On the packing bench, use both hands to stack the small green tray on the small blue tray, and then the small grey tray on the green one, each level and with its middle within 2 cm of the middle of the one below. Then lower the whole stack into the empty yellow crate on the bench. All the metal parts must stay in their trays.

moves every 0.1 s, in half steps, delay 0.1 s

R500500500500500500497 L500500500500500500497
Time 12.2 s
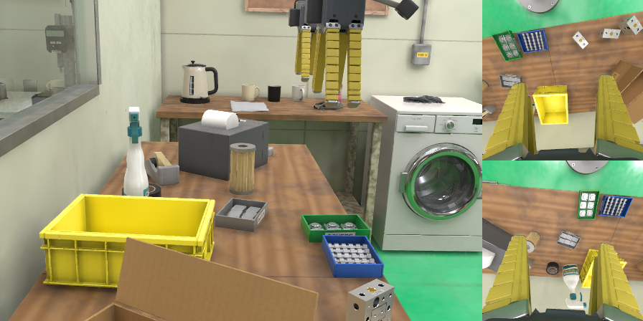C515 R536528535500600500499500400110e585458605 L533525440500600500499500400110e580480369

R504504497500496500500 L500506504500504500500
R507512495500490500489 L500514513500508500489
R512528488500480500500 L501528530501518498500
R520544481500466500487 L502544546500530496477
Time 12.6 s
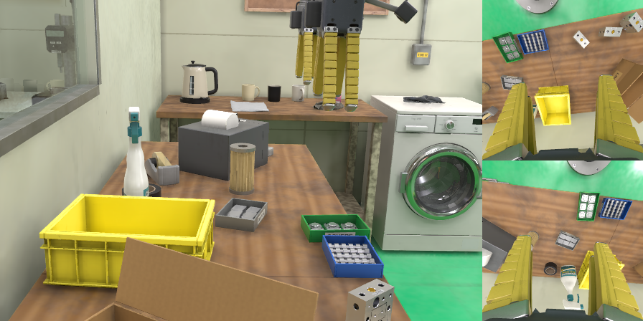C515 R536529535500600500502500400100e585459605 L533527441500600500496500400109e579481370

R528558474500454500500 L503560562501540494500
R535568470500446500476 L504572573503546495481e484570564
R536574467500442500500 L504578578503550495500e489580573
R537574465500442500469 L504580578502552496469
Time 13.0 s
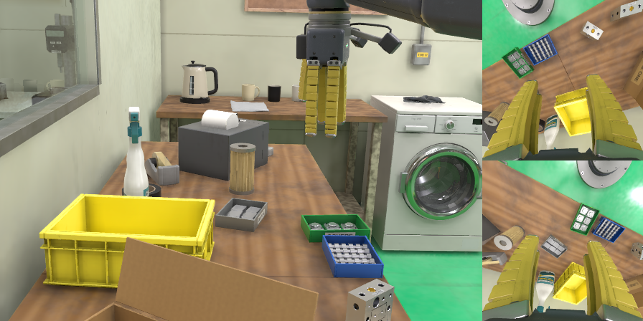C515 R543543529500600500538500408075e584469604 L533541456505600501465502406075e576492381

R536574467500442500500 L503580580504552495500
R538574468500440500470 L503580580506550496468
R539576466498440499500 L503580580506550496500e508574584
R539576466498442499480 L505578580506552496484e512572588
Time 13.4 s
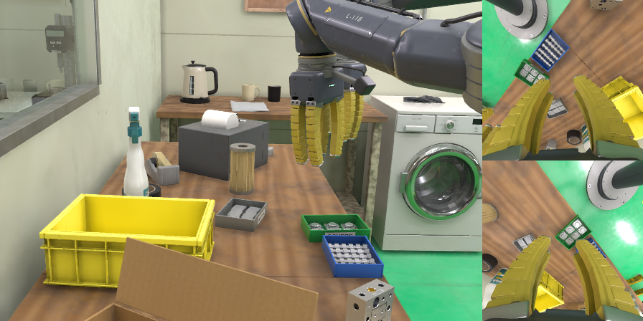C515 R551559522500600501574500433037e583482600 L534558473509600501433507426033e575508398

R536574467499442502500 L505578580506552496500e516566590
R536574467499442502500 L503578580506550496500e519558594
R536574467500442500500 L502578577508550497500
R536574467500442500500 L502578577508550497500
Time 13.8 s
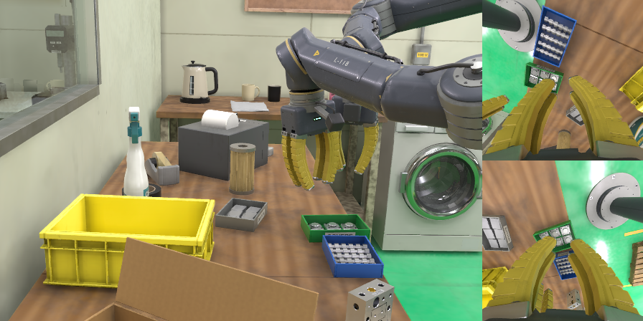C515 R559575514500600500595500470024e584497596 L535575490514599501411513457023e578521418

R532568471500450500500 L502574568507544499500
R527562477498460499500 L503564557507536499500
R519548485497472501500 L499548538504524500500
R511532492499484502500 L499532520504512502500
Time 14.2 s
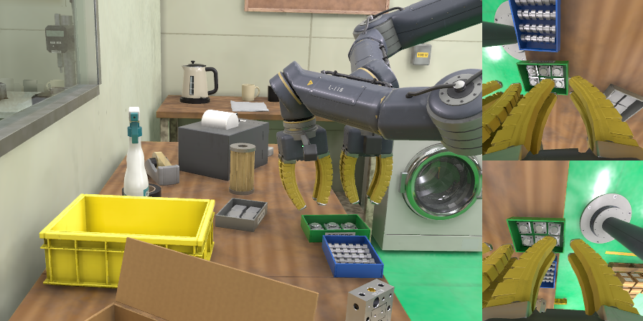C515 R565589509501600500600499504024e585509590 L536590503518598501403518487023e582528436

R504516497 L498518508
R502506496500498500500 L499506502502502501500
hold
hold
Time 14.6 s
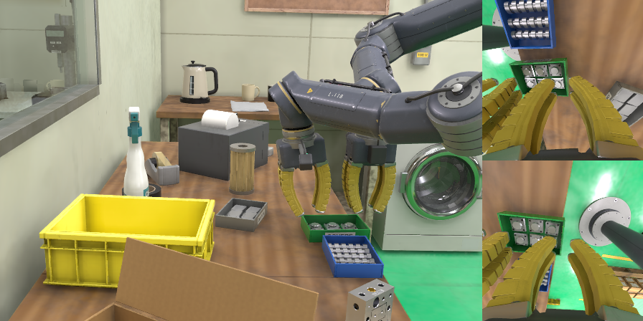C515 R566592508500600500600500510024e586512589 L536593505518598502402518491023e583530440

R500500500 L498502499
R499506502 L498508499
R499514502 L500514500
R499526502 L500524500
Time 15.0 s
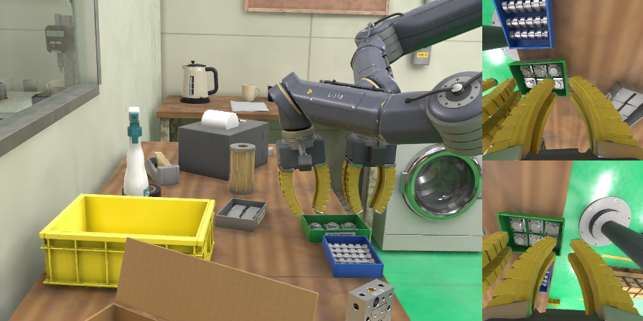C515 R566593508500600500600500509024e587512589 L535594505518598502402518491023e583530441

R500532500 L499532502
R500534500 L498534499
R498532499 L498532499
R500522500 L500524500
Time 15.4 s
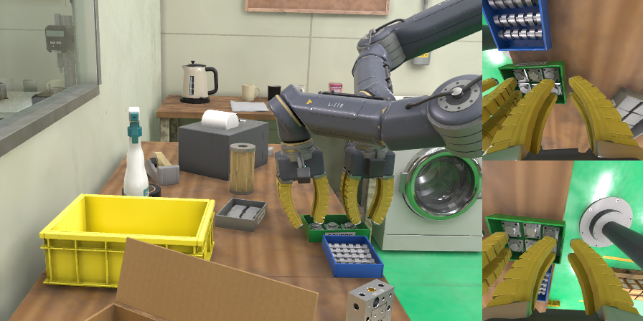C515 R566600508500600500600500509024e588516588 L535600505518598502402518491023e585531443

R500514500 L502514501
L500504500
hold
R502502501500500500476 L498500499499500502476
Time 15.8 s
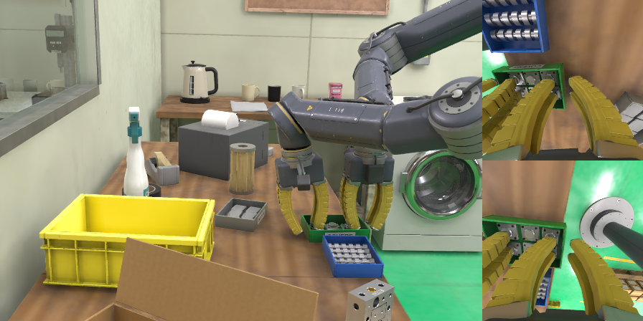C515 R566602508500600500600500509023e589518587 L535603505518598502402518491023e586532444

L500500500
hold
hold
hold
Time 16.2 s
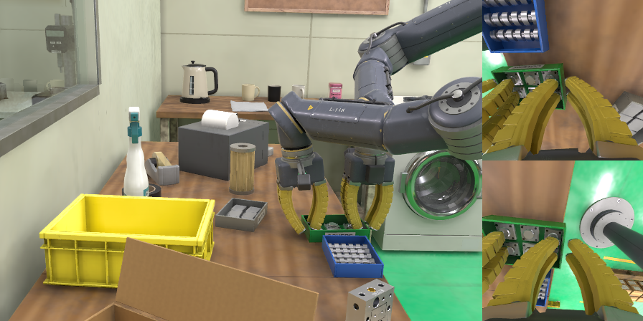C515 R566602508500600500600500509009e589518587 L535603505517599501402517491004e586532444

hold
hold
hold
hold
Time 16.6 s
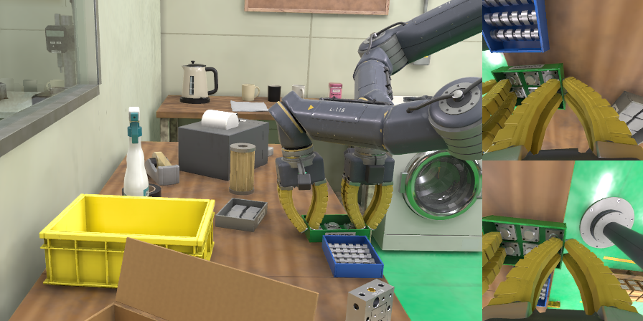C515 R566602508500600500600500509001e589518587 L535603505517599501402517491001e586532444

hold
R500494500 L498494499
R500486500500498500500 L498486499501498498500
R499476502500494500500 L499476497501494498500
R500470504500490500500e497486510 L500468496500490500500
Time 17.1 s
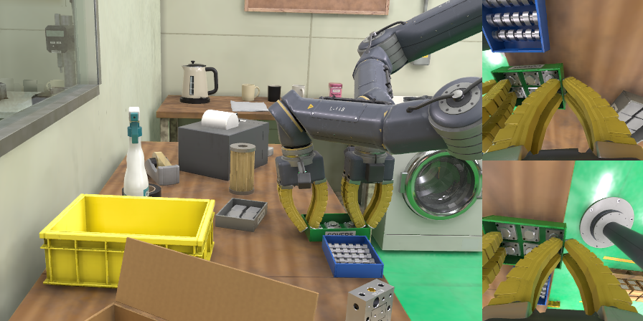C515 R566601508500600500600500510001e589517587 L535602505517599502402517490001e585532443

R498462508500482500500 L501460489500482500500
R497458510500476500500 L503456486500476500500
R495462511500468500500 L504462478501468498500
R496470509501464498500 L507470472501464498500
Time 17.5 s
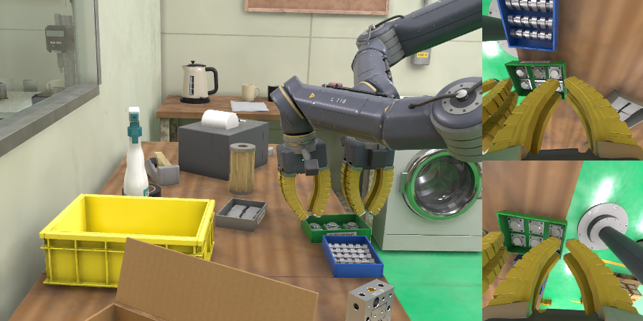C515 R565593510499600500598501522003e588513590 L536594503516599504404516479003e584531437

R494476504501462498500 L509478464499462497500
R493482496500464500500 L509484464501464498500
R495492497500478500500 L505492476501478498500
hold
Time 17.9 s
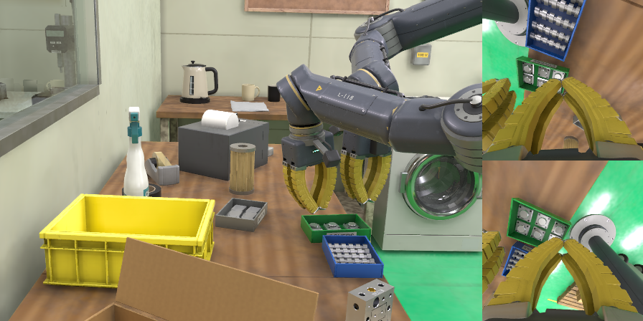C515 R564588510500600500588500547000e586509591 L537589496515599508413517454000e584532425

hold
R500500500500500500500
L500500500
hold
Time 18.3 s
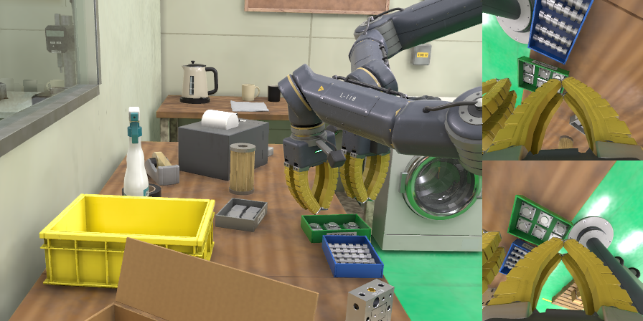C515 R564588510500600500587500550000e586509591 L537588495515598509415518451000e584532424

R500500500499502502510 L499500502500502500510
R501504498500508504507 L499504506501508498507
R504508497497516510512 L498508513501514498512
R504514495496524518500 L497514521500524496500
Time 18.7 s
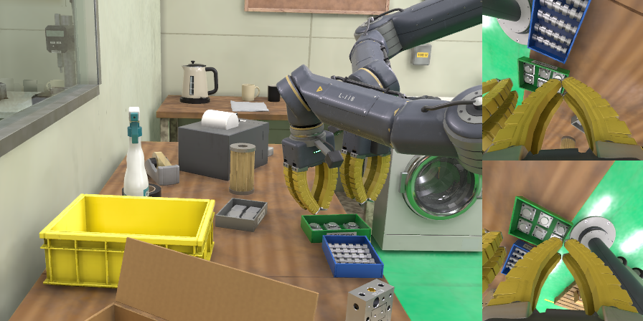C515 R564588510498600500589502546008e586509591 L537589496517598509413519455002e584532425

R506520496494532522508 L497516530501534494512
R507522495491536522500 L495518533502536492500
R506518496491534522503 L494516530504534493500
R504514497491526518500 L497512523503526495500
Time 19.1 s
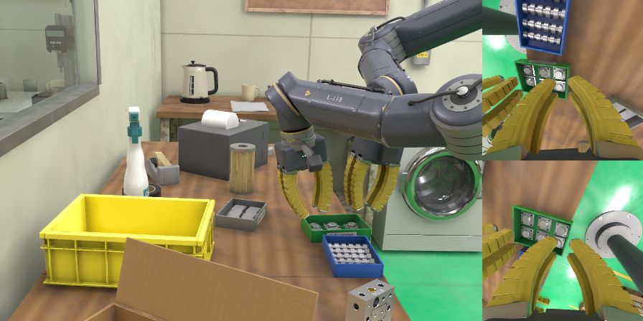C515 R565592509482598497595518524023e590515593 L536593502523597505406524476021e583530436

R504510497494516513500 L499508515502516496500
L499504506500508500500
R501500498499502502500
hold
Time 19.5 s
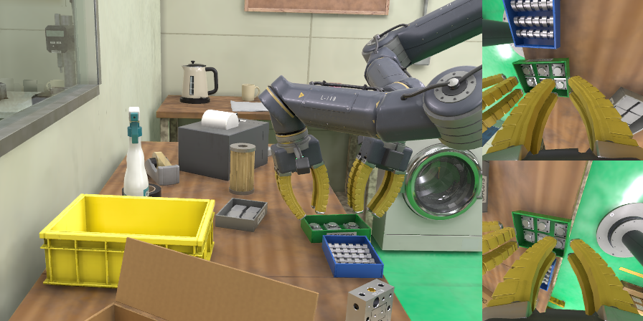C515 R566594509474597496596526514023e593519594 L536594504526597503404526487021e583528443

R500500500
R500502500 L500502500
R500508500 L500508500
R500516500 L500514500
R500526500 L500524500
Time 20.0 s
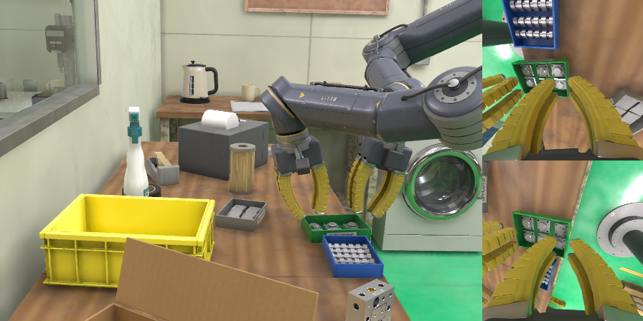C515 R566594509474597496596526513023e594520594 L536595504525597503404526487021e583528443

R500532500 L500530500
R500534500 L500534500
R502528501 L500530500
R502520501 L500520500
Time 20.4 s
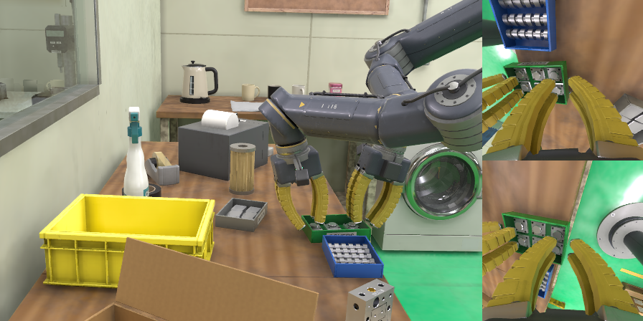C515 R566601508474597496596526513023e595523593 L536601504526597503404526487021e584529446

R500512500 L500512500
hold
hold
R500502500500500500477 L500502500500500500479
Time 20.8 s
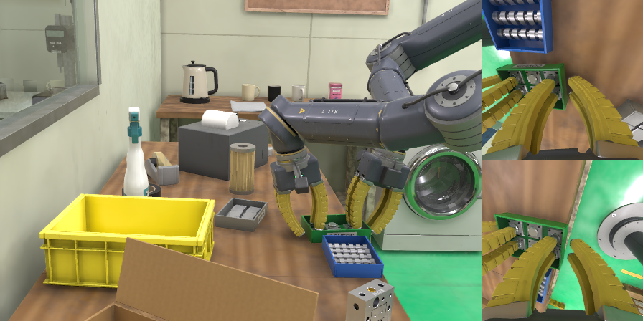C515 R566603509474597496596526513022e596525593 L536603504526597503404526487021e585530447

hold
hold
hold
hold
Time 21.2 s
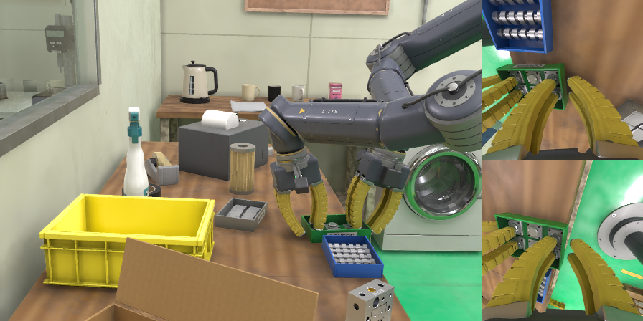C515 R566603509474596496595526513021e596525593 L536603504526597503404526487014e585530447

R502502501
hold
hold
hold
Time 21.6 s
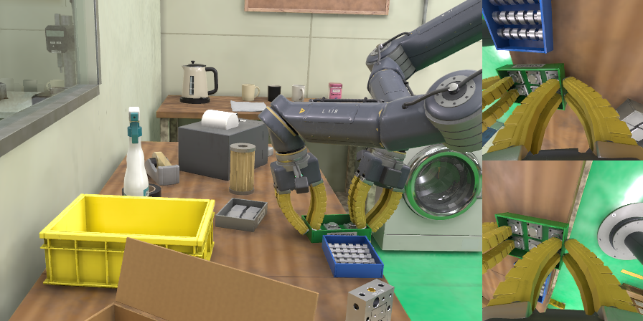C515 R566603509474596496596526513002e596525593 L536603505525597503404526487001e585530447

hold
R500496500 L500496500
R499490502 L498490499
R491482500500496500500 L491482496501494498500
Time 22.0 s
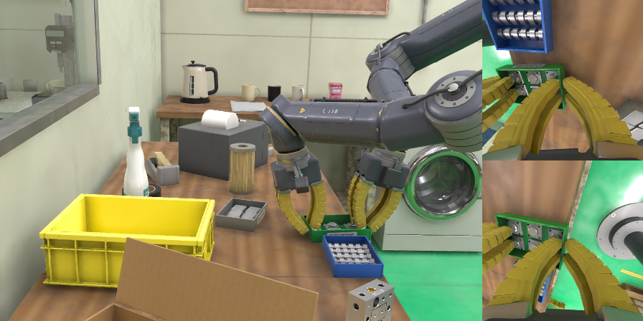C515 R566603509474597496596526513002e596525593 L536603505525597503404525487001e585530447

R481478502500490500500 L484476492501490498500
R470476503500484500500 L471476486500484500500
R458478504499478502500 L462478482500478500500
R444484506499470502500 L454484475500470500500
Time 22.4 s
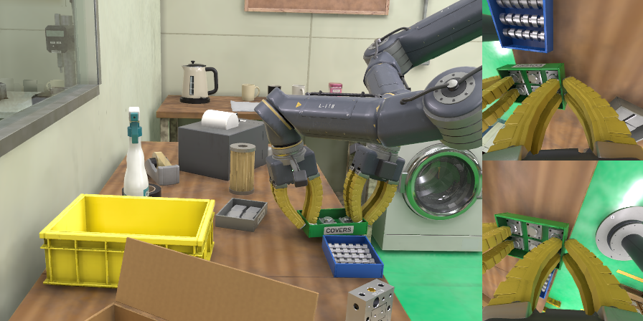C515 R562599509475597495595525520001e594521594 L533599503525597505405526480001e583528445

R435490506499466502500 L447492472500466500500
R431494504499464502500 L446494469500464500500
R433494501499464502500 L451494467502464501500
R441492493499462502500 L462494459502462501500
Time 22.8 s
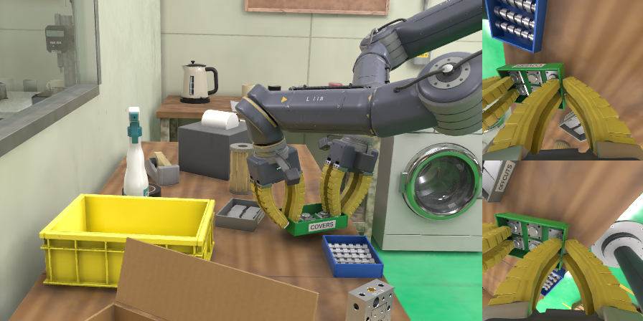C515 R549597510478597489587525542001e591515594 L522597497523597511413526458001e579522445

R450490484499462502500 L473492451500462500500
R462490473501462503500 L488490443500462500500
R473486464501464503500 L500488436500462500500
R484484456499462502500 L514486431503462499500
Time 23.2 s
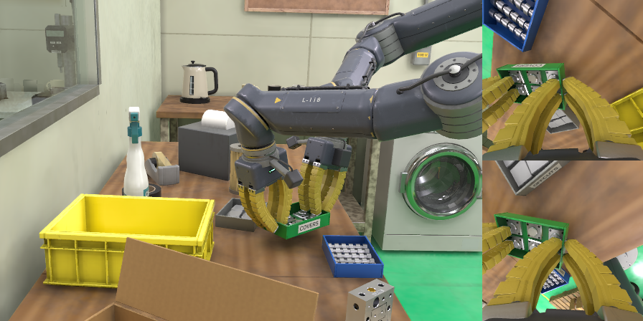C515 R538595507482597483572525565001e587512590 L516595487519597517428525435001e579523435

R491484455499462502500 L523484431503464499500
R502486459500464500500 L535486437501464498500
R511486463500462500500 L545488444501462498500
R521488470498462499500 L558490455501462498500
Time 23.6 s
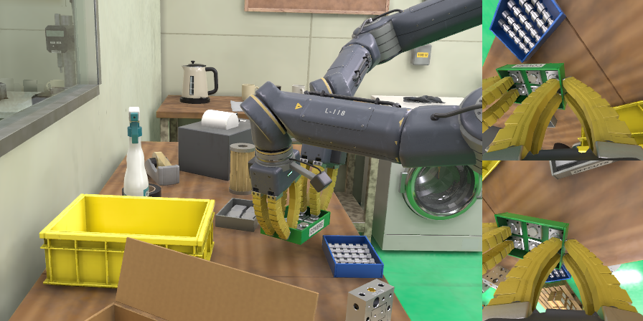C515 R536592498487597479551525582001e583510584 L520592472513597521449525418001e585531412

R532490476498462499500 L569492463501464498500
R538492481499464502500 L578492469501464498500
R542494483500464500500 L581494475504464497500
R539498484498466499500 L577498480504466497500
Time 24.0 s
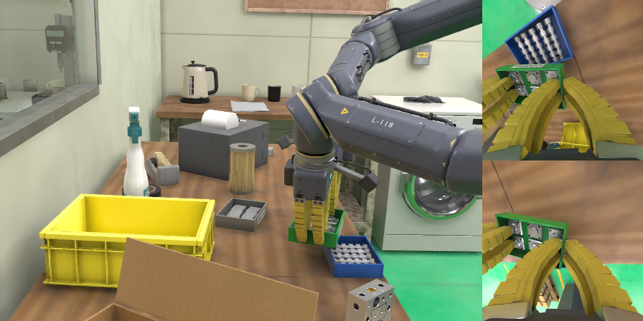C515 R541590493492597476529525592001e582509582 L532590464507597524471525408001e595537392

R535500484498468499500 L570502481501470498500
R529504485498476499500 L556502485501476498500
R521506488500482500500 L543504490501482498500
R515506492500490500500 L527506495501490498500
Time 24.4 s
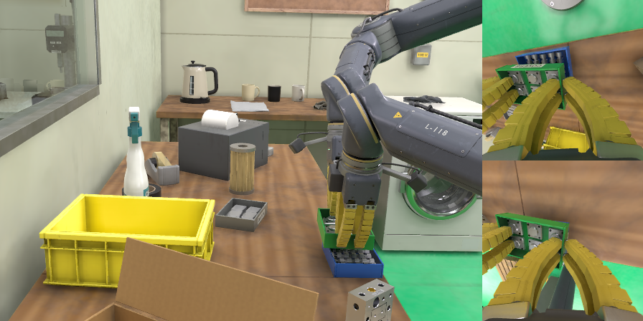C515 R549590490498597474505526597001e582510582 L548590460501597525495525403001e605540380

R506506496500496500500 L514506498503496499500
R501504498498498499500
L501502503500500500500
hold
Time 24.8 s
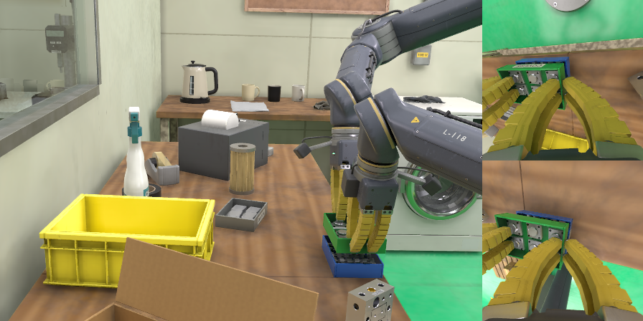C515 R552591489501597475497525597001e582511581 L553591458499597526503526403001e609541377

hold
R500502500 L497502501
R500508500 L497508501
R500514500 L499514502
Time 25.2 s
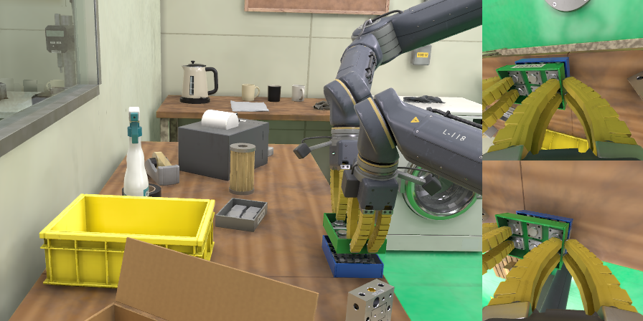C515 R552591489501597474497526597001e583511581 L553592458499597525503525403001e608541377

R500518500500502500500 L499518502502502501500
R500520500 L499518502
R500518500 L499518502
R500512500 L499512502500502500500
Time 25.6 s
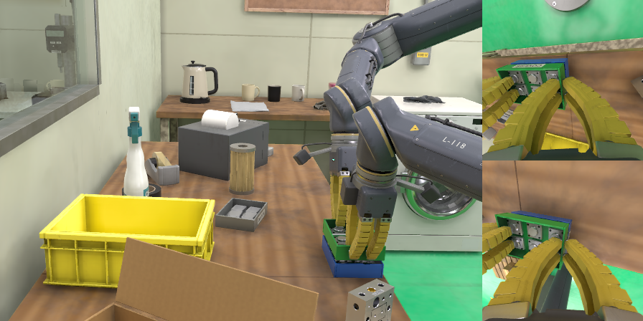C515 R552595489501597475497525597001e583513580 L553595458499597526502526403001e610543378

R499504497498502499516 L499506502500502500516
R498504499
hold
hold
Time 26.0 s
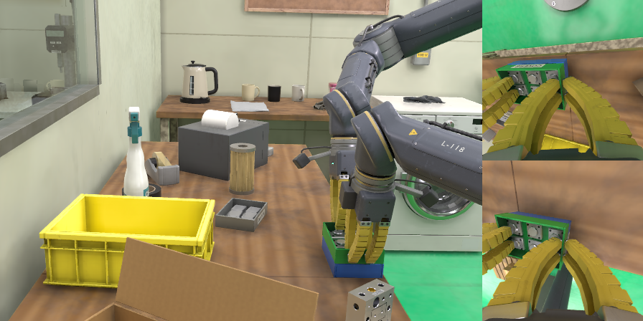C515 R552596489501597474498526597002e584514580 L552596458499597525502525403001e610543379

hold
hold
R502502501
hold
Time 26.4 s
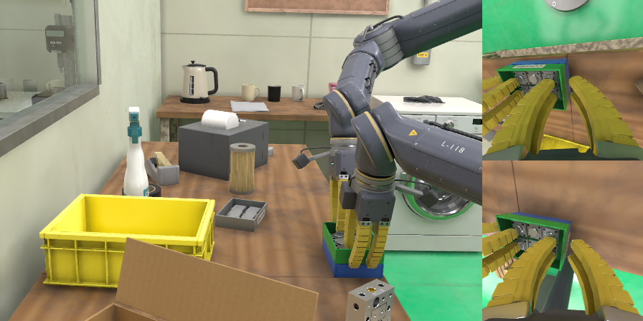C515 R552596488501596474498526596023e584514580 L553597459500597526502526403023e610544379

hold
hold
R500496500 L500496500
R499488502 L500488500
R495476506 L495476506499504502500
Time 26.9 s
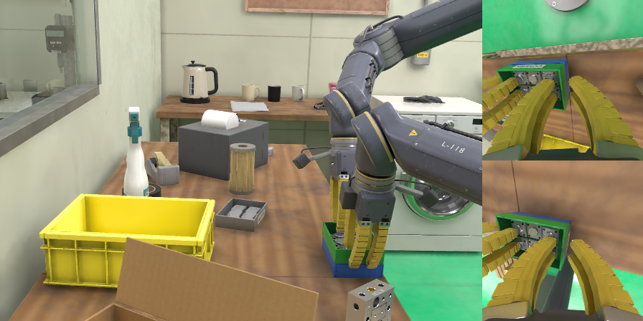C515 R552596489501597474498526596023e584514580 L553596459500597526501526403023e610543379

R488468512502502501500 L488468514499512506500
R474468525502506501500 L477468529497526512500
R461474539503508499500 L465474543494542517500e465494543
R444486555503510499500 L451484563493556523500e461500566
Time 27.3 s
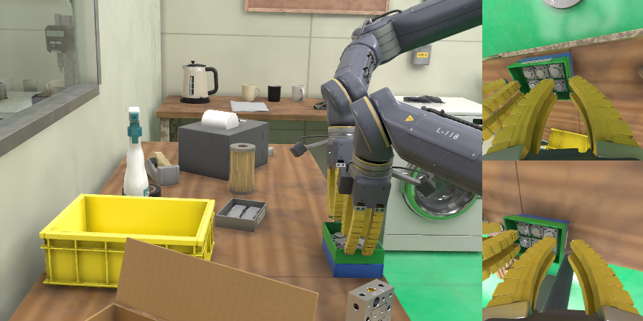C515 R549591491500597475500525597023e583510582 L550591462498597525491525403023e606541380

R435498564503510499500 L443494575490568529500e457500579
R429502572503512499500 L438500581485574531500e455494587
R428502574504514500500 L437502583483576530500
R426502573504514500500 L436502585483576530500
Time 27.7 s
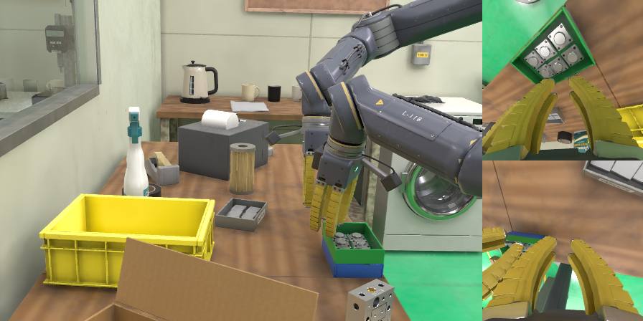C515 R538589502499597476507524597023e583507587 L540589474491597521450514414023e597540396

R426504573504512500500 L434502584481578529500
R428504574504512500500 L434502584479576530500
R428504574504514500500 L436502585477576529500
R430506570504514502500 L438504581476574526500
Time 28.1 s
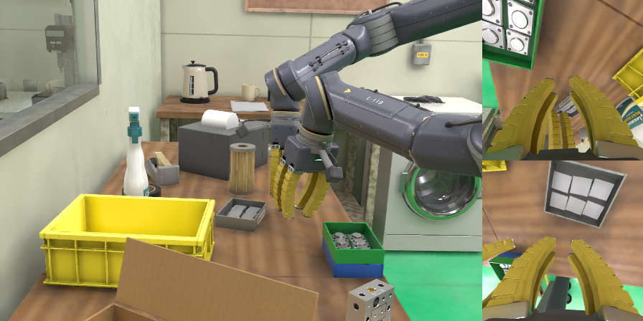C515 R521590520498598480517520596023e583505587 L525589494481597515409488461023e587535416

R433508565504512502500 L441506576475570523500
R447512554504510502500 L451510563480558519500
R460514541504508502500 L463512549484544514500
R474514525 L477512529490526511500
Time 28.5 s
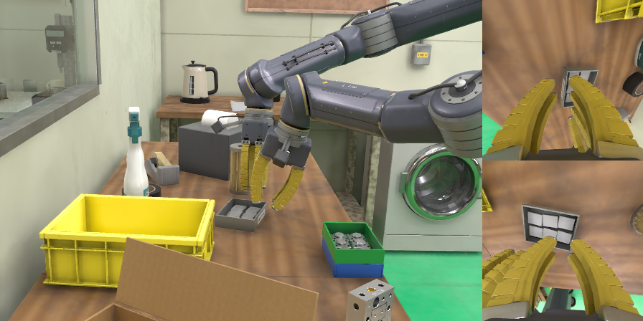C515 R507591534496598482526519595023e581506583 L513591510472595510405471513023e581528435

R486510511 L486510515495514506500
R494506504
R497502501502502501500
hold
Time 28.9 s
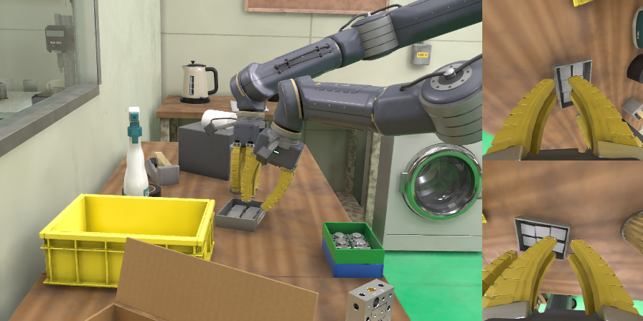C515 R503593537495598483527518595023e581507580 L509593514469595509409468527023e581526442

L500502500
hold
hold
R502506501 L500506500
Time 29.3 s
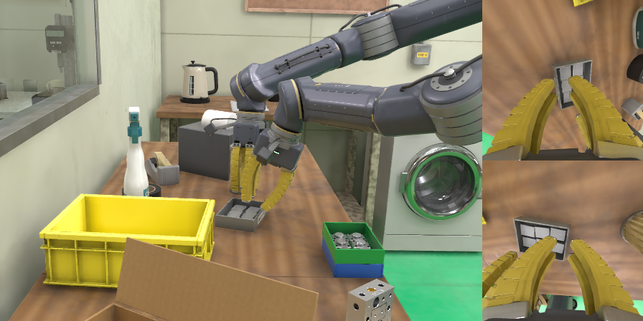C515 R503594537495598483528517594023e581507580 L509593514469595509409468527023e581526442

R502514501 L500514500
R500526500 L502526501
R500534500 L500532500
R500536500 L500534500
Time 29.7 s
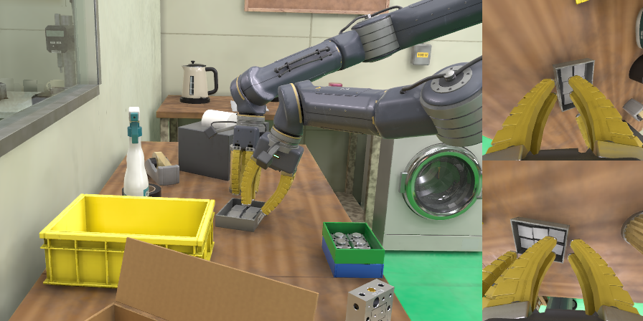C515 R503596538495599483528517594023e581509579 L510596514469595509409468527023e582527443

R499530502 L498530499
R499522502 L499522502
R500514500 L499514502
hold
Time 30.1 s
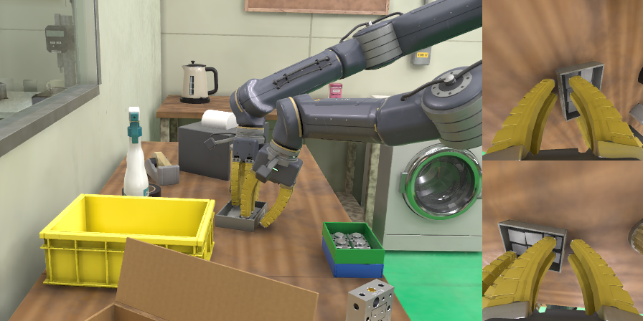C515 R503603538495598483528517594023e581513575 L509602514469595509409468527023e583528445

L501502498
R500502500500500500477 L501500498500500500477
hold
L500500500
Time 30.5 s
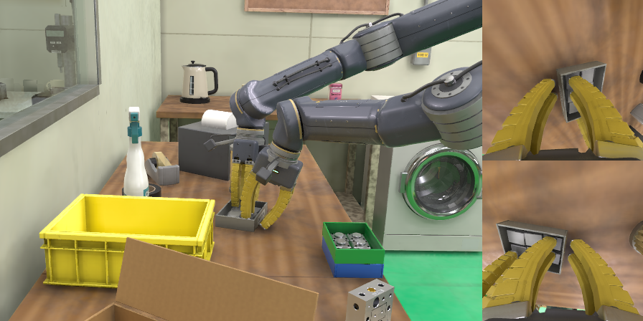C515 R503603538495598483528518594023e581513575 L509603514469595509409468527023e583528445

hold
hold
hold
hold
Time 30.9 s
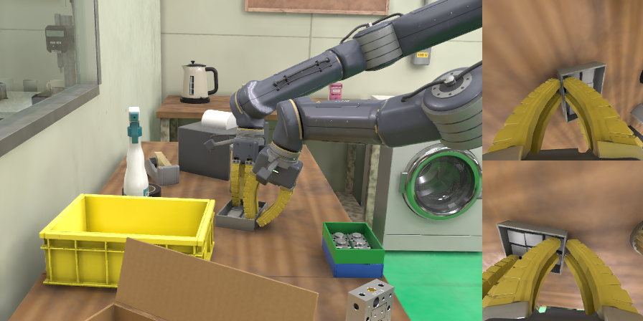C515 R503603538495598483528517594003e582513575 L509603514469595509409468527002e583528445

hold
hold
R501502498
Re497494501
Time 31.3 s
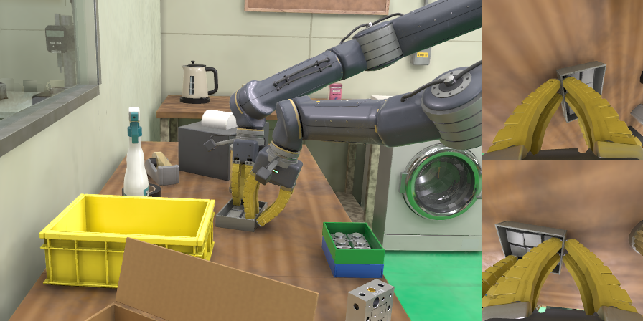C515 R503603538495599483528517594001e581513575 L509603514469595509409468527001e583528446

hold
hold
R501496498 L499496502
R502490496 L502488501
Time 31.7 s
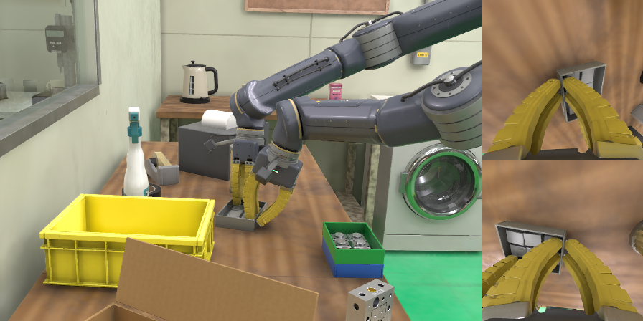C515 R503603538495599484528517594001e581512575 L509603514469595509409468527001e583528446

R507478490 L507478495
R512470484500498500500 L515470487501498503500
R522464473498494499500 L527462477502496501500
R531458464498492499500 L536458468502494501500
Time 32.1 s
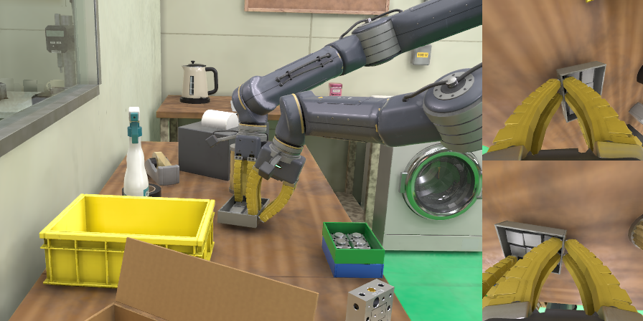C515 R505600536495599484528517595001e581510578 L511599512469595508409468526001e583529441

R542458451498492499500 L548460457502492501500
R551462442498490499500 L559462449500490500500
R557468434496488498500 L564468442501488498500e512514417
R559472433497488496500 L568474440501488498500
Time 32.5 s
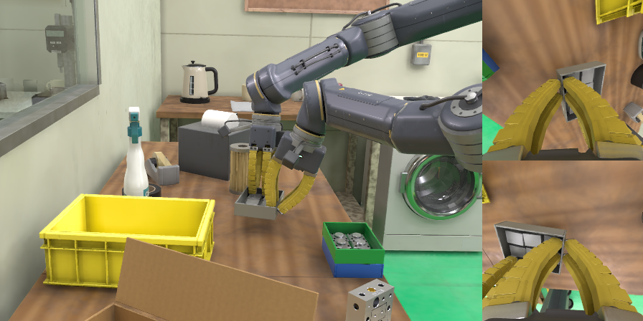C515 R513592527495599484521516596001e582506585 L521591504467594507408467521001e584533426

R561478430497488496500e494486499 L569478436501490498500
R562482428498488499500 L569482436500488500500
R564484429498488499500 L571484437500488500500
R564486429497488496500 L572486435500488500500
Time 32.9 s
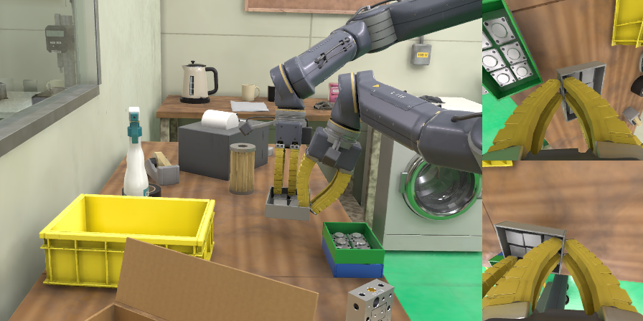C515 R526587513496599484513517598001e581503585 L536587490467594504406467513001e589536409

R564486429497488496500 L570488434501488498500
R562488428499488497500 L569488436501488498500
R558490432499488497500 L565490440500490500500
R551494441498490499500 L557494448500490500500
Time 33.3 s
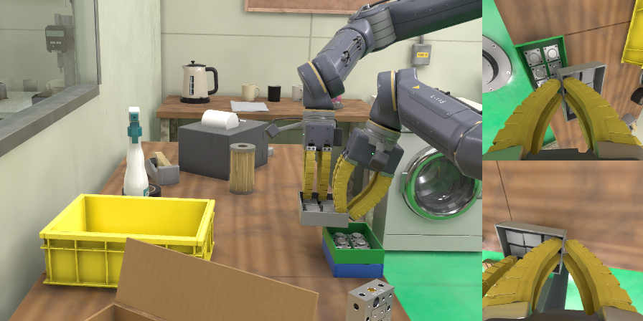C515 R539585498498599483504517599001e579503581 L551584477468595502406468504001e595537393

R541498453496492498500 L544498459498492499500
R531500464 L533500469498494499500
R520502478499496497500 L520502483
R511502487 L510504489
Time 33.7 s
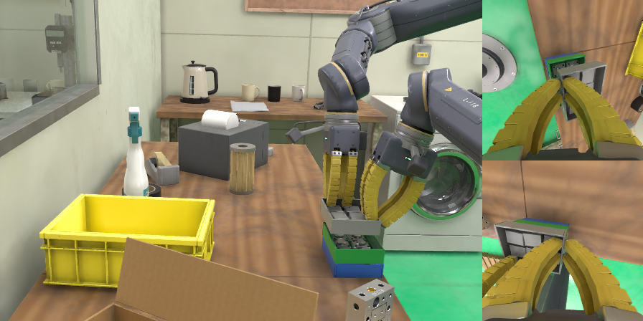C515 R548584488499599483499517599001e578503576 L561583467468595500405468499001e600538384

R504502493
L500500500
hold
R500498500
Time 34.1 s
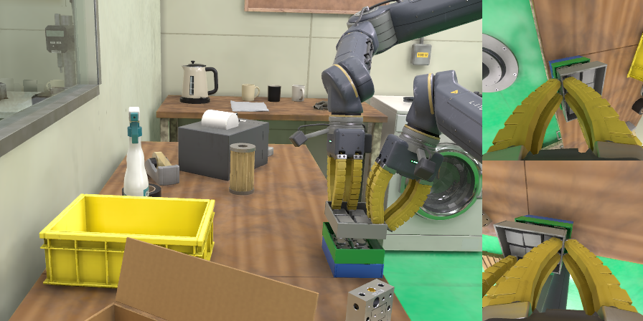C515 R549585487500599483498517599001e578504575 L562584466468595499405468498001e601538383

L499498502501500503500
R500502500 L499502502
R500506500 L497506501
R500514500 L497514501
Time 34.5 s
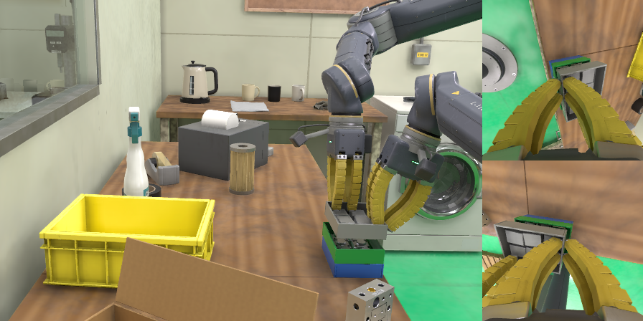C515 R549585487500599483498517599001e578504575 L562585466468595500405468498001e601538383

R500518500 L497518501
R501518498 L499518502
R501516498 L499514502
R501512498 L499510502
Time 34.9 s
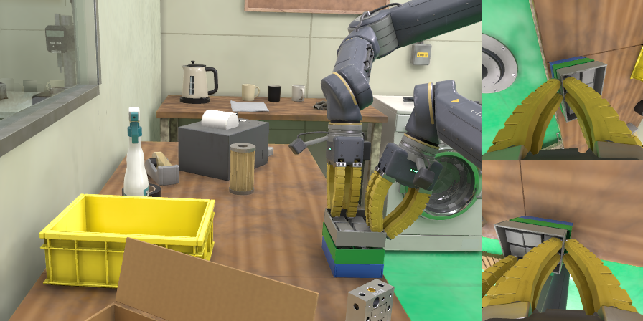C515 R549589487500599483498517599001e579506574 L562588466468595500405468498001e603540383

R500506500498502499516 L499506502500500500516
L499504502
hold
hold
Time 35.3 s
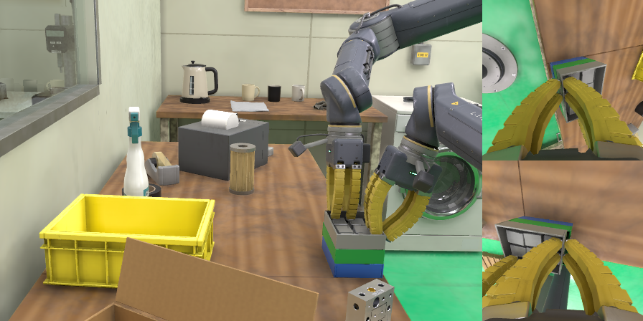C515 R549590487500598483499517598002e579507574 L562589466468595500405468498004e603540383

hold
hold
hold
hold
R499498502 L500492500
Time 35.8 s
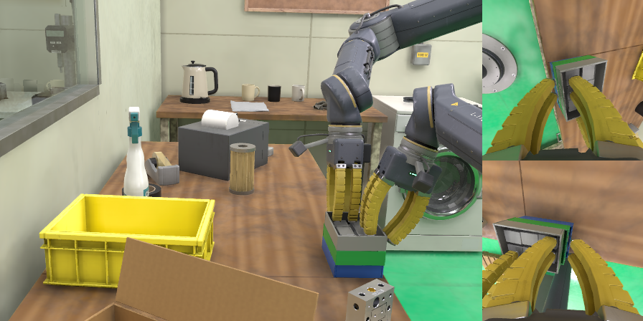C515 R549590487500598482499518598023e579507574 L562590466468595500405468498023e603540383

R499488502 L498482499
R502474505503506499500 L490472497
R505464509503514499500 L478466496
R512464517502526496500 L457464492499502497500
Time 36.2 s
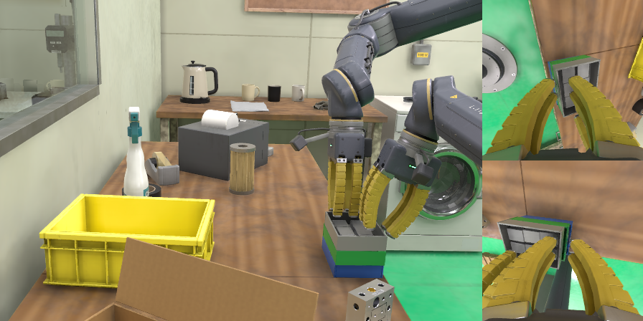C515 R550586487500599483502517599023e578506575 L561585466468595500405468498023e602539383

R519470525504540493500 L435468488500502496504
R526480533507554490500 L412478484501502494500
R531488537507564490500 L400488482499502493508e471474513
R532492538507570490500 L393490483499504493500e470478521
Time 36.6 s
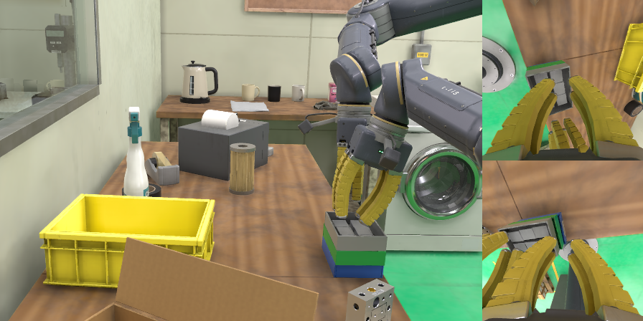C515 R554580493500599486534513593023e578499580 L546580463471596500404471500029e595532383

R532492540507570490500 L391490482501504494503
R534490539507570490500 L390490479500502496500
R533492541508570493500 L392492480500502496500
R533492541507570495500 L392490480500504496500
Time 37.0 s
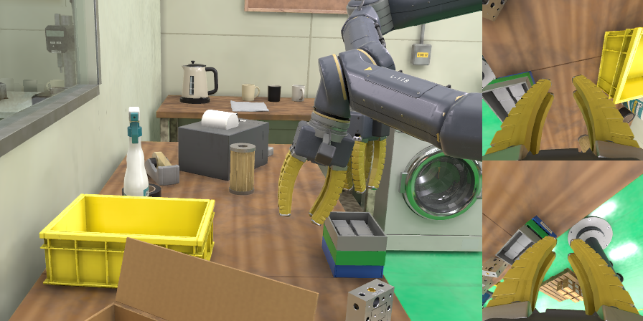C515 R561578501500600491576506564023e579495586 L523578459477597500403477502036e588527389

R534492539507570495500 L390492479500504496503
R532492538507570495500 L392492480500504496500
R532494538509570495500 L393494481500502496500
R528496534506562496500 L406494483500502496500
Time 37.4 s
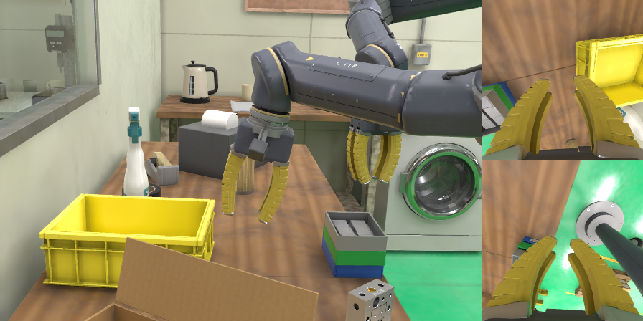C515 R568577510500600496598501519023e580490592 L500576455482598501402482505040e580519400

R523498527505548498500 L424498487499502497500
R515502519503532499500 L449502491
R508502511503520499500 L470504494497500501500
R505502504 L486504497
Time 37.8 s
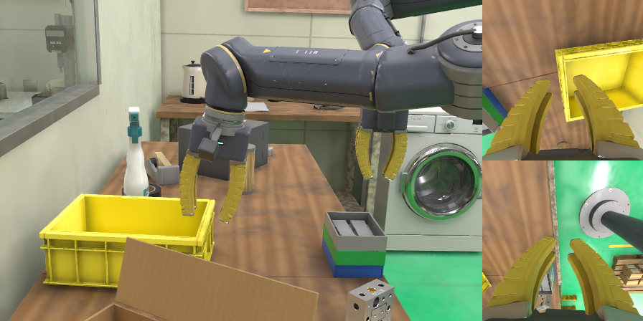C515 R573577515499600499599500487023e581487595 L485576452485599502401485505040e573511414

hold
hold
R500500500
hold
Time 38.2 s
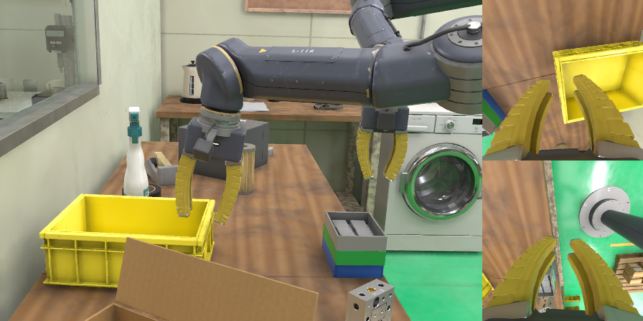C515 R573577515500600500599500485023e581487595 L484576452485599501401485505040e572510417

L500506500
L500514500
L502526501
L500534500
L500538500
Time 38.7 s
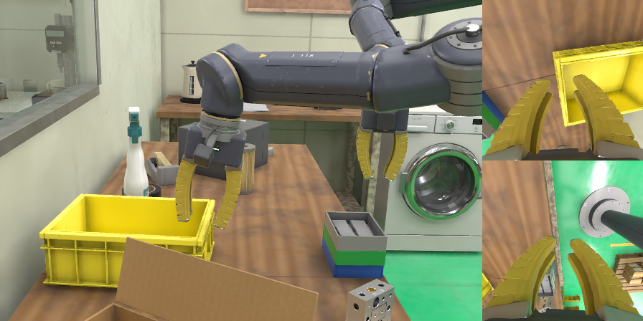C515 R573577515500600500599500485023e581487596 L484579452484599501401484506040e572511418

L500534500
L500524500
L499514502
L500508500
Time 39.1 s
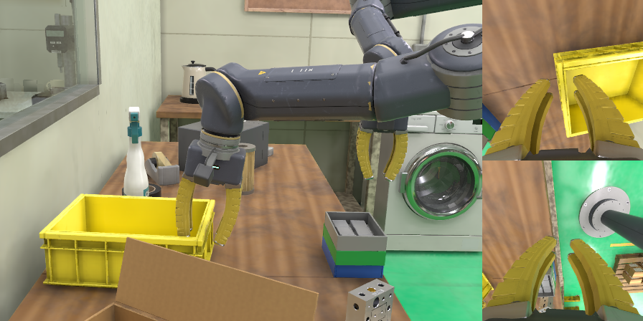C515 R573577515500600500599500485023e581487595 L484585452485599501401485506040e573512421

hold
hold
L500498500500500500460
hold
hold
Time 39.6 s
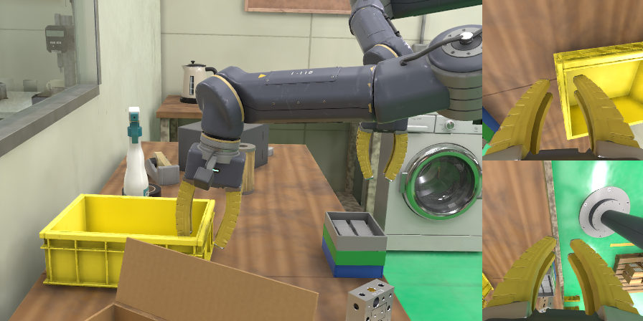C515 R573577515500600500599500485023e581487596 L484587452484599501401484506040e573513422

hold
hold
hold
hold
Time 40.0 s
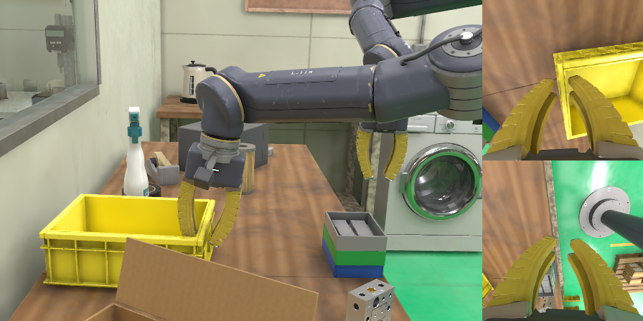C515 R573577515500600500599500485023e581487596 L484587452484599501401484506017e573513422

hold
hold
hold
hold
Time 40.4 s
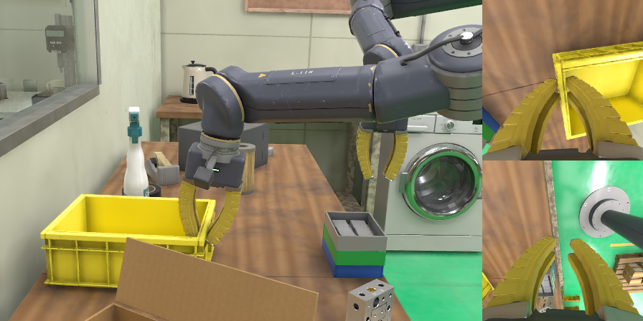C515 R573577515500600500599500485023e581487596 L484587452484599501401484506010e573513422

L505502504500498500500
L511502510500494500500
L521502517500488500500
L529502528501480498500
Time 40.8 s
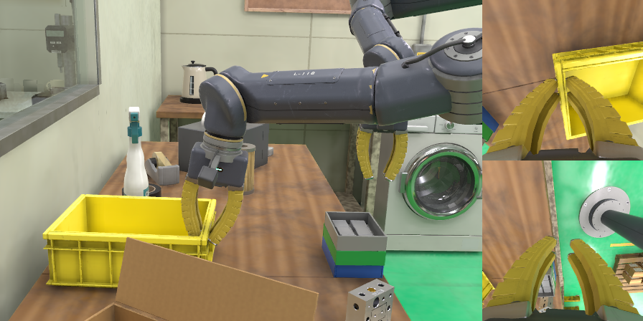C515 R573577515500600500599500485023e581487596 L486587453484599500401484503010e573514421

L537500538501474498500
L544500546503470499500
L546500552503466499500
L543500552501464498500
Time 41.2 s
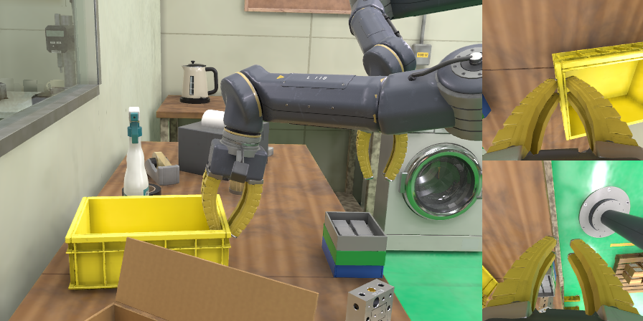C515 R573577515500600500599500485023e581487596 L494587462483599497403483483010e576518418

L542500554501464498500
L542498556501464498500
L538500554501464498500
L534500554501464498500
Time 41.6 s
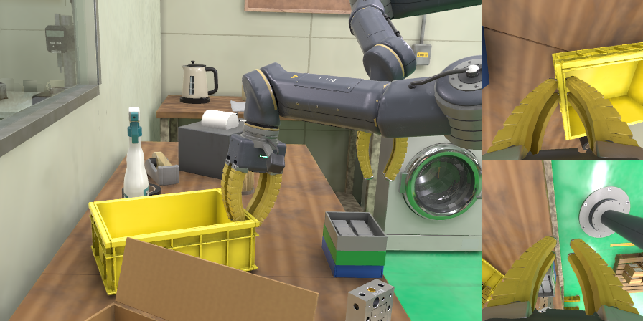C515 R573577515500600500599500485023e581487596 L503587473485599493411483458009e578522422

L532500553503462499500
L528498552503462499500
L525498553501462498500
L524498552501462498500
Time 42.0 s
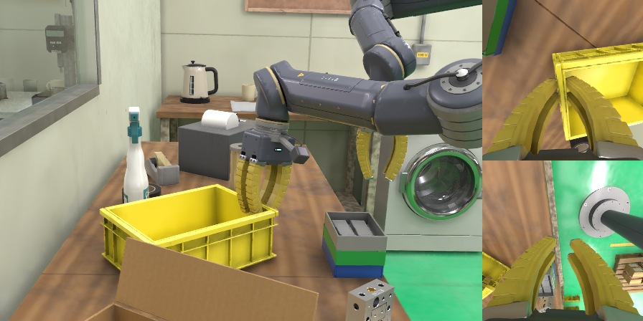C515 R573577515500600500599500485023e581487595 L509587484488599489425484436009e579524430

L520500550500464500500
L518498549502464501500e501492543
L516498548502462501500e501490543
L514498545502462501500
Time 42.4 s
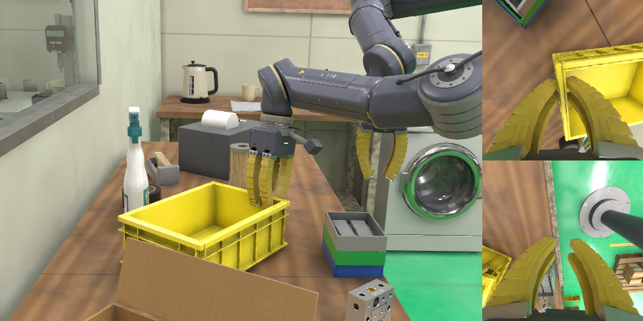C515 R573577515500600500599500485023e581487595 L513587495491599486445484418009e579523441

L511500541503464499500
L508498538502466501500
L507498532502472501500
L506500525502476501500
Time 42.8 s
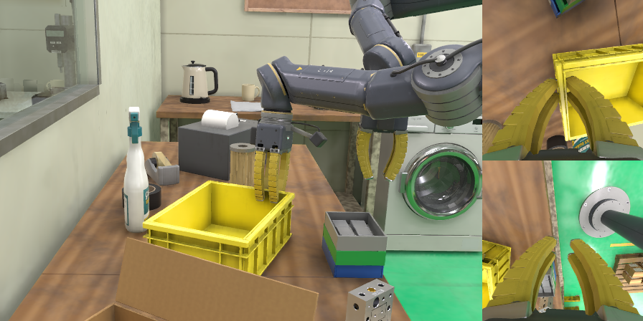C515 R573577515500600500599500485023e581487595 L515587503495599485467484407009e580521451

L504500515502484501500
L502498510502488501500
L499498506
hold
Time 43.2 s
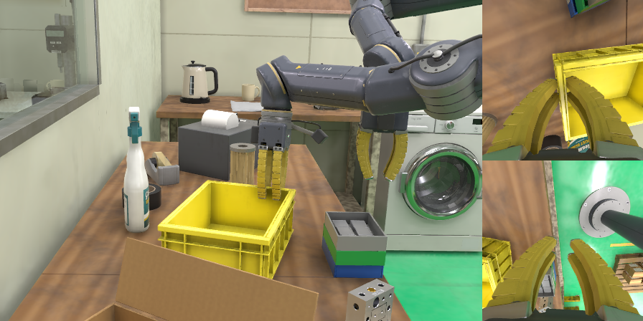C515 R573577515500600500599500485023e581487595 L516587506496599485476484404009e580519456

hold
hold
L500500500500498500529
hold
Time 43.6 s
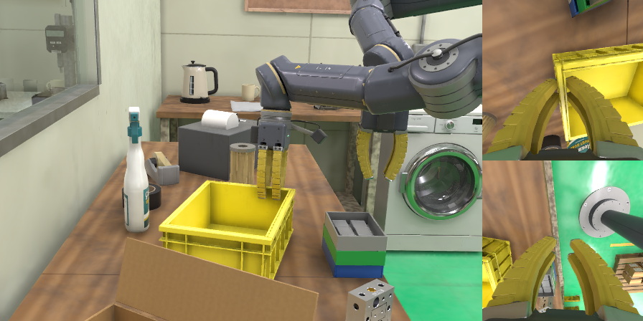C515 R573577515500600500599500485023e581487596 L516587507496599485477484404009e580519457

hold
L500498500502500501500
hold
hold
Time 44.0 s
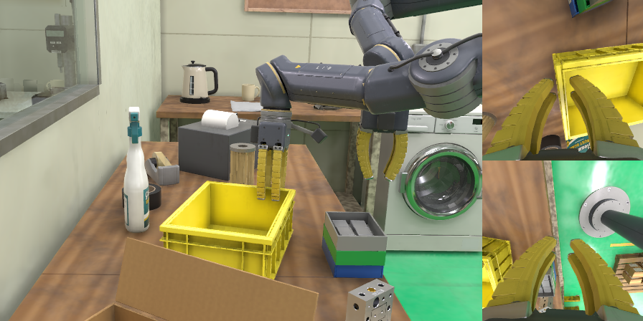C515 R573577515500600500599500485023e581487596 L516587507496599485477484404034e580519457

hold
hold
R500496500 L500496500
R500488500 L500488500
R500476500500502500500 L498474499500504500500
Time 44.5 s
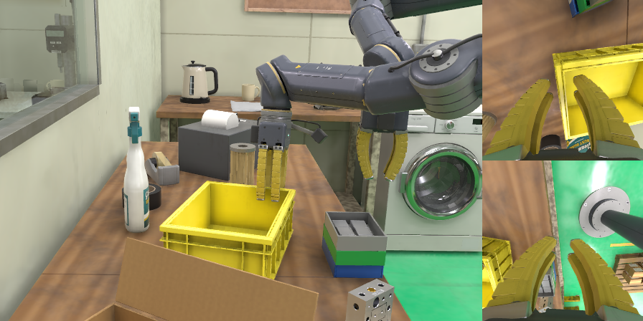C515 R573576515500600500599500485023e581487596 L516586507496599485477484404040e580519457

R500468500500506500500 L499458497501512498500
R499466497502514501500 L502444496503528495497
R499470493502522501500 L503438495503546490500
R500478482504532502500 L507442486503564488500
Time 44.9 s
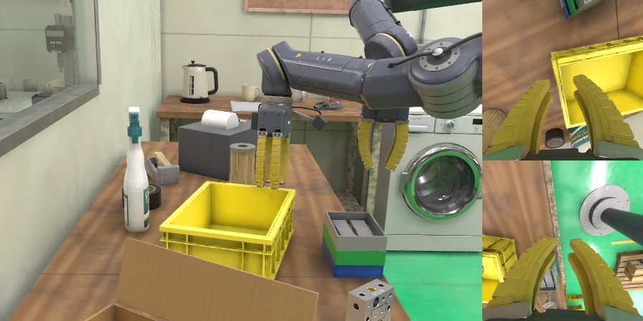C515 R573570515499600500598501480023e580482596 L516578506496599486467486407040e579518453

R502488470503538504500 L512454475504578487500
R500496451503542504500 L518470460506588487493
R500500437503544504500 L522486451506590487500
R499500428502544505500 L525496441508590488496
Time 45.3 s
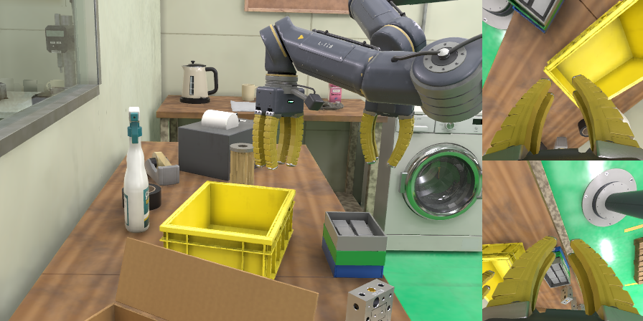C515 R573567508498600502589503455023e576478588 L518568501498600491422493437033e577518443

R501498425502544505500 L526498437510590489500
R501500425502542505500 L526500437509590491496
R499500424500542504500 L526502437510590494500
R501502425500544504500 L526502437510592494496
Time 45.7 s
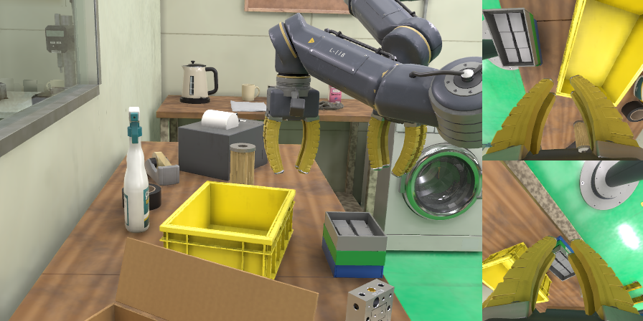C515 R573567495495600505573507432023e570476570 L523567490501600497400500490028e579524426

R500502427501544507500 L527504440511592496500e525530439
R500512436501542507500 L524514447512590499497e534538454
R499524448499542506500 L518526458512590499500e536544471
R499540466499542506500 L511542472511588501500e538546492
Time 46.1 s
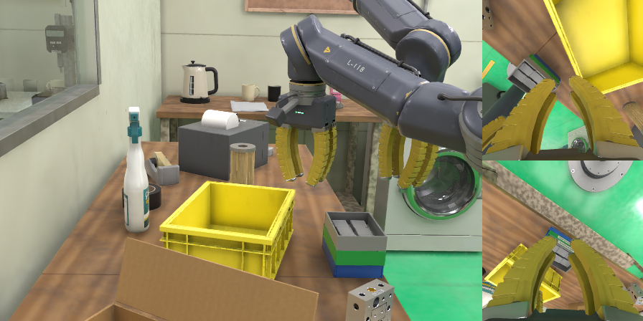C515 R573568477493599508543510410023e568475551 L530568476504600505421500562023e584531412

R501556480498540508500 L507556486513586502500e540550509
R503564490498536508500 L504564491512578503500
R500562496497532505500 L502562496511566505500
R499550497498522504500 L501552498509550504500
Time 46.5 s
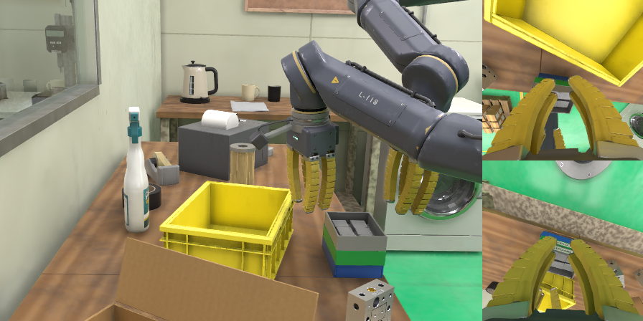C515 R573579472490599510515511402023e568482542 L531579471507599510472492596023e592541413

R500536500498512504500 L502538501505530503500
R500520500499506502500 L499520502501514503500
R500508500 L500508500
hold
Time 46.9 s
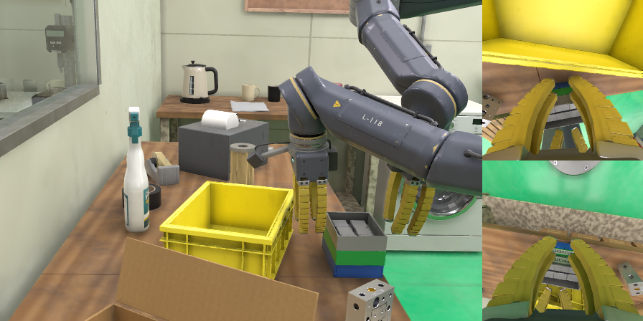C515 R573587472490599510503511401023e569488541 L531588471508599512497488599023e596545415

hold
hold
R500506500 L500506500
R498514499 L502514501
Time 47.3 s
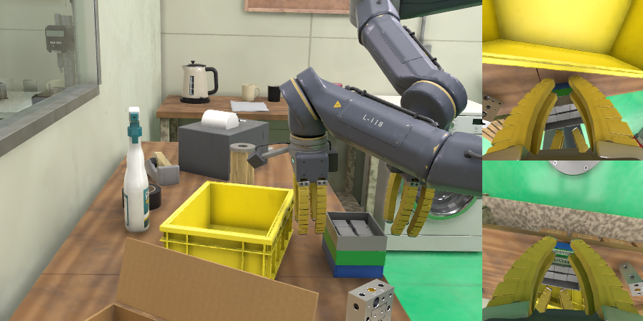C515 R573588472490599510503511401023e569488541 L531588471508599512498488599023e596545415

R496528500 L504528500
R494540499 L504540500
R494548499 L507548499e522522511
R493548501 L509548500
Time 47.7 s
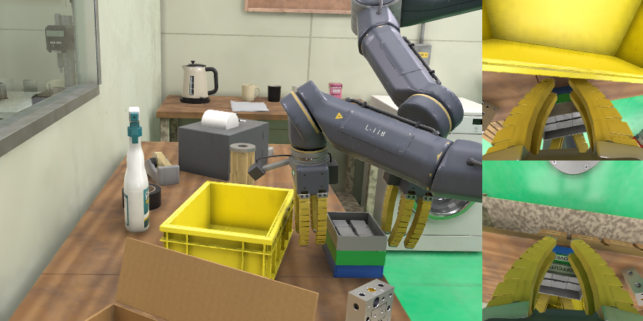C515 R572595472490599510503511401023e570492540 L532594471508599512498488599023e598547416

R493540501 L511540501
R488530501 L511530501
R487516500 L513518502
R484506501501500503500 L513510502
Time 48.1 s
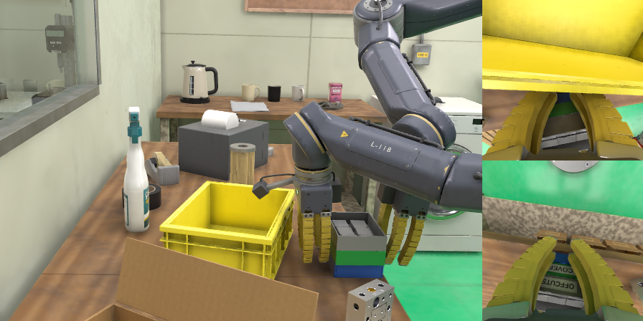C515 R570602472490599510503511401023e572499540 L535602471508599512498488599023e601550417

R482498500500500504500 L513506504503502499500
R479496501 L514504503
R477496502 L514506503
R474496503500500504500 L516506503
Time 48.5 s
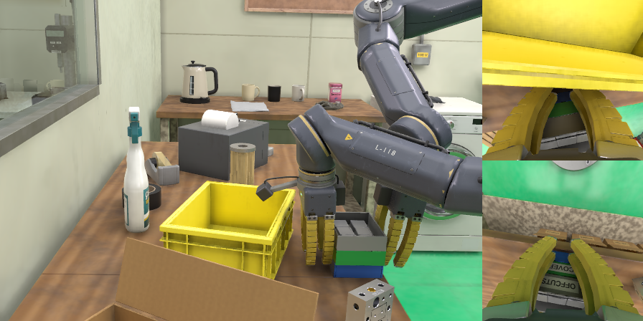C515 R569603472490599510503511401023e572500540 L536603472507599513498487599023e603551416

L516506503500502496500
hold
hold
R474488503 L518502504
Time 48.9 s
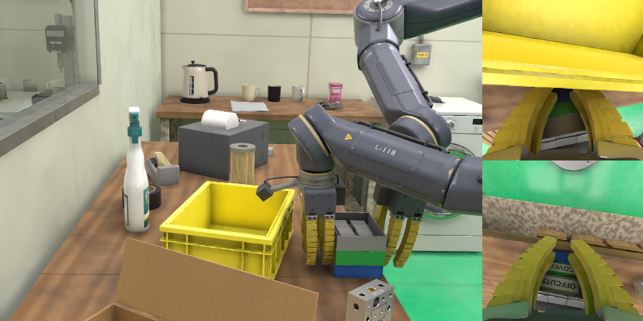C515 R568603472490599510502511401023e572500540 L536603472508599512498488599023e603551416

R474482503 L518494504502500496500
R471470504501498507500 L515482505
R471460504501494507500 L515472505502498496500
R472452506499490506500 L515462501502492496500
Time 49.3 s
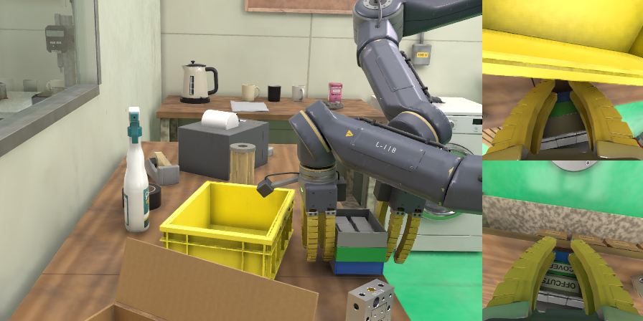C515 R568600472490599511503511401023e572498540 L536600471507599512497488599023e603551416

R474444507499486506500 L518456500502488496500
R472436511499482506500 L516448499502484496500e496494485
R472434511499478506500 L518446500503480495500e495492482
R471432513499474506500 L519442498503478495500e492488476
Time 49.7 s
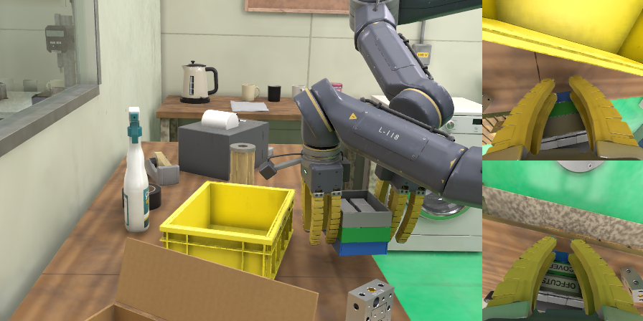C515 R568590474489599509514510401023e570491543 L536590470505599513486488598023e601549413

R471432510499472506500 L519444498504476495500
R466436510499472506500 L515448501504474495500
R462442510499472506500 L512454503503476495500
R454448511499472506500e498472535 L505458507503476495500
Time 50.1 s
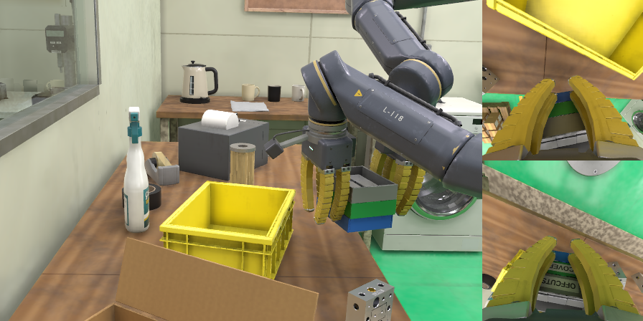C515 R567579477487599507532511406023e568482549 L536579467503599514468487594023e599546407

R447456512499472506500 L498466508504474495500
R438466512497472505500 L490476511504474495500
R430474510497472505500 L483484512504474495500
R426480510497472505500 L477490515506476496500e488494521
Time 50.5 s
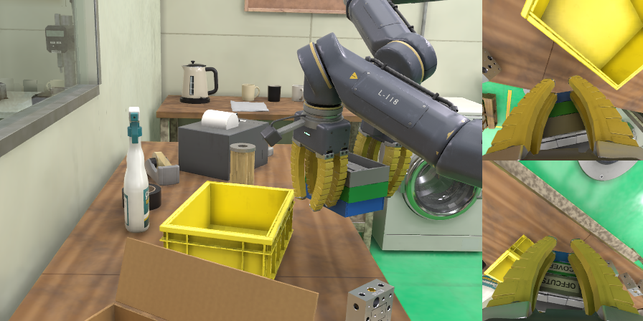C515 R560573481487599504550510414023e568478556 L531573465500599514450488586023e595541404

R422484509496472507500 L473494518506476496500
R420486508496472507500 L472498520506476496500
R419486507497472505500 L470496521505474498500
R420486505497472505500 L469494523505474498500
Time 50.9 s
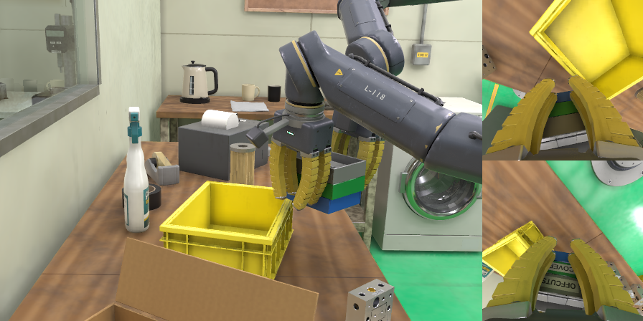C515 R547572485486599501566510426023e569480562 L523573464498599515434488574023e592539407

R420486503495472506500 L470494525505476498500
R424486501495472506500 L471494528505476498500
R424486501496472505500 L470492530505476498500
R424486496496472505500 L470492530507476499500e485488535
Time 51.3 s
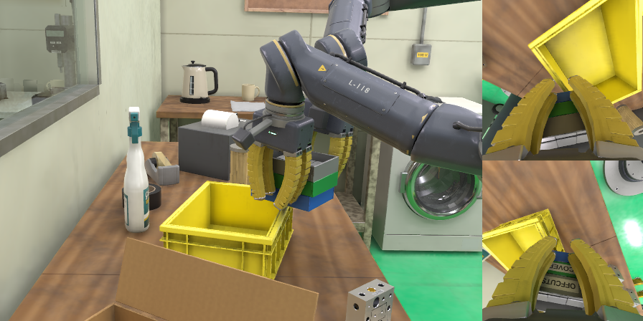C515 R533572490486599499580510441023e570482565 L513573464495599513420488559023e588536412

R425486494494472504500 L469492532507476499500e486488538
R426486493493472505500 L468492533507476499500
R429486490493472505500 L468492533506476501500
R435488486494474504500 L472492535506478501500
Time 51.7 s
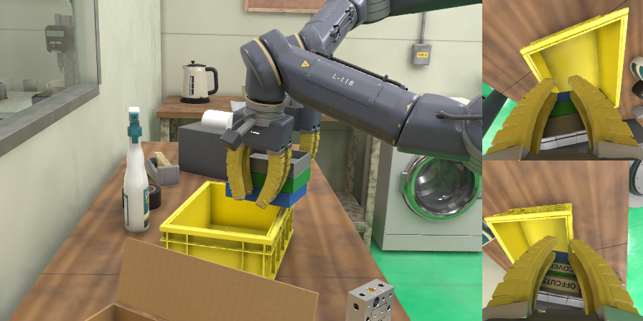C515 R519572493487599496590510458023e570485565 L505573464493599512410488542023e585532417

R441488484494476504500 L473490536506480501500
R450488480494480504500 L478490536506484501500
R462488477494484504500 L485490535506488501500
R473488473494488504500 L492490534508492502500
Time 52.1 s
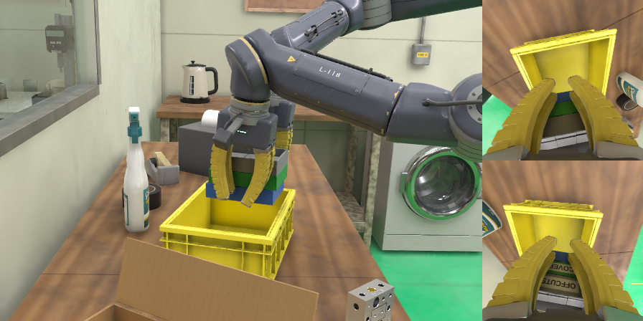C515 R508572496488599494595510472023e571489562 L498573464491599511405488528023e581528422

R483488472 L497490534508496502500
L501490534
R497488470
R500488469493498501500
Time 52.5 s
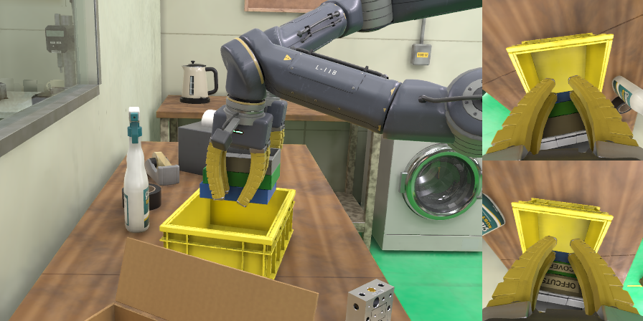C515 R505572497488599493596511475023e570490560 L496573465490599511404488524023e580526423

hold
hold
R500490469 L504496533
R498496468 L504502533
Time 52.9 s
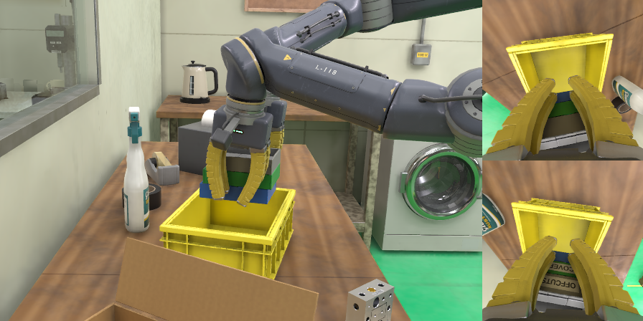C515 R505572497488599493596510476023e570490560 L496573465490599511404488524023e580526423

R498508468 L504512533
R498520468 L504522533
R498532468 L506534534
R498542468 L505546536
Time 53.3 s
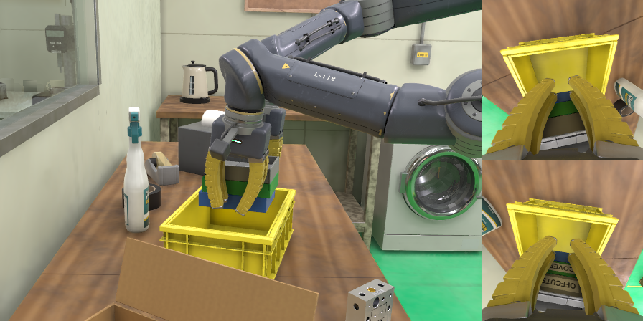C515 R504577497488599493596510476023e571493558 L496578465490599511404488524023e580527424

R499550466492498503500 L505554536
R499556466 L505558536
R500552464 L506554534
R500544464e507526463 L506548534
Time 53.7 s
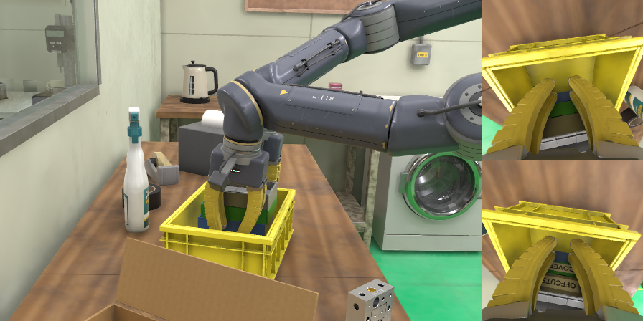C515 R504591497488599493597510476023e573501554 L496591465490599511404488524023e581528426

R500534464 L505540536
R500526464 L505530536506502501500
R502516465 L505518536
R499506466 L505508536
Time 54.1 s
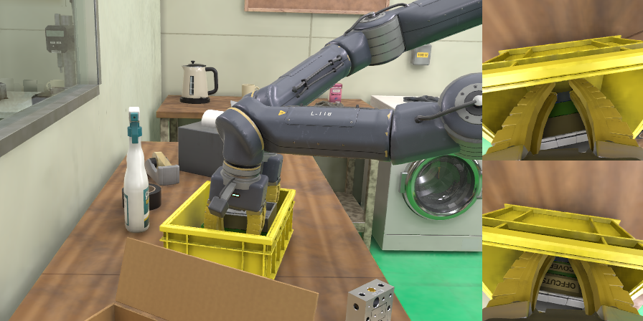C515 R504600497488599493596510476023e575507549 L496600465491599510404489524023e582529429

R500498464 L506502534
R500494464 L506498534
L506496534
hold
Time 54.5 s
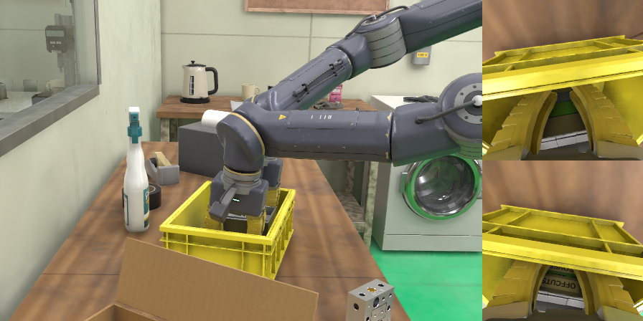C515 R504602497487599493596511476023e575509548 L496602465490599510404488524023e582529430

hold
R500494469 L505496531
R500494473496500500505 L503496526504502500505
R500496482497500501500 L503498517
R501498489497498501511 L502498510503502499511
R500498496498498499500 L501498503502500501500
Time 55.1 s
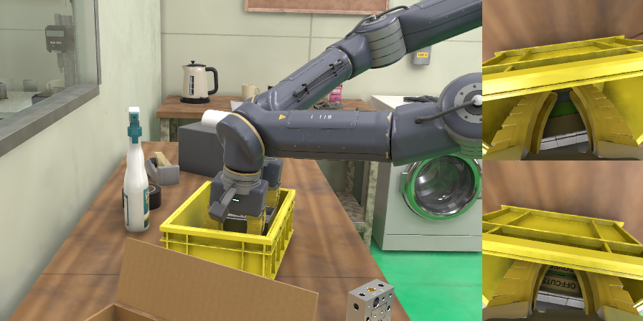C515 R504602497487599493596511476025e575509548 L496602465490599511404488524023e582529430

R502496501500500500503 L499494497502500501511
R501486503 L498484495
R501472507 L498470495
R502454505 L500456496
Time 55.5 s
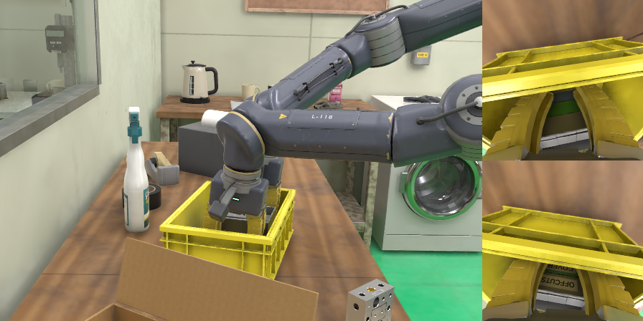C515 R504600497487599493596511476038e575508550 L496600464490599511404487524038e582529429

R500440504 L500442496
R500430504 L498430495
R499430506498496499500e487452531 L502430496498500499500
R498438508498484499500 L510438507496500498500
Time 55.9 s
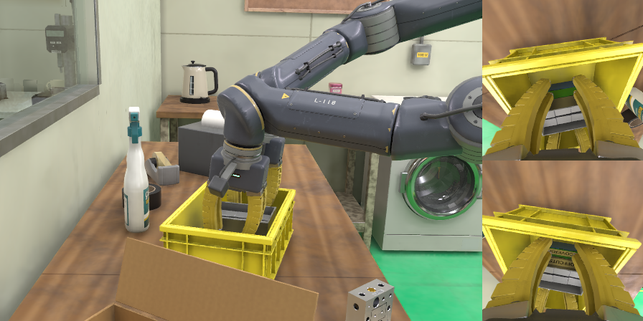C515 R505589498486599493596512476038e573501557 L495589463489599511404487524038e582529424

R492450512500470500500 L517450520495500497500
R488466516499452502500 L530468535493500496500
R483480521498438504500 L542480547488500497500
R480492523499426506500 L549490555487500496500
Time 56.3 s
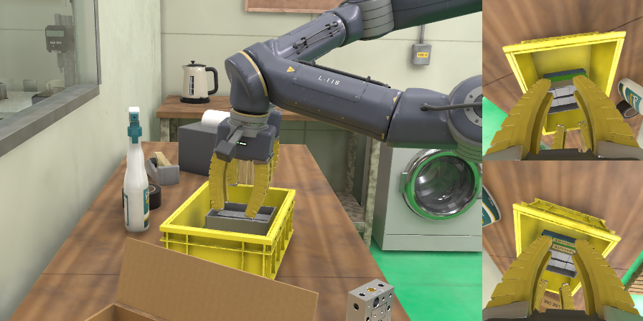C515 R503577501488599490599512497038e572495562 L499578467490599508404489524038e582529425

R478496523498420508500 L551494559487500496500
R477496524497418512500 L553496560487500496500
R478496527497416514500e505510509 L554496562487498496500
R478498527497418516500e503508504 L554496562485498495500
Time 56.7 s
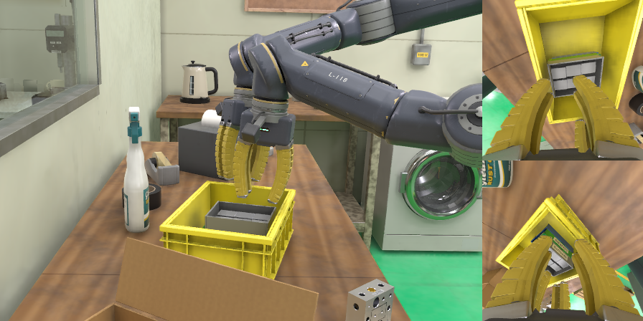C515 R499576506490598482584518550038e573498564 L510576479493600498403493525038e585533432

R478496523497420516500 L551498559487500496500
R481500520497430516500 L544500551488500497500
R484502514497444514500 L536502540490500497500
R490504511497464510500 L524502528493500496500
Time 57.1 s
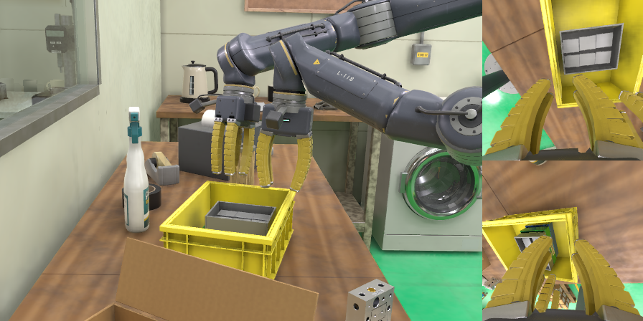C515 R495575510492596475547526585038e574500564 L520575490495599489403497525038e588535443

R494504508499480506500 L513504515
R496504503501490503500 L505502507
hold
R501500498
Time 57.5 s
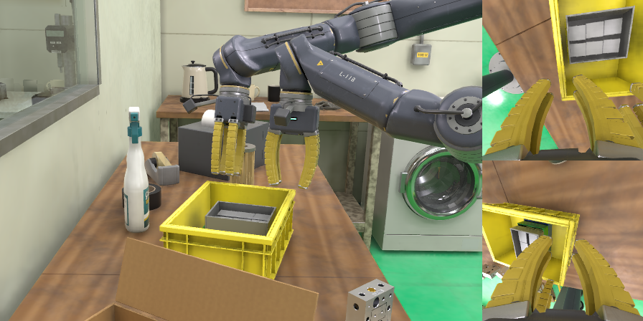C515 R493576513493596472523529593038e574502563 L524576495496599485403500525038e589535447

hold
R500500500 L500502500
R500506500 L500508500
R500514500 L500516500
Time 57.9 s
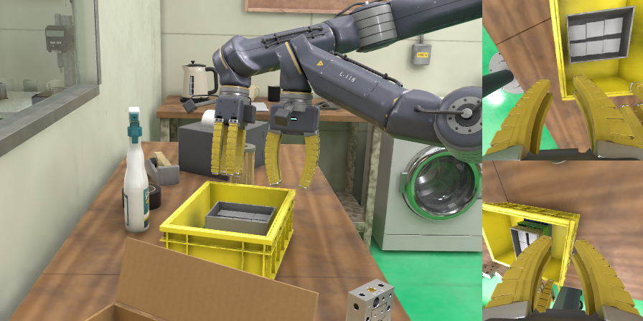C515 R493576512493596472523529593038e574502563 L524576495496599485403500525038e589535447

R502526501 L500526500
R502536501 L500534500
R499538502 L502536501
R498534499 L502534501
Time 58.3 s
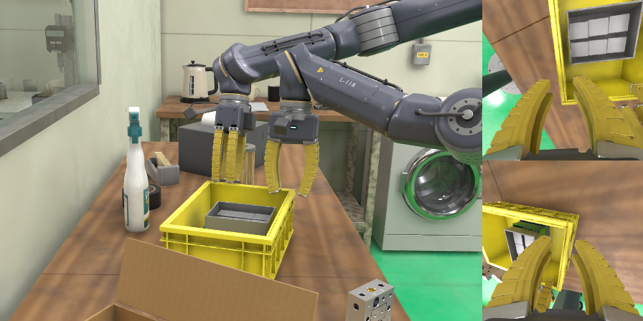C515 R493581513493596472523529593038e575504560 L524581495496599485403500525038e589536447

R500524500 L500524500500498500500
R502516501 L500514500
R499506502 L501506503
hold
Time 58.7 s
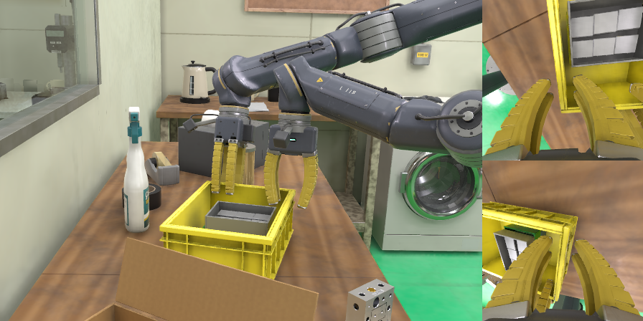C515 R493587513493596472523529593038e575507557 L524586495497599485403500524038e590537447

L500500500
R500498500500500500461 L498500499499500502462
hold
R500500500 L500500500500500500500
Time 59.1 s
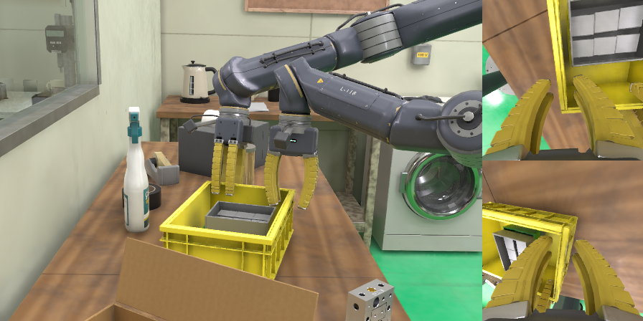C515 R493587513493596472523529593038e575507557 L525587495497599485403500524038e590537447

hold
hold
hold
hold
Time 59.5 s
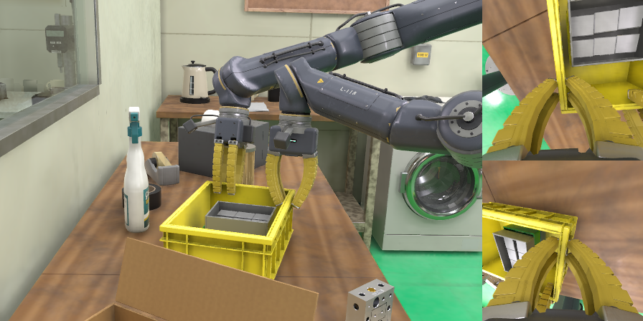C515 R493587513493596472523529593009e575507557 L524587495496599485403500524011e590537447

hold
hold
hold
R499498502500500500500 L499502497500502500500
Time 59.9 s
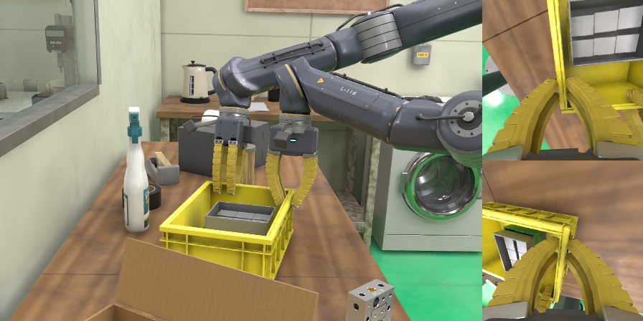C515 R493587512493596471523529593008e575507557 L524586496496599485403500524010e590537447

R500500500500502500500 L497502496500504500500
R500500500502506501500 L497502492500506500500
R500500500502508501500 L493502488500510500500
R498498499501510498500 L491502482500512500500
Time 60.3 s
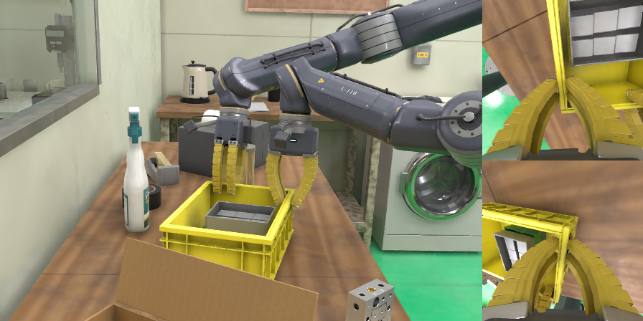C515 R493587512492595471524530592008e576507557 L524586495496599485403499525010e590537446

R499500497501512498500 L488502479498514499500
R499498497501516498500 L485502475498516499500
R499498497501516498500 L485502475500516500500
R497498496501516498500 L484502474500518500500
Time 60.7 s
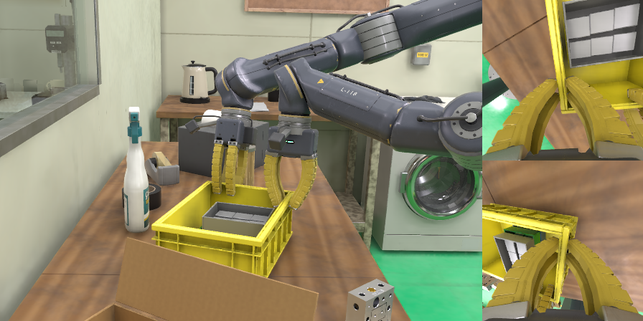C515 R493587512490595472531530590008e576508559 L523587492495599485405500532010e590537443

R499498497501516498500e496490507 L483502476500516500500
R499498497501516498500 L483502476498516499500
R500496496501516498500 L483500476497518501500
R499496493501516498500 L483500476499518502500
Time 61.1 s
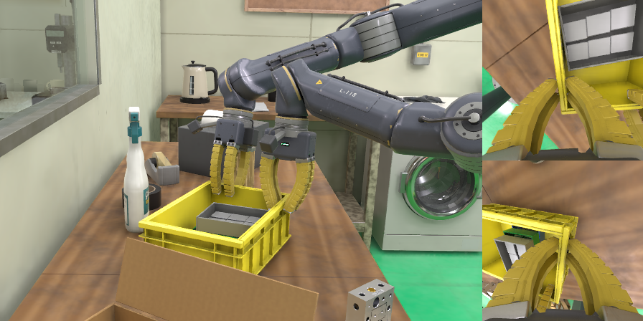C515 R492588511487595473540530586007e576507560 L521587488494599486409500542010e589537439

R498496495501516498500 L483500476500516500500
R499496493501514498500 L483500476500516500500
R499496493501514498500 L482500478500518500500
R499496493501516498500 L482498478497518501500
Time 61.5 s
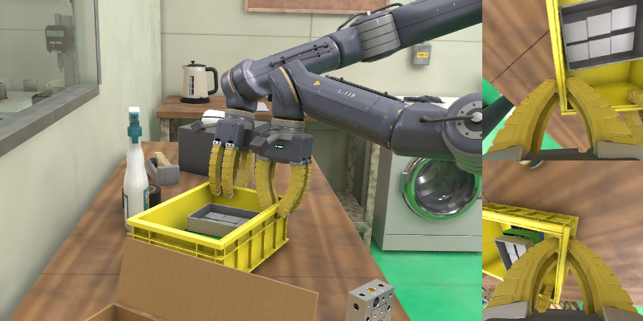C515 R492588509485595474549530582006e576507561 L518587484492599487414500551010e588536435

R499496493501516498500 L480498477497518501500
R499496493501514498500 L482498478500518500500
R498496490501514498500 L482498478500518500500
R498496490501516498500 L481496480497516501500
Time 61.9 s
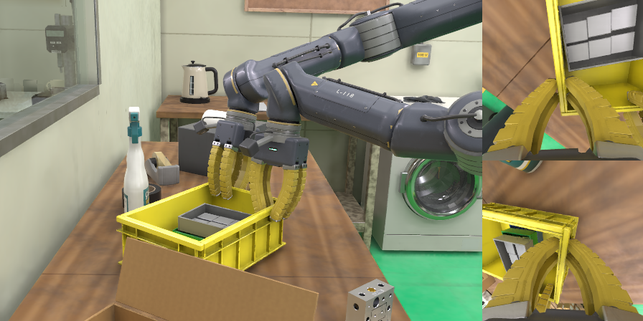C515 R492588507482595476557530576006e576507560 L515587479491599488420500559009e586535431

R498496490501516498500 L481496480497516501500
R500496491501514498500 L481496480497518501500
R500496491501514498500 L479496479497518501500
R498496490501514498500 L480496481500516500500
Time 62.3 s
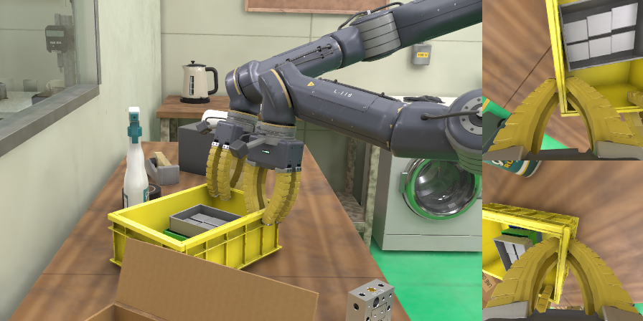C515 R492588505480595478565530570006e575506559 L511587475490599489426500567009e585534428

R498498490501516498500 L479496479499516502500
R499498488501516498500 L479496479497518501500
R499498488501514498500 L478496480497518501500
R496496489501514498500 L480496481497516501500
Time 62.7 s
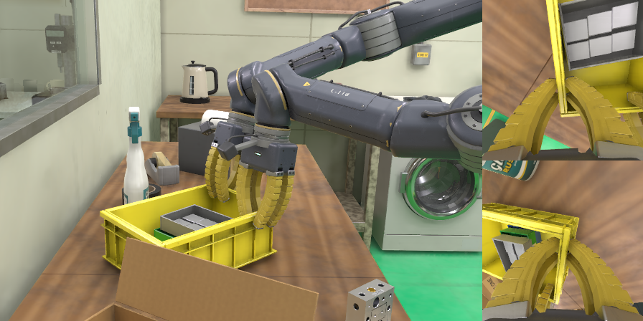C515 R491588503477595480572530563005e575506558 L508587470489599490433500575009e584532425

R497498487501514498500 L480496481497516501500
R497496487501514498500 L480496481497516501500
R498496486501514498500 L480496481499516502500
R498496486501514498500 L479498479499516502500
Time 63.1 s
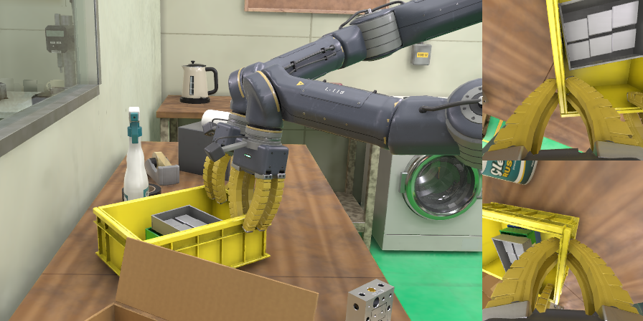C515 R491588500476595482578530555005e575506555 L503587466488599491441500581009e582530423

R498498486501514498500 L478498480498516499500
R497498487501514498500 L479498483497516501500
R495498487501514498500 L478496482497516501500
R496498485501514498500 L478496482497516501500
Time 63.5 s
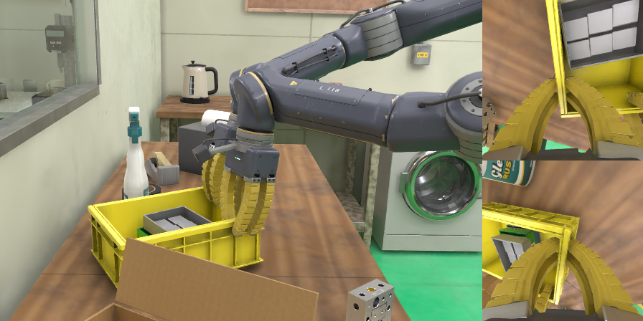C515 R490587497474595485582530548005e574505551 L500587462487599493449500586009e581527422

R496498485501514498500 L476496481499516502500
R496498485501514498500 L478498482499516502500
R496498485501514498500 L478496482497514501500
R495498487501514498500 L477496484497514501500
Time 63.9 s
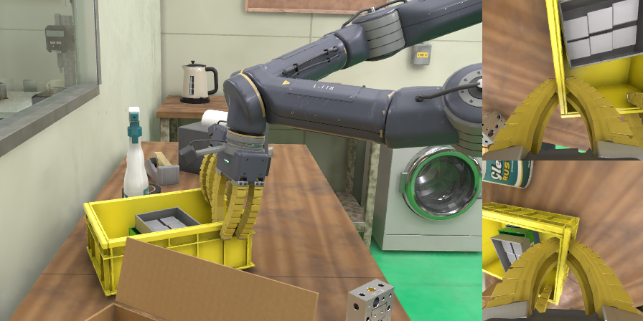C515 R489587493473595488587530538004e574505546 L495587458486599495459499591009e579524421

R495498487501512498500 L477498484497514501500
R497498487500510500500 L480496486499512502500
R498498490500508500500 L485496490498510504500
R499498493499506497500 L490498493496508503500
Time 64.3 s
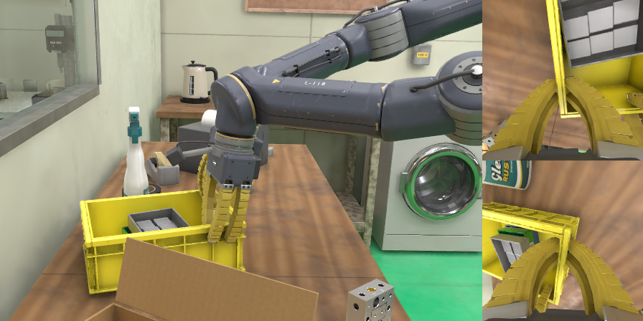C515 R488587490471595491590530530004e574505540 L490587454486599496467499595009e577521422

R500498496 L493498496497506501500
hold
R501498498
R501496498501500498500 L500496500
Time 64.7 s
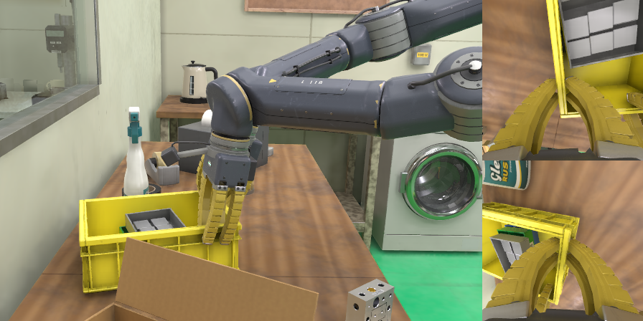C515 R487587489471595491591530528004e574505538 L489587453486599496470499596009e576520422

hold
hold
hold
hold
R502498501500500500531 L500498500497502501529
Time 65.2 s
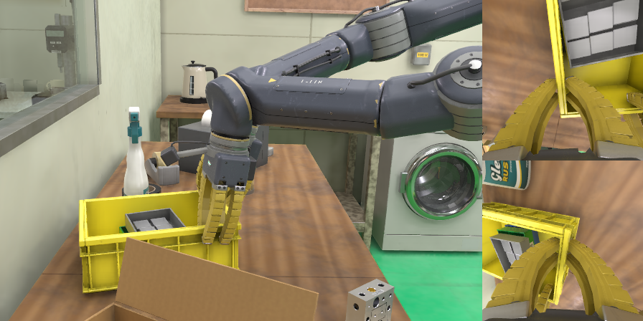C515 R487587489472595491591530528004e574505538 L489587453486599496471499596009e576519422

hold
R502498501501500498500
hold
hold
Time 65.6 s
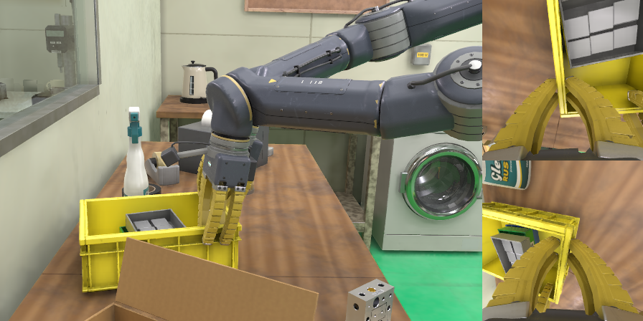C515 R487587489471595491591530528020e574505538 L489587453486599496471500596012e576520422

R500502500
hold
hold
R502496501 L500496500
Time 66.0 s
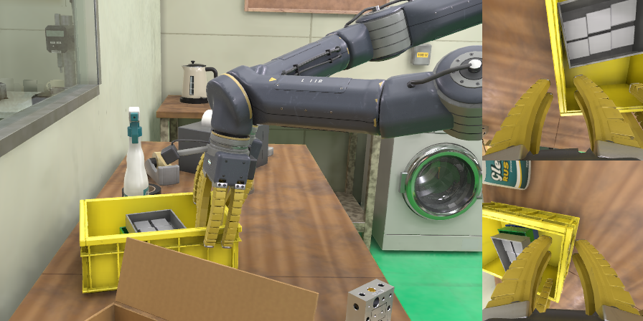C515 R487587489472596492592529528040e574504537 L488587453485599495471500596040e576519422

R502488501 L500488500
R502472501500500500507e491478522 L503474499500500500507
R505456503e487468536 L507456495
R513440509500500500533e486460556 L515440487500500500533
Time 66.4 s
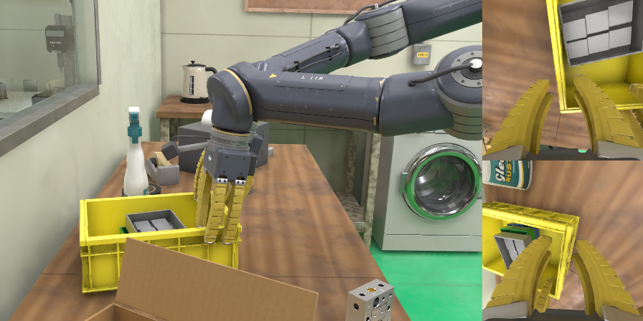C515 R488584489472596492591530528040e573502540 L489584453485599495472500596040e576519421

R527428513 L524428478
R534424517499500497540 L531426473500500500540
R536428518499500497540 L535430470501500498540
R531444513501500498540 L530446475501500498540
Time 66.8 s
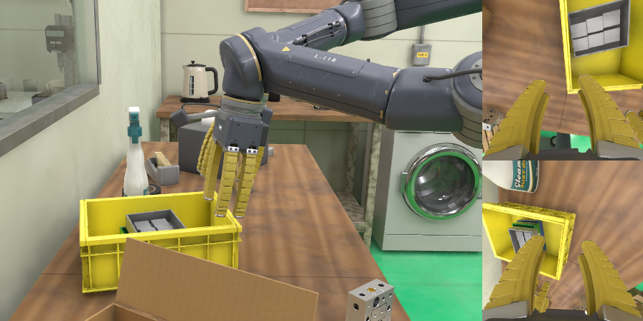C515 R493570492471595492591530527070e571493554 L493570449484599495472500596061e578520411

R522462509 L521462484501500498535
R513480504 L512480490
R505492504 L504492497
hold
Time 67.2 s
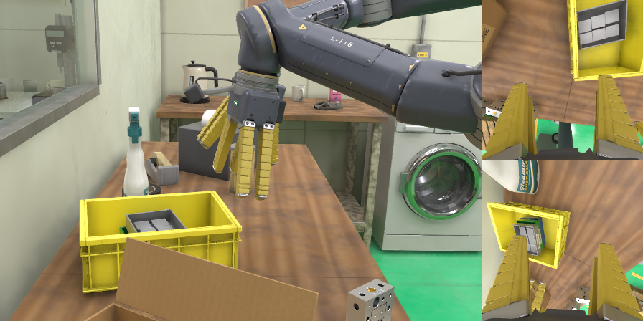C515 R498561494471596492592530527110e570487562 L498561446484599496472499596110e579520403

hold
hold
hold
hold
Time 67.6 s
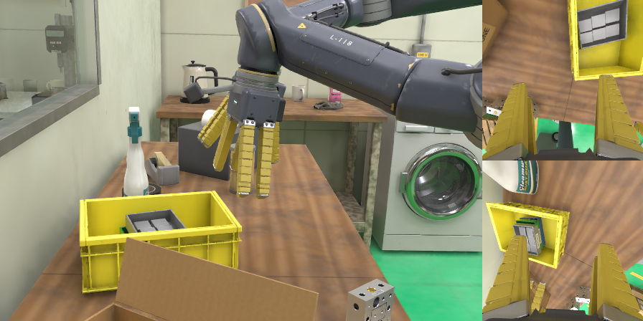C515 R498561494472596492592529527110e570487562 L498561445485599496472500596110e579520403

hold
hold
hold
hold
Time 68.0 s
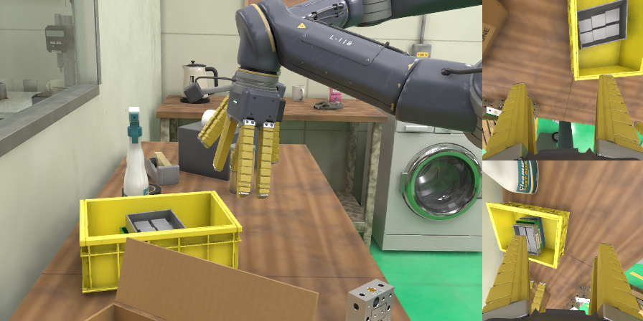C515 R498561494472596492592529527110e570487562 L498561445485599496472500596110e579520403

hold
hold
hold
hold
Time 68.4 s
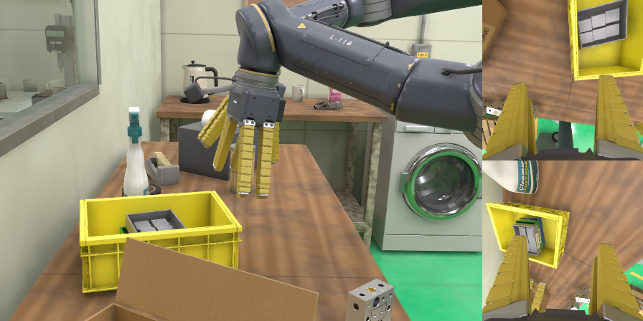C515 R498561494472596492592529527110e570487562 L498561445485599496472500596110e579520403

done
